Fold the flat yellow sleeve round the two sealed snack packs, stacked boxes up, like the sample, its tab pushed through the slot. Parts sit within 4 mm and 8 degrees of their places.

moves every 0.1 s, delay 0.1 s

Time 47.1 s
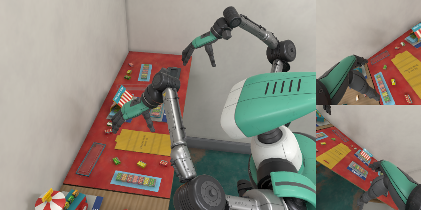C538 R542656517500600499401500514096t515488623i521606624m504606625r487607622l472604602e632656538 L481669434500600500599500485096t515512623i521394624m504394625r487393622l472396602e524653354

hold
B502495502
B508484506
L500500502 B515469511
B519458514
B521455515
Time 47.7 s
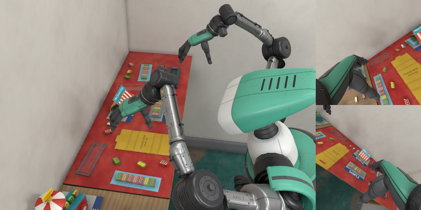C538 R536656527500600500401500511096t515488623i521606624m504606625r487607622l472604602e625656550 L477669442500600500599500488096t515512623i521394624m504394625r487393622l472396602e522654363

B520459514
B515470511
B507485506
hold
hold
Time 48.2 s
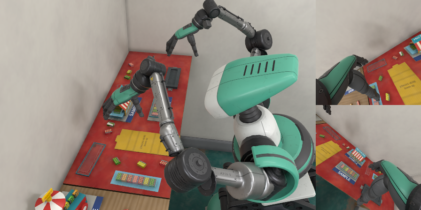C538 R527657539500600499400500508096t515488623i521606624m504606625r487607622l472604602e616656564 L472669452500600499600500491096t515512623i521394624m504394625r487393622l472396602e519653374

hold
hold
R499501502
hold
hold
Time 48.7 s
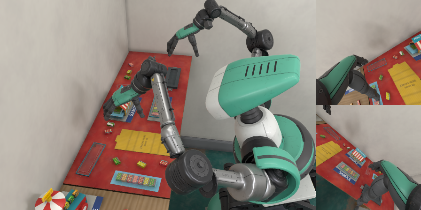C538 R528657538500600499400500508096t515488623i521606624m504606625r487607622l472604602e616656564 L472669452500600500600500491096t515512623i521394624m504394625r487393622l472396602e519654373

hold
hold
hold
R501497500 L501497500
R502491500e498497504 L502491500e498500503
R503486499500500501500e498491506 L503484500500500501500e498498504
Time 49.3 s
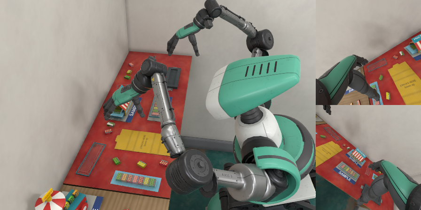C538 R528655538500600499400500508096t515488623i521606624m504606625r487607622l472604602e616656564 L472668452500600500600500491096t515512623i521394624m504394625r487393622l472396602e519653374

R503481500e500484506 L503480500e501491504
R503478499e501478504 L503477499e502488505
R502474500e501474502 L501474499e503486506
R500475500500500501500e503474501 L500476500500500500500e504484506
R500479500e504475502 L500479500e505484504
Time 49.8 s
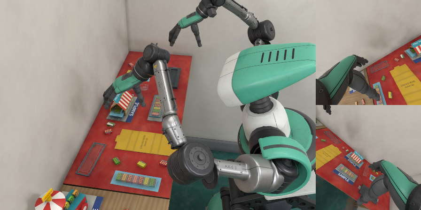C538 R530643538499600499400499508096t515488623i521606624m504606625r487607622l472604602e616646566 L473655451499600500600501491096t515512623i521394624m504394625r487393622l472396602e520648376

R500479500e504474502 L500479500e506482503
R500478500e504473501 L500479500e507481503
R500480499e504474501 L500481500e506482502
R500479499e504473500 L500479500e506482503
R500479500e504474500 L500479500e506481503
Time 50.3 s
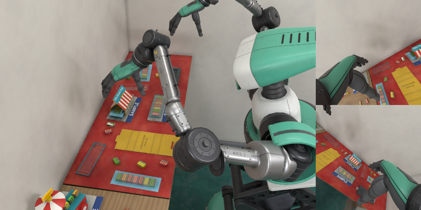C538 R529630538498600499400498508096t515488623i521606624m504606625r487607622l472604602e619629566 L473642452499600500600501491096t515512623i521394624m504394625r487393622l472396602e524636379

R500481500e504475500 L500482500e506483503
R500481500e504475500 L500482500e506483503
R500479500e504474500 L500479500e506482503
R500479500500500500500e503473499 L500479500e506482504
R499480500e503474499 L500481500e506483504
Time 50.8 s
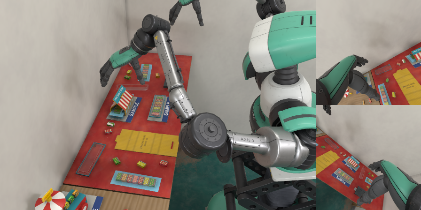C538 R529619538499600499400499508096t515488623i521606624m504606625r487607622l472604602e621614566 L473631452499600500600501491096t515512623i521394624m504394625r487393622l472396602e527626381

R499481500e503475499 L499482500e505483504
R500482500e503476500 L499482500e505484504
R500480500500500500500e503474499 L499481500e505483505
R499479500e502474499 L500480500e505483505
R499481500e501475499 L500481499e505485506
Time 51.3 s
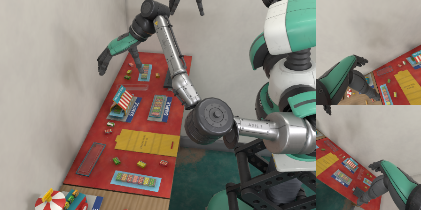C538 R529609538499600499400499508096t515488623i521606624m504606625r487607622l472604602e623600565 L473621452499600500600501491096t515512623i521394624m504394625r487393622l472396602e530617384

R499482500500500500500e501477500 L499483499e504486506
R499485500e501479501 L499487500500500499500e504488506
R498490500500500499500e500485501 L499491501e503493506
Re498493501 L499496500e501500505
Le499505504
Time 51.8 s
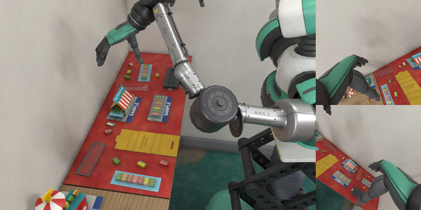C538 R528602538500600499400500508096t515488623i521606624m504606625r487607622l472604602e623591565 L472615452500600500600500491096t515512623i521394624m504394625r487393622l472396602e532612386

hold
hold
L501498500
hold
R500499501
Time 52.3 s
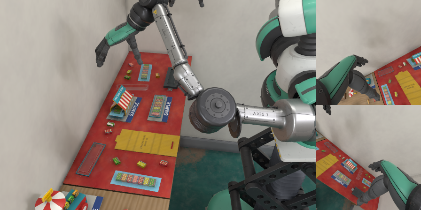C538 R528602538500600499400500508096t515488623i521606624m504606625r487607622l472604602e623591566 L472615452500600500600500491096t515512623i521394624m504394625r487393622l472396602e531614387

R499502505499501501500
R497506513497503501500
R495511522496505501500
R492518528495507501500
R488526531493508500500
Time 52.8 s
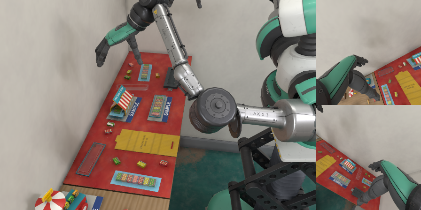C538 R526606545498600495401499514096t515488623i521606624m504606625r487607622l472604602e623596568 L472615452500600500600500491096t515512623i521394624m504394625r487393622l472396602e531614387

R485534531493508499500
R481542527493508499500
R476548519493507498500e478545508
R471553508494505497500e471546504
R466557496496503496500e465546499
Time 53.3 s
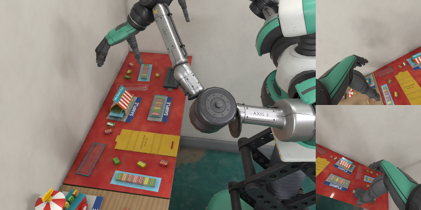C538 R514632558500598480404506528096t515488623i521606624m504606625r487607622l472604602e612622574 L472615452500600500600500491096t515512623i521394624m504394625r487393622l472396602e531614387

R462555482498501495500e460541494
R460550469501499495500e454537488
R461544458503496497500e455531484
R463537451505495498500e455524480
R467529448507494499500e457517478
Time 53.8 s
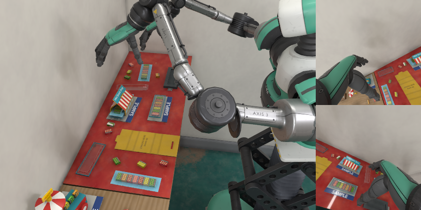C538 R495656544508598480404513525096t515488623i521606624m504606625r487607622l472604602e593638569 L472615452500600500600500491096t515512623i521394624m504394625r487393622l472396602e531614387

R471521449508494500500e460512477
R476514452508494501500e466508478
R481509458507494502500e472504481
R486505467506495502500e479501484
R491503477504497502500e486501489
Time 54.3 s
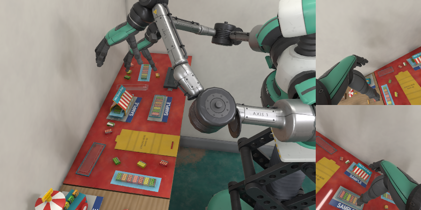C538 R482666519510599495402511516096t515488623i521606624m504606625r487607622l472604602e573644558 L472615452500600500600500491096t515512623i521394624m504394625r487393622l472396602e531614387

R496500487502499502500
hold
R500499500
R500499500500500500500
hold
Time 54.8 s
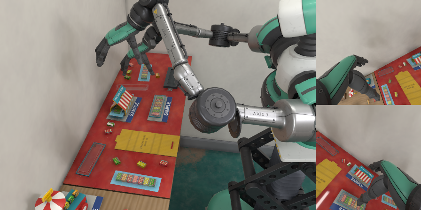C538 R480666515509600498401509515096t515488623i521606624m504606625r487607622l472604602e569645554 L472615452500600500600500491096t515512623i521394624m504394625r487393622l472396602e531614387

R500499500 Lt501500500i500499500
Lt520488503i501493497m500496500r500499500
Lt550458495i502483492m500486497r499491497l499498499
Lt558429477i504469479m500466488r498484494l495492495
Lt532413458i505471478m500467485r496471483l491486489
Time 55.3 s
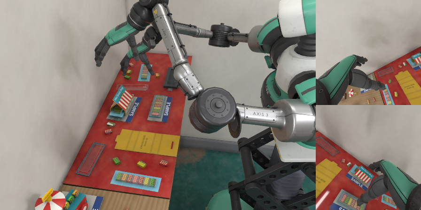C538 R480666515509600499401509515096t515488623i521606624m504606625r487607622l472604602e568645554 L472615452500600500600500491082t566473618i523378616m504376622r487384619l470393601e531614387

Lt492424457m500473483l491486487
Li502491491m500487489r498486489
Lt483482490m501492492r499495495l497496495
Lt495499502i501500500m501508506r499500500
Lt494507510i502511509m500558523r501526515l500509506
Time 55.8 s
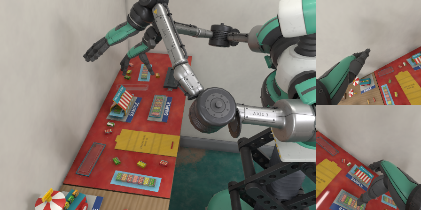C538 R480666515509600499401509515096t515488623i521606624m504606625r487607622l472604602e568645554 L472615452500600500600500491028t559399577i527362603m505350606r483360603l462381590e531614387

Lt488514515i502521515m500602498r505580511l506548515
Lt479519514i502519512m501593454r507597470l514577489
Lt480514508i501515507m507549441r505566442l515566458
Lt486506501i501507502m501509463r503522452l513529453
Lt495503499i500502500
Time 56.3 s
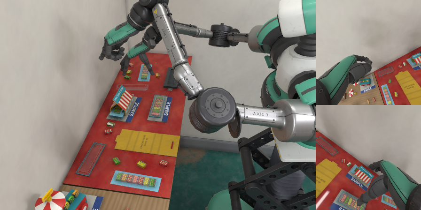C538 R480666515509600499401509515096t515488623i521606624m504606625r487607622l472604602e568645554 L472615452500600500600500491000t536418594i528391623m506461572r490463572l477463572e531614387

Lt499501499i500498498m499499495r500500494
Lt499501501i500497498r500499495l500499496
Ri499500500m500491500r500498500 Lt500501501i501496498m500500499l500499496
Ri497500500m500470494r500475500l501490505 Lt500502501l500500498
Ri495500500m501448474r501445484l504460505 Lt500501500r500500499l500499499
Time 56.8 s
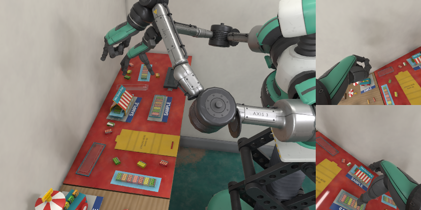C538 R480666515509600499401509515096t515488623i520606624m504593624r487599622l472602604e568645554 L472615452500600500600500491000t533421595i528394624m506460564r490462559l478463555e531614387

Ri495500500m502450454r502442458l507438483 Li500496497
Rm502472458r502464447l506450456 Li500496497
Rl503478457 Li500496497
Rl500498478 Li501496497
Rr500500496l501500494 Li501496497
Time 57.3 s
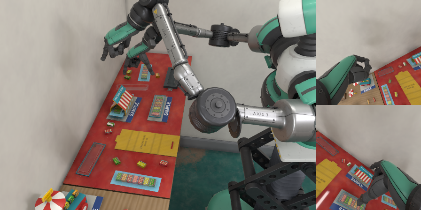C538 R480666515509600499401509515072t515488623i515605624m506544575r490540568l479538565e568645554 L472615452500600500600500491000t533422595i528394624m506460564r490462559l478462554e531614387

Rl501500498 Li501496497
Rl501500498
Rl500500498
Rl500500498
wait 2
Rl500501499
Rt500501500i500496501
R499504495t500506502i500488502 L507509498494508501500
R498510489500500499500t500511501i500483497 L515521495486519503500
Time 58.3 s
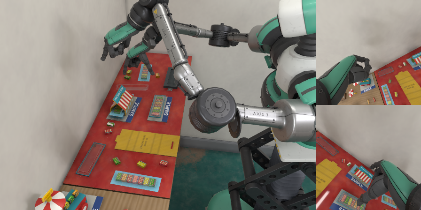C538 R480666515509600499401509515071t515488623i515604624m506544575r490540566l478539560e568645554 L472615452500600500600500491000t533422595i528394624m506460564r490462559l478462554e531614387

R497514485t500514500i500486494 L520529493482525505500
R496514484t500511497i500489487 L520529493482527505500
R496514484500500499500t500509493i501491486 L520529494481527504500
R497514485t500511486i500496492 L520528496481526504500e504508480
R497514485t501511488i499500500 L519527497481526505500
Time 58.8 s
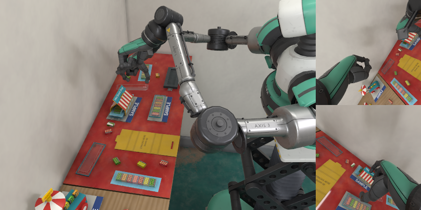C538 R478674507511599498402511515039t516507620i516579610m506544575r490540566l478539560e565648549 L482630447483594470584498446000t533422595i528394624m506460564r490462559l478462554e532622374

R496514485t500510499i501491496m500500498r500500499l501500499 L518526498481527505500
R496514484500501499500t499498500i501498497m500500499r501500500l501500500 L518526499482527504500
R496514484t499500499i500499500 L517525500482526504500
R496514484500500499500t500499494i499504500r500500501 L517526501481526504500
R497514484t501501495 L517525503481526505500
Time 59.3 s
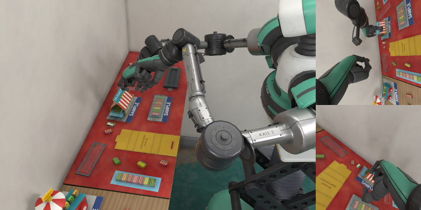C538 R476681499512599499402512516031t515515612i516576608m506544574r490540566l479539560e562651545 L490643446457578455553482417000t533422595i528394624m506460564r490462559l478462554e534626368

R497514485i500501499 L515524505482526505500
R497514485500500499500 L512525507482526504500
R496514486t500500499 L507526509481526504500
R495515487499501500500 L501525510481527505500
R494516488499501500500 L497525512481527505500e499499503
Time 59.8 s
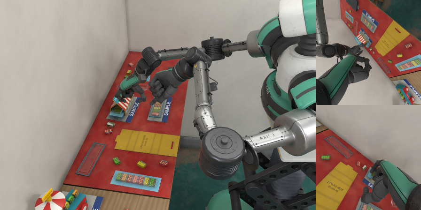C538 R474689491514599499402514515030t516516607i516578608m506544574r490540566l479539560e559654539 L495656449429557459513453413000t533422595i528394624m506460564r490462559l478462554e535628366

R493516491500500499500 L495526514481527505500e498498506
R492517493 L495526515482526505500
R492518495500500499500 L496526516482526504500
R492519496 L497527516481527504500
R491519496 L498528517481527505500
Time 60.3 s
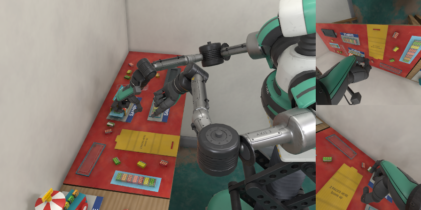C538 R470698486515599498402515516030t516516607i516578608m506544574r490540566l479539560e557656533 L492669458409538483480425437000t533422595i528394624m506460564r490462559l478462554e534628370

R491518496500501500500 L499529517482527505500
R492518495 L501529517482527505500
R492518495500500499500 L502530517481527505500
R491518496 L502530517481526505500
R492516496 L503527515484524504500
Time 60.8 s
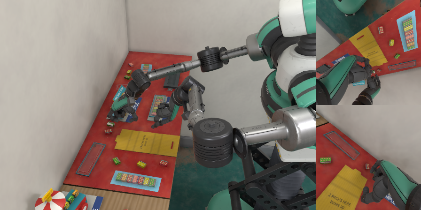C538 R465708484517599498403517516030t516516607i516578608m506544574r490540566l479539560e554658526 L492685468406529518468407481000t533422595i528394624m506460564r490462559l478462554e532630378

R494514497500501500500 L503523512486520503500
R496509498 L503516509490514502500
R497505498 L502510505494508501500
hold
L500501500499501500500
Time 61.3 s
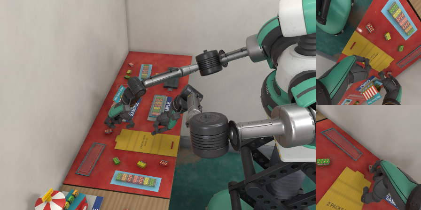C538 R462715482517598498403518517030t516516607i516578608m506544574r490540566l479539560e553659521 L493696475414531541472405513000t533422595i528394624m506460564r490462559l478462554e531630384

hold
hold
R500506496500500499500e497498497 L494510502
R499512491499500498500 L487521503e500509508
R498515489 L487524502e501510508
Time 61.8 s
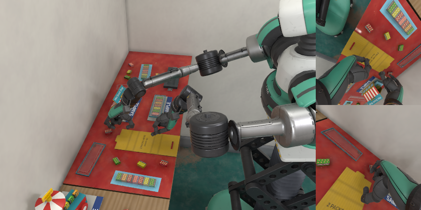C538 R462717481518598497403518517030t516516607i516578608m506544574r490540566l479539560e552659519 L491700476414531541472405514000t533422595i528394624m506460564r490462559l478462554e531632386

R499515490500500499500 L490520501e501510506
R500514493500500499500 L496517501e501509504
R501512496500500499500 L500513500
R502507497 L501509499i500493496
R504504499 L499508500i500490495
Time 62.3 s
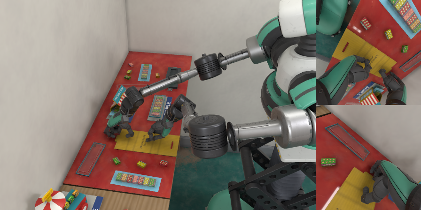C538 R462723477520598497404520517030t516516607i516578608m506544574r490540566l479539560e551659514 L488708476414531541472405514000t533422595i528399626m506460564r490462559l478462554e532636388

R505502500 Li500487493
R506502500500500499500 L498505500501500500500i500485492
R504501500 Li501484491
R503498500i501495500 Li501486493
R503493501 Li501484493
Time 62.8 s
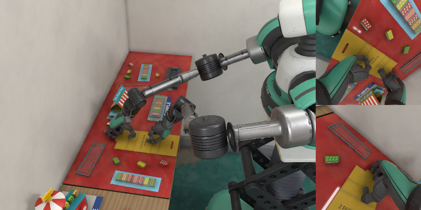C538 R463724477520598497404520517032t516516607i516582608m506544574r490540566l479539560e552661516 L488709476414531541472405514000t533422595i528402623m506460564r490462559l478462554e532636388

R504489501i501493499 L500504500i501483494
R504487500i500492498 Li501481495
R505487499i500491498 Li501480495
R507488498i501490498 Li501479494
R509489498i501489498 Li501480494
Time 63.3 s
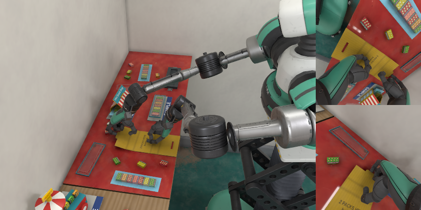C538 R465717477520598497404520517033t516516607i515583608m506544574r490540566l479539560e553660519 L488708477414531541472405514000t533422595i528399622m506460564r490462559l478462554e532636389

R511491498i502488497 Li501480494
R512493498i502487497 Li501479493
R511496498i502486497
R508499499 Li501478492
R500503500i501490499 Li502477491
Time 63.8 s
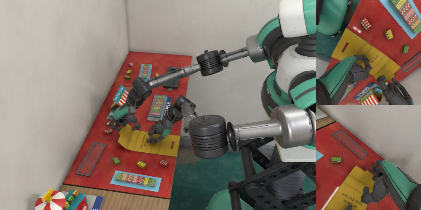C538 R469712476519598497403520517030t516516607i516578606m506544574r490540566l479539560e554660522 L488708477414531541472405514000t533422595i528399623m506460564r490462559l478462554e532636389

R492506501 Li502476491
R485505502i499505502 Li502475490
R484506502i499508502 Li502474489
R486510503500499500500i499508502 Li502471486
R487512504500498500500 Li502470485
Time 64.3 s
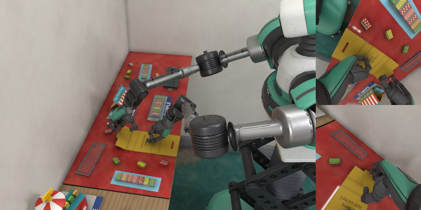C538 R465714477521598497404521517028t516516607i517574607m506544574r490540566l479539560e552659519 L488708477414531541473405514000t533422595i528398624m506460564r490462559l478462554e532636389

R491515505500495499500 L499508499i502470484
R495516506500492499500 Li502470483
R502515505500489499500 Li502468481
R507511505499489498500 Li502469482
R512503506500488498500 Li502469481
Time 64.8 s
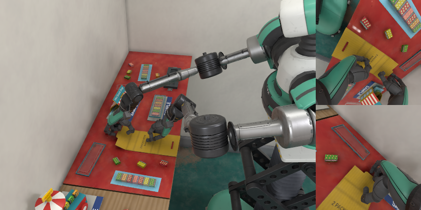C538 R463722479523597500403523503030t516516607i516578608m506544574r490540566l479539560e552660517 L488707477414530541473405514000t533422595i528396625m506460564r490462559l478462554e532636389

R515495506500486499500
R514487504500484499500e507497523
R513483503500483499500 Li502470483
R513483502500483499500m500499501 Li502469483
R515484502500483498500i500495499 Li503469483
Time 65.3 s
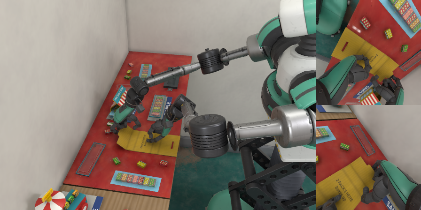C538 R470716481523597506405524479032t516516607i516582608m506544574r490540566l479539560e555659526 L488707477414530541473405514000t533422595i528395622m506460564r490462559l478462554e532636389

R516485501500483498500 Li503469482
R517487501500483499500i501494498 Li503469482
R518489501500483499500 Li503468480
R519492501500483499500i501495499m500500499 Li503469481
R519496500500483499500
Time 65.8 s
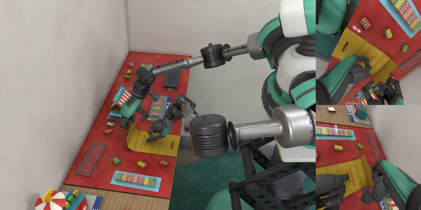C538 R480708482521597514418525448030t516516607i516578607m506543575r490540566l479539560e560658536 L488707477414530541473405514000t533422595i528395624m506460564r490462559l478462554e532635389

R517499500500484499500 Li502470482
R508499500500488499500 Li502471482
R496499502500492499500t500502500i500496500
R482501504499494500500t500505499i500495500 Li502471483
R471505506498495501500 Li502473486
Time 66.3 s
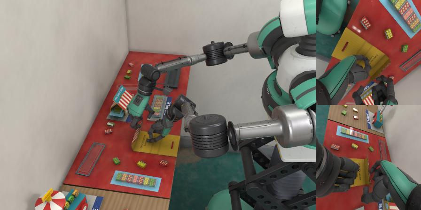C538 R485706482517597518432525431028t516516607i516575607m506543574r490540566l479539560e561658538 L488707477414530541473405514000t533422595i528395622m506460564r490462559l478462554e532636389

R467511507498495501500t501505500i501496501 L499508499i502473486
R468515507498495502500i501496501 L498506500i502472485
R473515508498494502500i501495500 L495503501i502472485
R478511510498492502500t500501500i499501500 L493501502i502473486
R484501513497490503500t500503500i499503500 L492500502i503474486
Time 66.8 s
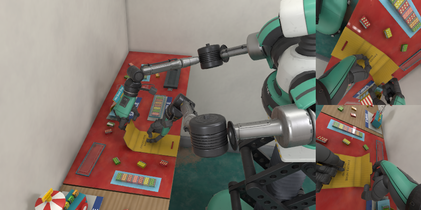C538 R470712486514598516439521424018t517523607i518569608m506543574r490540566l479539560e554656528 L487706477414531541473405514000t533422595i528391620m506460564r490462559l478462554e532635389

R490490516496489504500t500504500 L491499502i503476486
R496485515496489505500t501504500 L491498502i503478486
R502486510497489506500t501504500 L494495502501499502500i504482487
R508490502497490508500 L504489500502498504500i504486489
R512494496496491509500 L517484498502498506500i504491493
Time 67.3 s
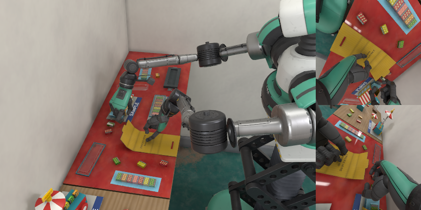C538 R466707492503599512455512412015t518528607i517572608m506543574r490540566l479539560e554654529 L483703479414531541472405514000t533422595i529374613m506460564r490462559l478462554e531633390

R515501491496491510500 L532487498503497507500i502498498
R515506489496491510500t500501500 L543494498503497507500i498515511
R515510489496491510500e518511514 L547499498503497507500i497519513
R513512489496491510500t500501500 L547500499503496507500i497516510
R510514490496491510500t500501500 L547502499503496506500i498511505
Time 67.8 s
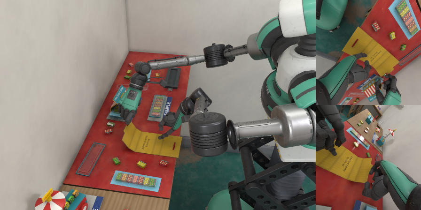C538 R472708488482598504470498405013t518530607i517572608m506543574r490540566l479539560e563661539 L501698477409519538483402508000t533422595i531377615m506460564r490462559l478462554e531634388

R507516491496491510500 L547505499502497506500i499508503
R505516492496492509500t500501500 L543509500502497507500
R504514493497494508500 L538512501502497506500
R502508496498496505500t500499499i501497499r500500499 L525510501502498504500e507522511
R501504499t500507496i502489496m500500498r500500497l500500498 L512505500e506517502
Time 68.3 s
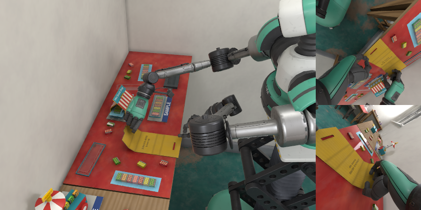C538 R475716482465594494485488402012t518531607i517572608m506543574r490540566l479539560e570667540 L524701477406507533494400503000t533422595i529390621m506460564r490462559l478462554e534643397

R500501499t500501500i501495500m500501500r500499500l500499500 L503502499500499500500e503509499
R500500499500500500500i500496501m500500501r500500501l500500501
Ri500497502l500500501
Rt500500501i500496501
Rt500502500i501495500
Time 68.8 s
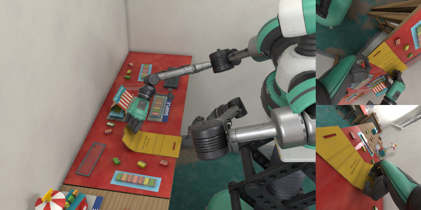C538 R475716482464593492487487402006t518532606i518563608m506543574r490540566l479539560e570668540 L527702477405505532495400502000t533422595i529390621m506460564r490462559l478462554e535648397

Rt500504500i501495500
Ri501495500
Ri500495500
Rt500502500i500495500 L501500500
Ri500495500
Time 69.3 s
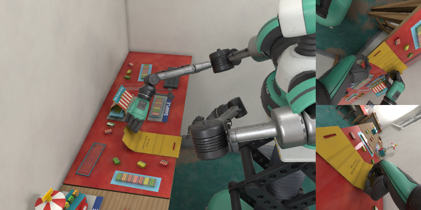C538 R475716482464593492487487402000t518536607i519556608m506543574r490540566l479539560e570668540 L527702477405505532495400502000t533422595i529390621m506460564r490462559l478462554e535647397

R500501500t500502500
R501507499t499504500 L501503498500501499500
R501513498t499504500 L501506497499501498500
R499515498t500503499i500498499 L502506497
R497513499t501503498i501496498m500500497r500500497l501500497 L501505497499501498500
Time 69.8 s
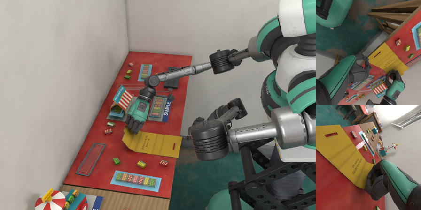C538 R475719482464593492487487402000t517540607i519552609m506543574r490540566l479539560e571669539 L527703476406507532494400502000t533422595i529390621m506460564r490462559l478462554e535648397

R498509500t501502498 L499503498
R499504501i501497498m500500497r500500497 L495501500
R500499500500500499500m500500497r500501497l500501498 L489500502
R504494500500500497500t501511493i502489492 L485500503
R513487498499500493500t503519487i504482486m500500497r500501498l500501498 L486500503
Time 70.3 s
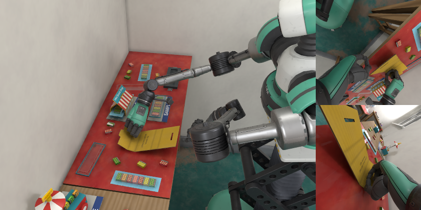C538 R475723482465593492487487402000t518540606i520551608m507543570r490540562l479539557e570670537 L525705476406509533492400503000t533422595i529390621m506460564r490462559l478462554e535647395

R523482496498501489500t504523483i505480483m500500497r500500497l500500498 L492500502
R533487493497501487500m500500497r500500497l500501498 L497499500
R540496492497500486500m500500497l500501498
R542505492498500486500m500500497r500501498l500501498 L500500500
R537511493498501487500i505481484m500501498l500501498
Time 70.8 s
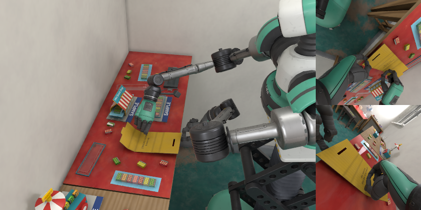C538 R491718478485598489483486402000t517541606i519550607m507543565r490541558l478541553e576669544 L521705477406509533492400503000t533422595i529390621m506460564r490462559l478462554e535647395

R525517495498500490500t503518488i504484488m500500497r500501497l500501498e508503504
R513518497499500495500t502513491i503489491m500500497l500501498 L500499500
R505515499t502509494i502493495m500501497r499501498l500501498 L498495500
R502512500t501504496i501497497m500501497r499501498l500501498 L495490501i500501501
R502510500t500500499i501500500m500501499 L493486501i500502501
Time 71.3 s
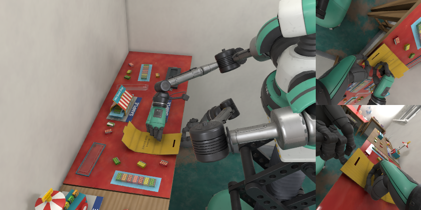C538 R501725476496599487481486403000t517540606i519550607m507544561r490542555l478543550e578670545 L521704477406509533492400503000t533422595i529388620m506460564r490462559l478462554e534646394

Ri500500501m500500502r500501501l501499501 L491484502
Rt501504498i501496498m500500505r500499504l501498504 L488484503i500505502
Rt503513492i503489492m500499505r500499504l501498504 L486485503
Rt504520486i504482486m500500503l501499502 L486488502i500506503
R501507500t503516490i503486491m500501498r500501498l500501498 L487491502i499507503
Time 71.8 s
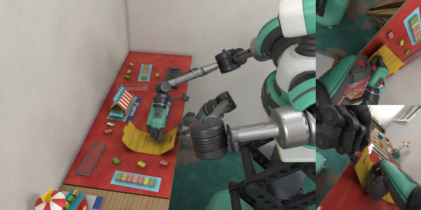C538 R501726476496599487481487403000t516540603i520551605m507544565r490542558l478541553e578670544 L516696478406509533491400503000t533422595i529387620m506460564r490462559l478462554e533641392

Rt503511493i503490494m500500497l500501498 Li499507503
Rt502507496i501494497m500500497l500501498 L499501500
Rt501502499i501498500m500501497r500501498l500501498 L507508499i500506502
Rt501498501i500502502r500501498 L513514498
R501505500i500502502m500500502r500500501l500499501 L513519498i500504501
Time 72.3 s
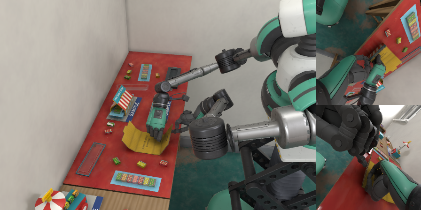C538 R501726476496599487481487403000t516540603i520551605m507545561r490543555l478543550e578670544 L515696478406509533492400503000t533422595i529391622m506460564r490462559l478462554e533641392

R501502501m500499505r500499503l501498503 L509520498
R500493501499500499500t502504499i501496499m500499506r500499504l501498504 L505515499
R496485501499500499500t503513494i503488493r500499503 L503509499i500499500
R485483503499500497500t504521486i504481485m500500501r500500501 Li500497499
R474489505499500494500t504521486i504481485m500500498r500501499l500501499 L501501500i500496499
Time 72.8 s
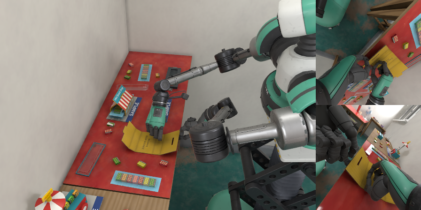C538 R501723477498599487481486403000t517541604i520551606m507544566r490542559l478541553e577670545 L519704477406509533492400503000t533422595i529394623m506460564r490462559l478462554e534646394

R466500506498500491500m500500497r500501498l500501498
R467509506498500491500r500501498 L499500500
R479515503499500495500t504521485 L498499500
R491516501i505480484r499500499 L498495500
R497513501501500500500t504517489i504484488m500501497r499501498l500501498 L495488501500500499500
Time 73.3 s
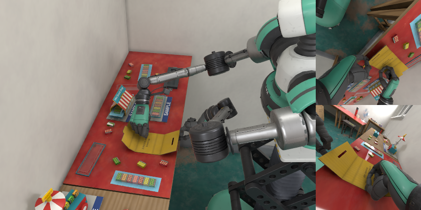C538 R487725479511598483479486403000t517542605i519551607m507544563r490543557l478542551e563667531 L519704477406509533492400503000t533422595i529390622m506460564r490462559l478462554e534646394

R499509502t503512492i503488491 L490481503
Rt502507495i502492494r500501498l500501498 L485480503499500498500i500499499
Rt501502498i501496498m500501497r500501498l500501498 L481480503499500498500i500501500
Rt501498501i501500501m500501499l500501499 L478481504499500498500
Rm500499503r500499501l501499502 L476483505499500498500i500504501
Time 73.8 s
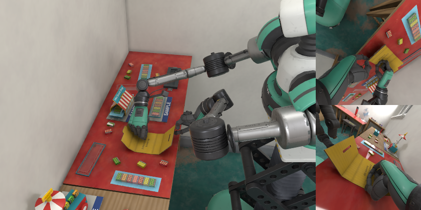C538 R486725479510598484479486403000t517541604i520551606m507546560r490544554l478543549e562667530 L514695478406511533489401504000t533422595i529387620m506460564r490462559l478462554e533641392

Rt501503499i501496498m500498506r500498504l501498504 L475486505500500498500
Rt501512494i502488492m500498506l501498504 L473489505500499498500i500505502
Rt503519487i504481485m500500502 L472493506499500498500
Rt503520487i504480485r500501500l501500500 L473496506
Rm500501498r500501498 L479499504500500499500i499505502
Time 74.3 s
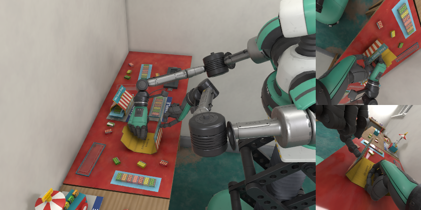C538 R486725479510598484479487403000t517542603i519552606m507544565r490542558l478541553e562667530 L501689481407516533485401505000t533422595i529388620m506460564r490462559l478462554e532636391

Rt504520487l500501499 Li499505502
L507500498500499502500e500497501
Ri505480485m500500499l500500499 L522501495501499503500
Rt504521486 L530505494501498504500
R501507501t503518488i504481487m500501498r500501498l500500499 L531511494501498504500i501500500
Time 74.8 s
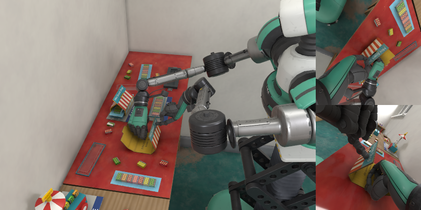C538 R486725479510598484479486403000t517542604i519552606m507545563r490543556l478542551e562666529 L500688481406514532486401505000t533422595i528393622m506460564r490462559l478462554e532635391

R501503501t503514491i504485490m500501497l500501498 L529516495501498504500i501499500
R501497502t502510495i503489494r500501498 L528518494501498504500i500498499
R501486502t501505497i502494496m500501498r500501498l500501498 L527512491502497505500i500498499
R501474503500501501500t501500499i501499499m500501498r499501498 L528503487502497505500i500498499
R502469509502505503500t500498500i499500500m500499501r500500501l500500501 L527496485501497505500
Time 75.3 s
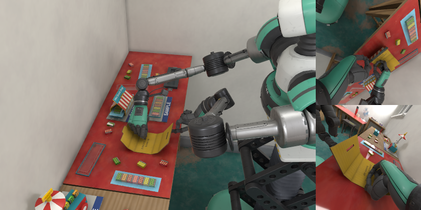C538 R486723480511598484479487403000t517541605i520551607m507546560r490544554l478543549e562666531 L516695477404506528494400502000t533422595i529392622m506460564r490462559l478462554e533642394

R504470517504509505500i498501500m500498504r500499503l501498503e517492532 L522493487501498504500
R504473522505512507500m499498506r500498505l501498504 L513495493501499503500i500499500
R504476523505512507500m499499505l501498504 L504498497
R503484516503509505500t502510495i502491494m500499504r500499503l501499503
R502491508t503518488i503484487m500500502r500500501
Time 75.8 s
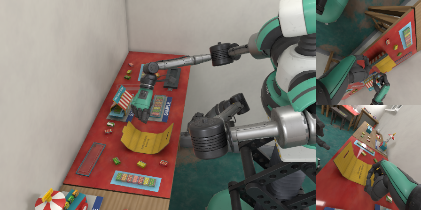C538 R487708489499600491465491407000t517539605i520552607m506544565r490542558l478541552e571662546 L525693471403500525500400500000t533422595i529390621m506460564r490462559l478462554e534643394

R501497503501501500500t504519487i505483487m500501498r500501498l500501498 L500500500
Rt503515491i504486491m500500497l500501498
R500500500500500500500t502510494i503491495m500500497r500501497l500501498
Rt501505497i502496498m500500497r500501498l500501498
Rt501500499i501500500r500501498
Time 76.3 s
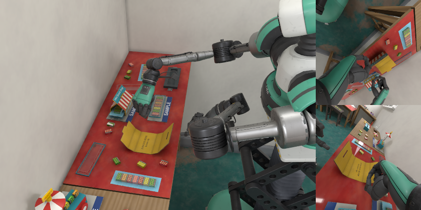C538 R487705491496600492461492408000t517540605i519550606m506544564r490543557l478541552e573661549 L525693471403500525500400500000t533422595i529390622m506460564r490462559l478462554e534643394

Rt500499500i500502501m500501499 Lt499508509i498501500m500501505r500501501
Rt500499500i499502501m500500502r500499501l501499501 Lt496530525i496502502m500499526r500504513l501504506
Rm500500504r500499503l501499503 Lt490567531i494504503m499470554r498488548l501502529
Rm500499504r500499504l501499503 Lt487575519i494504502m499447552r497450561l497477550
R500500500m500499503r500499503l501499503 Lt486558503m499439531r497433545l491438542
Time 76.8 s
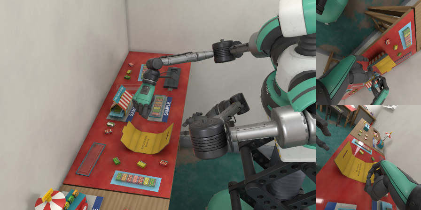C538 R488706491496600492461492408000t517539605i520552607m506545564r490542557l478541551e573661549 L525693471403500525500400500013t529452621i525391623m505457595r490467579l480467565e534643394

Rt500501500i500499500m500500502 Lt491531495m499461507r499449514l493437518
Ri500498500 Lm500481500l497458496
Rt500502500m500500501r500500501 Lm500493499r500488497l501487495
Rt501503499i500497498 Ll501493496
Rt501506497i500496497m500500501l500500501
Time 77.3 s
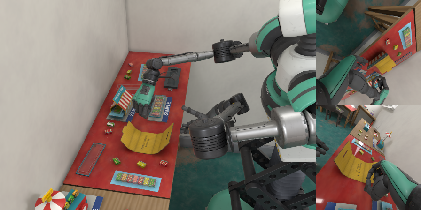C538 R487706491496600492461492408000t517540605i520552608m506544567r490542560l479540554e573661549 L525693471403500525500400500096t515512623i521394624m504394625r487396622l472399604e534643394

Rt501501504i499501505m500499506r500499502
Rt501484516i498521518m499503527r500496516l502496505
Rt493462519i498542519m498524548r498510545l502498528
Rt498453512i502546509m498550547r495545557l498521549
Rt499465502i504529499m499558528r497560541l491559542
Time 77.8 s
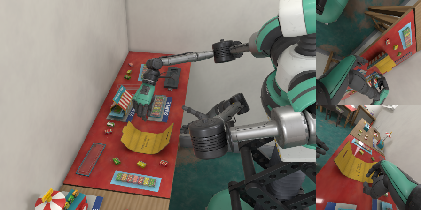C538 R487706491496600492461492408041t515514624i517584628m504555609r489542595l481535574e573661549 L525693471403500525500400500096t515512623i521394624m504393625r487393621l472395602e534643394

Rt501482497i503515496m500539508r500548515l490564518
Rt500493498i501506498m500518500l497537499
Rr501512498l500514495
Rt500499500r500509498l501505498
Rl500505497
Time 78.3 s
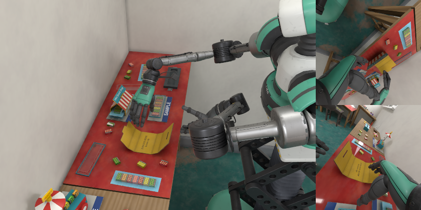C538 R487706491496600492461491408096t515487623i521604625m504606625r488603622l472600604e573661549 L525693471403500525500400500096t515512623i521394624m504393625r487393621l472395602e534643394

hold
R500499505500502500500t500504501i500497501m500497500r500496500l500498501 L499499497502497499500t500497501i500507501m500504500r500504500l500503502
R500496524500507500500t500509502i500491501m500491500r500490500l500494503 L496497489509489496500t500491501i500513501m500509500r500510500l500507504
R499494544501513499500t500512501i500489500m500488500r500487500l500490504 L492494482517481492500t500489501i500515501m500512500r500513500l500509505
R499492553501515499500t500513500i500490499m500488500r500487500l500489504 L489493479521477491500t500488500i500512500m500512500r500513500l500508504
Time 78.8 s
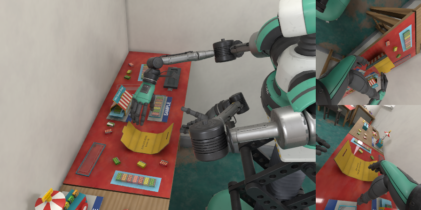C538 R487705498496600493455492411090t515494624i521597626m504600625r488599621l473596607e577659553 L524692468401502515496401490089t515506624i521405625m504400625r487401621l472400605e534646390

R499492553500515499500t500511500i500491499m500488500r500487500l499488502 L486493478521476491500t500488500i500512500m500512500r500513500l501509504
R499493553500516499500t500511500i500488500m500488500r500487500l499492500e518486518 L484494479521476491500t500487500i500512500m500512500r500513500l501511502
R499493553501516499500t500512500i500488500m500488500r500489500e516485517 L482494480521476491500t500487500i500505500m500512500r500511500l500511501
R499492553501515499500t500506500i500497500m500499500r500496500l500502499 L480495480521476491500t500495500i500504500m500505500r500505500l500505500
R499492552501515499500t501521497i500491499m500496499r500497500l500500499 L480495480521476491500t500497500m500505500r500503500l500505500e507504476
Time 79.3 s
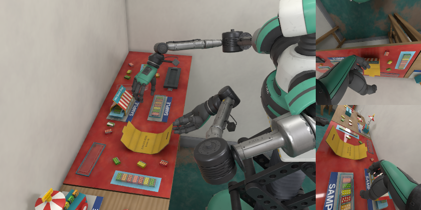C538 R487701524496600495433493426056t515511625i521581625m504582625r488581621l472580610e585654561 L516689456404520478492412453054t515488624i521421625m504418625r487419621l473416609e537650379

R498492553501516499500t500502500i500498500m500496500l500499500 L479494480521477491500t500501500i500501500m500501500
R498492553501516499500t500507499i500495500m500495500 L479493480521477491500t500490499i500506499m500503499
R499493553501515499500t499493501i500502501 L479494480521476491500t500498500i500501500m500501500
R499492553501515499500 L480495480521476492500t500492499i500504500m500503500
R499492553501515499500 L482497482519476496500t500502500i500497500m500500501
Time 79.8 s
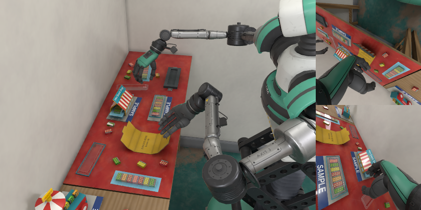C538 R487697553497600497414495449041t515521624i521575625m504577625r488578621l472580609e591648565 L506687444427550454507438422043t515481624i521425625m504422625r487422621l473420609e541653366

R498492553501516499500 L484500485517474500500i500498500
R498494553501516499500 L486503489514472504500
R498497551501515499500 L487506492512471506500
R497505549502515499500 L489507494512471508500
R497516545502516499500 L489507493511471508500
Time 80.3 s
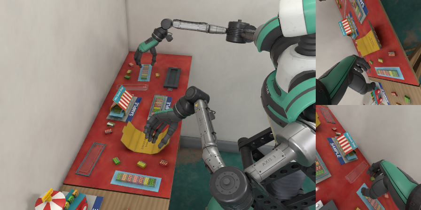C538 R486694585498600498402498478046t515516624i521577626m504577625r488578621l472580609e588646565 L498689436455567441553467422045t515483624i521423625m504423626r487422621l473420609e546659364

R496526542501516499500 L489507492511471508500
R495531539501515499500 L489506492511471508500e500509512
R495530532502512499500 L489506492511471509500e500508513
R496524524502509500500 L489507492511470508500e501509514
R497514514501506500500 L489507491511470508500
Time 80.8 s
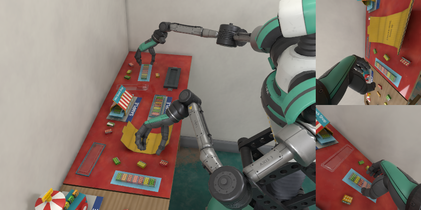C538 R485707604500600499400500503046t515516624i521577626m504577625r488578621l472580609e577647559 L493693432477575438588489454045t515483624i521423625m504423626r487422621l473420609e546664369

R499506506 L489506491511471508500
L490506491511471508500
R500500500501500500500 L490506491511470508500
L490507491511470508500
L490507491511471508500
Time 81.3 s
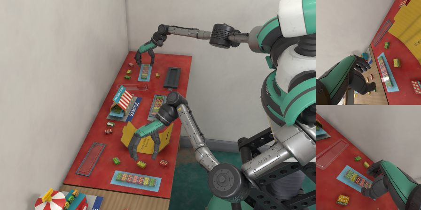C538 R484710608500600500400500508046t515516624i521577626m504577625r488578621l472580609e571646556 L488697428498586449599507508045t515483624i521423625m504423626r487422621l473420609e548669378

L490507492511472509500e507511519
L491507493511472509500e517522530
L494510494511471508500e522524537
L496513494511471507500e518517536
L495513495511471508500e512508530
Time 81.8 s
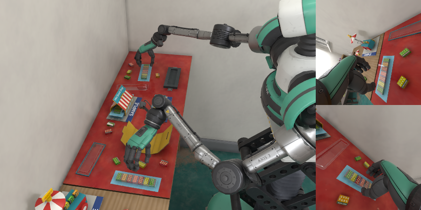C538 R484711608500600500400500508046t515516624i521577626m504577625r488578621l472580609e571646556 L483702424508595471578512561045t515483624i521423625m504423626r487422621l473420609e554678391

L495513495511471508500e507502525
L496512496510472508500e504499521
L497511496509474507500
R500500500 L497509497507480506500
L498506498505486504500
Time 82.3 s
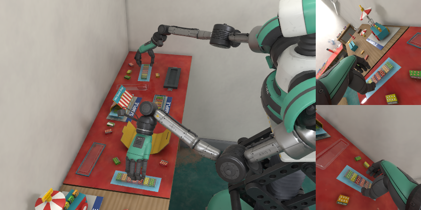C538 R484711608500600500400500508046t515516624i521577626m504577625r488578621l472580609e571646556 L480709423504600495534504594045t515483624i521423625m504423626r487422621l473420609e558679404

L499502499503493502500
hold
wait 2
L500500500
hold
R500499501
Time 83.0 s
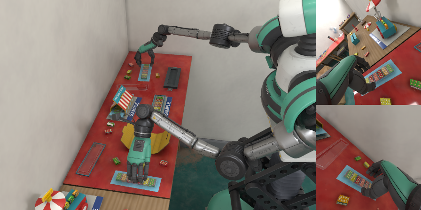C538 R484711608500600500400500508046t515516624i521577626m504577625r488578621l472580609e570646555 L480711423500600500522500598045t515483624i521423625m504423626r487422621l473420609e558679406

hold
hold
hold
R499509491 L500508500e498500496
R498518483 L500517500500499500500e497500492
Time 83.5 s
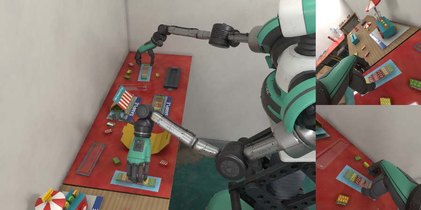C538 R484711608500600500400500508046t515516624i521577626m504577625r488578621l472580609e570645555 L480711423500600500522500598045t515483624i521423625m504423626r487422621l473420609e558679406

R499520485 L500518500e498500493
R499517491 L499513500e499500495
R500512496 L500510500e499500496
R500508499 L501508500e499500496
R500504500
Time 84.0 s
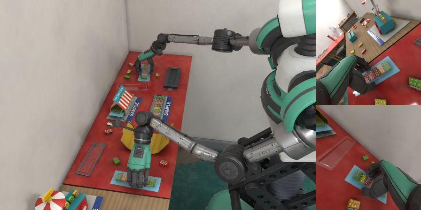C538 R483720602500600500400500508046t515516624i521577626m504577625r488578621l472580609e573651555 L479719423501600500521500598045t515483624i521423625m504423626r487422621l473420609e557679403

L500501500
hold
Rt500505500i500494500m500495500r499495500l500496500 Lt500495500i500505500m500506499r500505500l500505500
Lm500505500
Rt500505500i500494500m500495500r500495500l500496500 Li500505500m500505500r500505500l500505500e498499496
Rt500504500i500493500m500495500r500495500l500496500 Lt500497500i500505500m500505500r500505500l500505500
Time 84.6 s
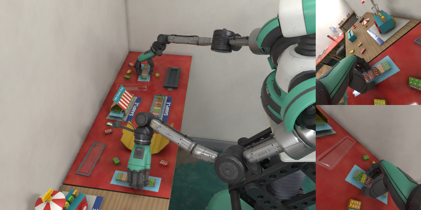C538 R483720602500600500400500508039t515520624i521573626m504573625r487574621l472577609e572651554 L479720423500600500521500598038t515480624i521427625m504427625r487426621l473424609e557678402

Rt500504500i500493500m500495500r500495500l500496500 Lt500497500i500505500m500505500r500505500l500505500
Rt500499500i500498499m500495500r500495500l500496500 L500500500i500505500m499500500r500504500l500505500
Rt501505499i500497499m500501500r500494500l500493500 Lt500498500i500501500m500500499r500505500l500504500
Rt501511498i500496499m500501500 Lt500493499i500502499m500501499r500501500
Rt501515497i500494499m500500499r500499500 Lt500488498i500504499m500503499r500501500
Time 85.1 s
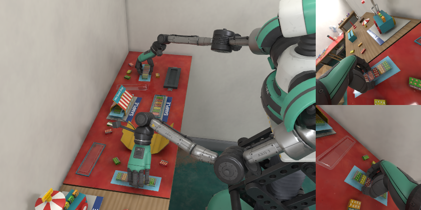C538 R483720602500600500400500508034t515520625i521568625m504569625r487567622l472568609e572651554 L479719423500600500521500598034t515479624i521431626m504430625r487432622l473432609e556678401

Rm500498499r501498499 Lr500501500
Ri500493498m500497499l500498500 Lt500488498i500506499m500504500l500502500
Ri500492498 Lr500503499
Rr500498499 Lm500504499
R500500500t500512498
Lr501502500
hold
R500493500 L500494500
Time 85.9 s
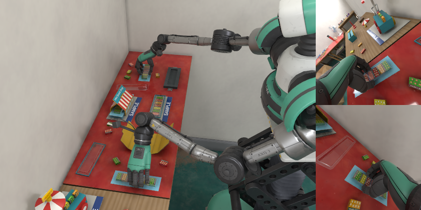C538 R483721602500600500400500508031t515522624i521568625m504569625r487568621l472564609e572651554 L479719423501600500521500598031t515477624i521431625m504431625r488431622l472435609e556678401

R500481500 L500483500500501500500
R501469500 L500473502500504500500e501500503
R502460498e518488517 L500469506500510500500e505502508
R502457493e521485518 L500474513500517500500e504502502
R504458485 L500482522500524500500e500502492
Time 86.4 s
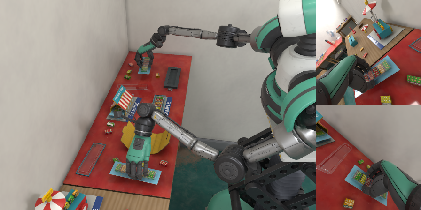C538 R483706602500600501400500508031t515522625i521568625m504569625r487568621l472564609e578648560 L479708425501600500532500595031t516477624i521431625m504431625r488431622l472435609e557678402

R507466473500501500500 L501492528500528500500e501503491
R509476462500502500500t499513497r500499500 L503499532500530500500e504505494
R511485454499502500500 L506503535501530500500e506505495
R513493449499502500500 L507506535501530500500
R513497448499502500500 L507506535501530500500
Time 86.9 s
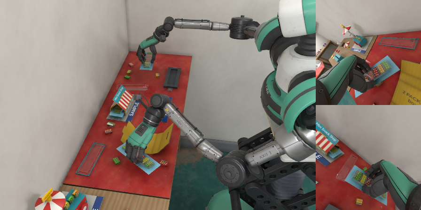C538 R488693584500600501401500512031t515523624i521568625m504569625r487569622l472564609e594642569 L481706441500600500576500566031t516477624i521431625m504431625r488431622l472435609e558680399

R512499447499502500500 L507507535500531500500
R512499448499502500500 L507506535501531500500
R513500448499502500500 L507506535501530500500
R513505450499502500500 L507505534501529500500
R512512452499502500500 L506504533501529500500
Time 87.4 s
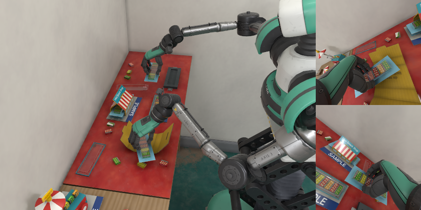C538 R494692556500600501401500516031t515523624i521568625m504569625r487569622l472564609e601638571 L485710460500600499599500514031t516477624i521431625m504431625r488431622l472435609e560682398

R510519456499502500500 L505503528501524500500
R509522460499502500500 L504502521501517500500
R508521467 L502502512501511500500
R506515477500501499500 L501501505
R503508487
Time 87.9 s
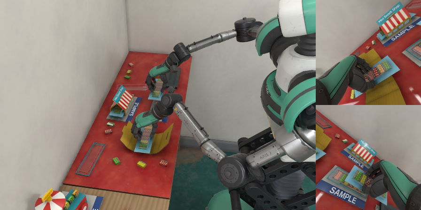C538 R499703534500600501402500519031t515523624i521568625m504569625r487569622l472564609e599646569 L487711472500600500598500479031t516477624i521431625m504431625r488431622l472435609e559681398

hold
hold
R500500501
hold
L500505499499501500500e498499496
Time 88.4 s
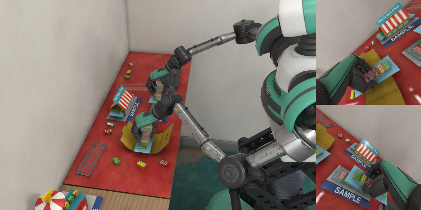C538 R500704533501600500402501520031t515523624i521568625m504569625r487569622l472564609e599646568 L487711472500600500598500480031t516477624i521431625m504431625r488431622l472435609e559681398

L499514498499503501500
L498518497499503502500
L499515498r500503499
L500509499500501501500
L501504500
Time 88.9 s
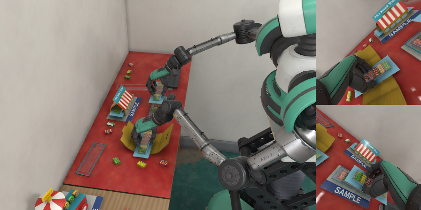C538 R500704533501600500402501520031t515523624i521568625m504569625r487569622l472564609e599646568 L487718471498600498597501476031t516477624i521431625m504431625r488432622l472435609e560682396

L500501500500500500500
L500500500
Lt500494499i500503500m500502500r500501500
L500499500t500499500i500500501m500501500r500501500
L500498500t500501500i500499500m500499500r500499500l500499500
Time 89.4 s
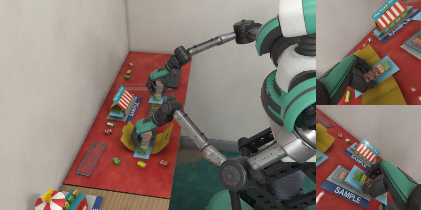C538 R500704533501600500402501520031t515523624i521568625m504569625r487569622l472564609e599646568 L487719471498600498597501476032t516477625i521431626m504431625r488432622l472435609e560682396

Lt500502500i500498500m500498500r500498500l500498500
Lt500502500m500497500r500497500l500497500
Lt500502500i500497500m500497500r500497500l500496500
Rt501512498i500493499m500498500r500497499 Lt500504500i500495500m500495500r500493500l500490500
Ll500489500
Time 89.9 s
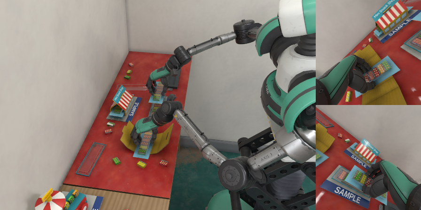C538 R500704533501600500402501520031t515523624i521568626m504569625r487569622l472564609e599646568 L487718471498600498597502476039t516481625i521427626m504427626r488428622l472430609e560682396

Lt499502500
hold
L500493499
L500480497
L500471491
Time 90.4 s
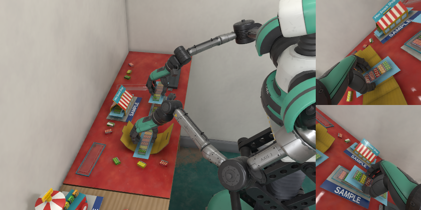C538 R500704533501600500402501520031t515523625i521569626m504569626r487568621l472564609e599646568 L487716471498600498597502476045t515483625i521424626m504424626r488423622l472421609e560682396

R500500498 L499469481e493495485
R499500492 L499470472499501500500e488491472
R497500483 L500472465498503500500e489490466
R494500471 L503477464494507500500
R492500458500500501500e478518485 L508483470490514501500
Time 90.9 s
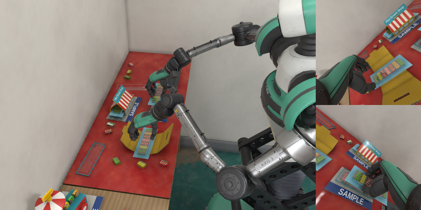C538 R499705528501600500402501520031t515523625i521569626m504569626r487568621l472564609e597648567 L487700457497600496596502473045t515484625i521424626m504424626r488423622l472421609e556679385

R491501451e473521480 L514489476485520502500
R490501449e471523476 L518493481482524503500
R490502449e470523472 L520496483481525504500
R490502449e471520470 L520496483481526504500
R490502448e471518467 L521496483480526503500
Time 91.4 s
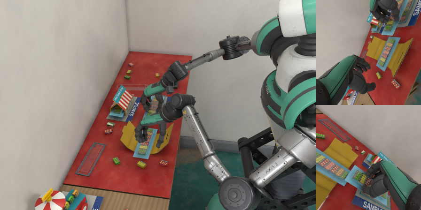C538 R492706499500600501402500519031t515523625i521569626m504569626r487568621l472564609e580662553 L496695444481593467575492434045t515484625i521424626m504424626r488423622l472421609e554673368

R490502448e472515465 L521496482480526503500
R491502449499500500500e474512464 L521497482481526503500
R491503450e476510463 L521497482481526503500
R492504456e480508466 L520497482481526503500
R493504466t499512497m500498499e485505472 L519497482481525503500
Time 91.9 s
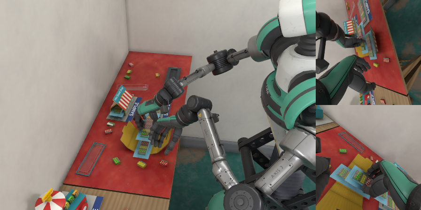C538 R487708472501600500402501519031t515523625i521569626m504569626r487568621l472564609e566668533 L506693433454575452537467413045t515484625i521424626m504424626r488423622l472421609e555666356

R496502478e491502482 L517497485484520503500
R498501490 L513498490489515502500
L507498494493509501500
hold
hold
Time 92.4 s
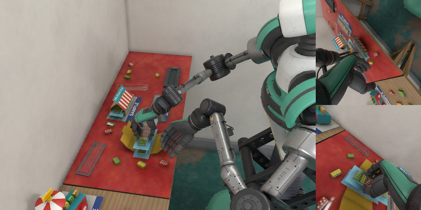C538 R486708466500600500402500519031t515523624i521568626m504569625r487568621l472564609e563669528 L511691428439563452518452414045t515484625i521424626m504424626r488423622l472421609e556662350

L500500500
hold
R501505499500501501500
R502514498500501502500
R502519498501500503500
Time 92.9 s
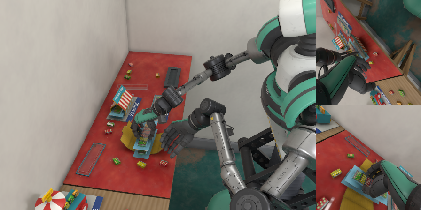C538 R486711466499600500402499520031t515523624i521568626m504569625r487568621l472564609e564670528 L511691428440564452518452414045t515484625i521424626m504424626r488423622l472421609e556662350

R501516499
R500510500
R500504500
R500502500
hold
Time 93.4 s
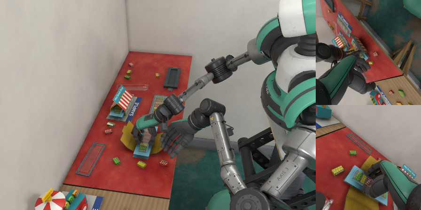C538 R486716465497600501402497520031t515523624i521568626m504569625r487568621l472564609e566672528 L511691428440564452518452414045t515484625i521424626m504424626r488423622l472421609e556662350

R500499500t500506499i500496499m500499500r500499500
R501498499t499500500i500499500m500499500r500499500
Rt500499500i500501500m500501500r500501500l500501500
R500498500500501500500t500499500i500502500m500502500r500502500l500502500
Rt500499500i500503500m500503500r500503500l500503500
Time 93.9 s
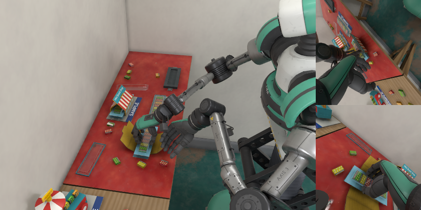C538 R486716465497600501402497520035t515520625i521570626m504570625r487570622l472565609e566672528 L511691428440564452518452414045t515484625i521424626m504424626r488423622l472421609e556662350

Rt500498500i500503500m500503500r500503500l500504500
R500500500t500495500i500507500m500505500r500506500l500510500
Rt500497500l500512500
Ri500503499m500503500r500504500
hold
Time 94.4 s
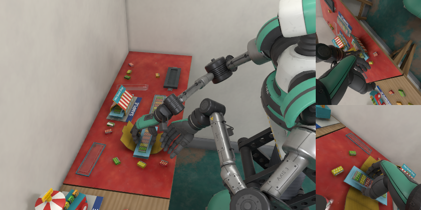C538 R486716465497600501402497521045t515517625i521577626m504576625r487576622l472577610e565672528 L511691428440564452518452414045t515484625i521424626m504424626r488423622l472421609e556662350

R500500499
hold
hold
hold
R500488501 L509499510492510504500
R500476504499499498500 L519499520483520508500
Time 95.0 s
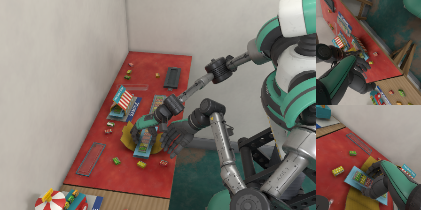C538 R486716465497600501402497521045t515517625i521577625m504577626r487577622l472579609e565672527 L511691428440564452518452414045t515484625i521424626m504424626r488423622l472421609e556662350

R498471510499499494500 L523498525479523510500
R496473516499499490500 L523498526479523510500
R490476521498499487500e488482505 L523499526479524509500
R484480523497499484500 L521501526479524509500
R477484522497499483500 L516503529479523509500
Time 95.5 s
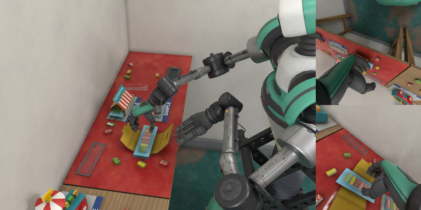C538 R485703471511599499402511519045t515517625i521577625m504577626r487577622l472579609e561666530 L521690441413535464497425434045t515484625i521424626m504424626r488423622l472421609e549663363

R472488519497498483500 L510504532480523509500
R472491515498498485500 L504505534480523509500
R476493511498499488500 L500507535480523510500
R485496507499499493500 L499508535480523509500
R493498504500500497500 L499508534480523509500
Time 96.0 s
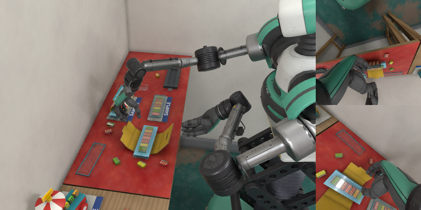C538 R472696480539592494409540515045t515517625i521577625m504577626r487577622l472579609e550654521 L525692459400509497492405471045t515484625i521424626m504424626r488423622l472421609e541660381

L500508529483519507500
R500500501500500500500 L500506522488514505500
R500500500 L500503512493509503500
L500501504497504501500
L500500501
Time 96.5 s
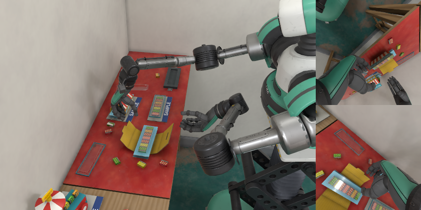C538 R471696481542590493411543514045t515517625i521577625m504577626r487577622l472579609e549652519 L525695474403500526500400500045t515484625i521424626m504424626r488423622l472421609e538655392

hold
hold
Rt501500500
Rt516506500i500511500m500505501r500501500
Rt542528493i502533495m500517502r500512501l499503499
Rt551549477i504554482m500551495r498534498l496512497
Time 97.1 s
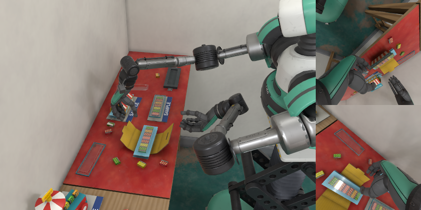C538 R471696481542591493411542514047t525520625i521584625m504580626r487578622l472580609e549652519 L525695474404500527500400500045t515484625i521424626m504424626r488423622l472421609e538655392

Rt535564461i504547477m500566479r497552487l491530488
Rt496564455i503526483m501547481r496550476l491534482
Rt484541470i502511491m501524482r497531479l493527481
Rt490515489i501506494m500505495r499509492l498509492
Rt498502499i500496502m500498501r500499501l499502498
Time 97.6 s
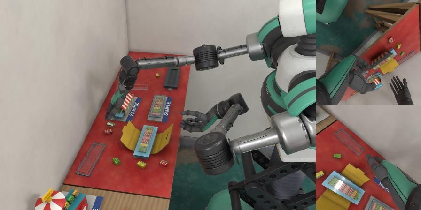C538 R471696481542591493411542514028t559602575i526639602m505649607r483642601l461619590e549652519 L525695474404500527500400500045t515484625i521424626m504424626r488423622l472421609e538655392

Rt503498502i498473512m500479512r501488509l500496503
Rt501497503i497452509m500455513r503467513l503483509
Rt502497503i498455500m500447502r503451506l505464508
Rt502498502i499470492m500460493r503454495l506460498
Rt504498500r501474493l504472494
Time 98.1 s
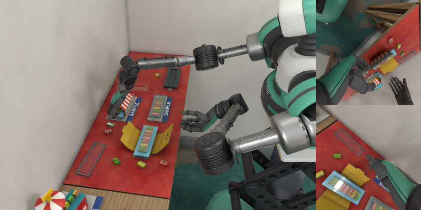C538 R471696481542591493411542514000t561599579i523585607m505591615r486589611l466582598e549652519 L525695474404500527500400500045t515484625i521424626m504424626r488423622l472421609e538655392

Rt504497501m500493496
Rt502498501m500498499r500497498l501495497
Rt501498501 Li500499499
Rt500499500 Lt516493500i501488499m500495501r500499500
Lt542472492i502470496m500474502r499488501l499496500
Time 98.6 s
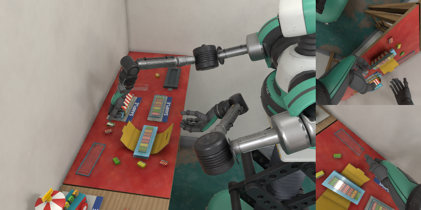C538 R471696481542591493411542514000t565596580i523581605m505584611r487579606l469569591e549652519 L525695474404500527500400500045t515483625i521423625m504424626r488423622l472421609e538655392

Lt552450477i504449484m500452496r498472499l495485496
Lt535437461i504452477m501439481r496445484l492475491
Lt502439456i503470481r496451480l491470484
Lt486461471m501479486r498472484l493475483
Lt489484489i501493493m500491492r499491492l497486489
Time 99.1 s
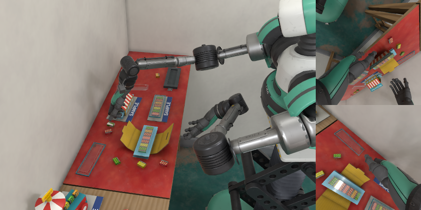C538 R471696481542591493411542514000t565595579i523581605m505584611r487579606l469569591e549652519 L525695474404500527500400500033t569407580i526363603m504356611r483364607l463390597e538655392

Lt494498501i501499499m500502502r500496496l498493493
Lt495507510i502511509m500544519r501523514l500505504
Lt487514516i503520516m500595502r505578512l506544516
Lt479519515i502522516m501596454r507599472l515578495
Lt479515509i501515509m502556439r505569443l516569461
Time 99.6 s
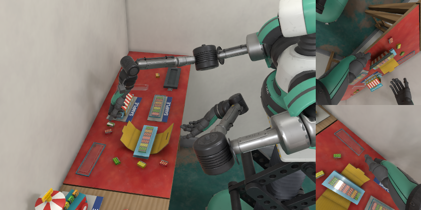C538 R471696481542591493411542514000t565595579i523581605m505584611r487579606l469569591e549652519 L525695474404500527500400500000t551409589i529375613m504428620r486417621l463410604e538655392

Lt487508502i500509505r502522447l516533454
Li500507503l505504472
Lt499502501m500500496l500500492
R500502500 L499500500t499502501l500500497
R500513500 L493500502l500500498
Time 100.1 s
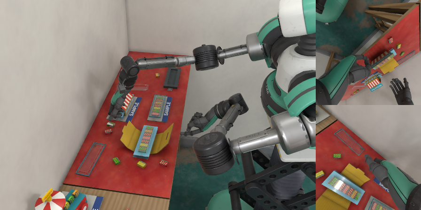C538 R471696481542591493411542514000t565595579i523581605m505584611r487579606l469569591e549652519 L525695474404500527500400500000t533421595i529390621m506460564r490462559l478463557e538655392

R500526500 L487501503
R500532500 L484501503e497493499
R502529499 L483501503
R514513497 L482497504
R525496495 L480494504
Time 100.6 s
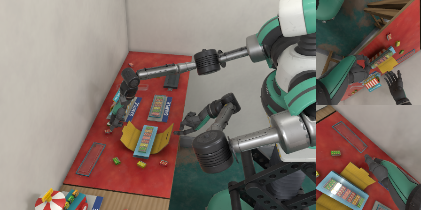C538 R472709481542590493411543514000t565595579i523581605m505584611r487579606l469569591e550656517 L517695476404500527500400500000t533422595i529390621m506460564r490462559l478463555e537653391

R531487495 L480493504
R530488495e511507520 L480493504
R521494496 L483496503
R512500497 L486499503
R507503498 L487501502
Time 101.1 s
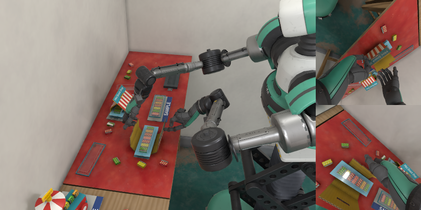C538 R485705478541591494410542514000t565595579i523581605m505584611r487579606l469569591e557662527 L507693478404500527500400500000t533422595i529391621m506460564r490462559l478463555e536650391

R507504498 L488501502i499500500
R508502498 L488500502
R510501498i499499500 L488500503i500499500
R510501498 L488500503
R509501498i500499500 L489499502i500498499
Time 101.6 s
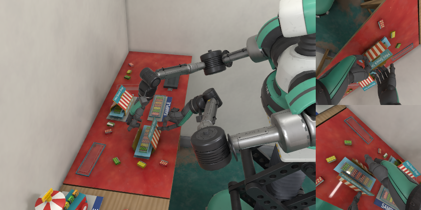C538 R489706477542591494410542514000t565595579i523580605m505585611r487579606l469569591e559663528 L501693480404500526500400500000t533422595i529392622m506460564r490462559l478463555e535649391

R506501499m500499500 L493499502
Ri501500500 Li500498499
Rm501498500 L499500500
R500500500 Li500499500
hold
R502500499 L497501501
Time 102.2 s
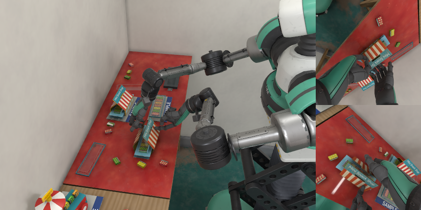C538 R491706477542591494411542514000t565595579i523580605m505585611r487579606l469569591e560664529 L499693480404500527500400500000t533422595i529390621m506460564r490462559l478463555e535649391

R504500499m500498500 L495501502
R505501499 L494501502i500498500
R505501499 L495501502
R505502499m499497500 L496500501
R505505499 Li499498499
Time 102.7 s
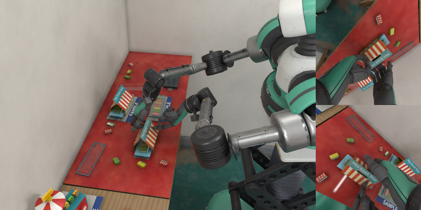C538 R493706477541591494410542514000t565595579i524580605m505586611r487579606l469569591e560664530 L497693481404501527499400500000t533422595i529391622m506460564r490462559l478463555e535649392

R505506499 L497500501i499499499
R505507500m500495501
R503506500 L496499501i500496498
R501506500 L495498501
Rm500499502 Li500496499
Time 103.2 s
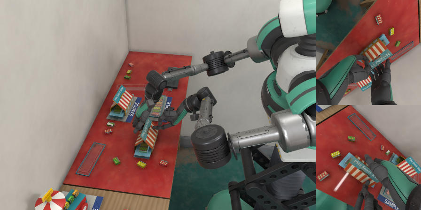C538 R494708476541591494410542514000t565595579i524580605m505582610r487579606l469569591e562666531 L497693481404501527499400500000t533422595i529391622m506460564r490462559l478463555e535649392

R501503500 L497499500
R500502500m500501502 L496501501
R499501501m500502502 L494503501
R498500501 L493504501i500499499
R498499501m500502502 L493505501
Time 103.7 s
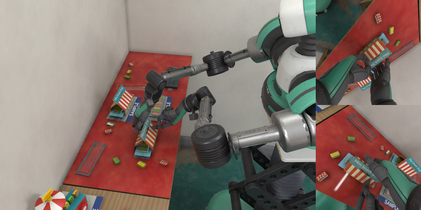C538 R494708476541591494410542514000t565595579i524580605m505582611r487579606l469569591e561665530 L496692481404501527499400500000t533422595i529390622m506460564r490462559l478463555e535648392

L494504501
R500501500
hold
Li501494498
L497502500
R500504500m501498501 L497504500i501493497
R500506500 L497506501
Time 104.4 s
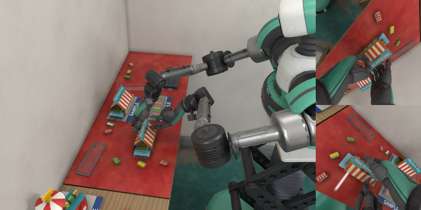C538 R493707477541591494410542514000t565595579i524580605m505585612r487579606l469569591e561665530 L495693482404501527499400500000t533422595i529392622m506460564r490462559l478463555e535649392

R501507499 L497507501
R502508499m500499501 L496507501
L496506501i500489496
Rm500500502 Li499487495
Rm500500503 Li499486495
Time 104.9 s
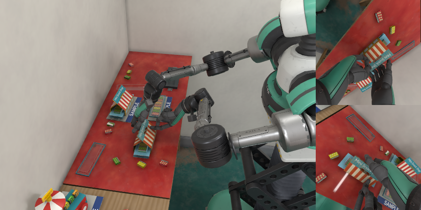C538 R493708477540591494410541515000t565595579i524580605m505583609r487579606l469569591e561665530 L495695482404501527499400501000t533422595i530396623m506460564r490462559l478463555e535649393

Li499485495
Rm500501504 Li498484494
R500505500 L498503500i498483494
R487498502 L510497498i498483493
R473490504 L523489497i499483493
R468478507 L528480498i500498499
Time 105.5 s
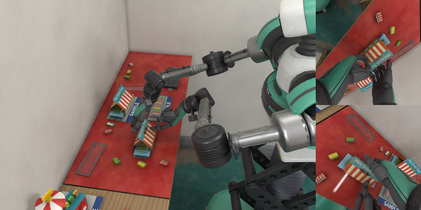C538 R491708477541591494410542514000t565595579i524580605m505584612r487579606l469569591e560665529 L497694481404501527499400501000t533422595i528384619m506460564r490462559l478463555e535649393

R474471507m500500498 L529474500i501508504
R482466508 L530473501i501509504
R488465509 L527475502i501507503
R494477506 L516485501
R498493502 L505495501
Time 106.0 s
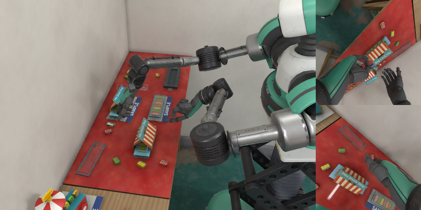C538 R478691482542591493411542514000t565595579i524580605m505584611r487579606l469569591e552654524 L513681481404500527500400500000t533422595i529389621m506460564r490462559l478463555e535647394

Li500501500
hold
hold
hold
hold
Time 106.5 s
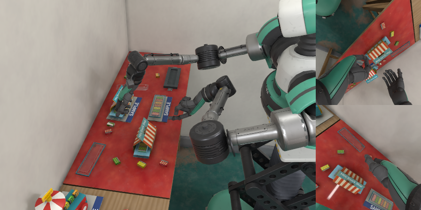C538 R478691482542591493411543514000t565595579i524580605m505584611r487579606l469569591e552654524 L513680481404500527500400500000t533422595i529390621m506460564r490462559l478463555e535647394

hold
hold
hold
hold
R500499500
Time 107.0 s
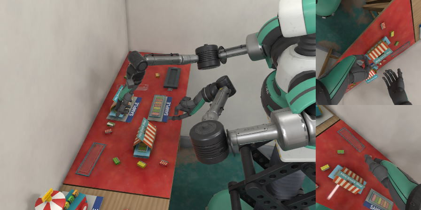C538 R478691482542591493411542514000t565595579i524580605m505584611r487579606l469569591e552654524 L513680481404500527500400500000t533422595i529390621m506460564r490462559l478463555e535647394

done
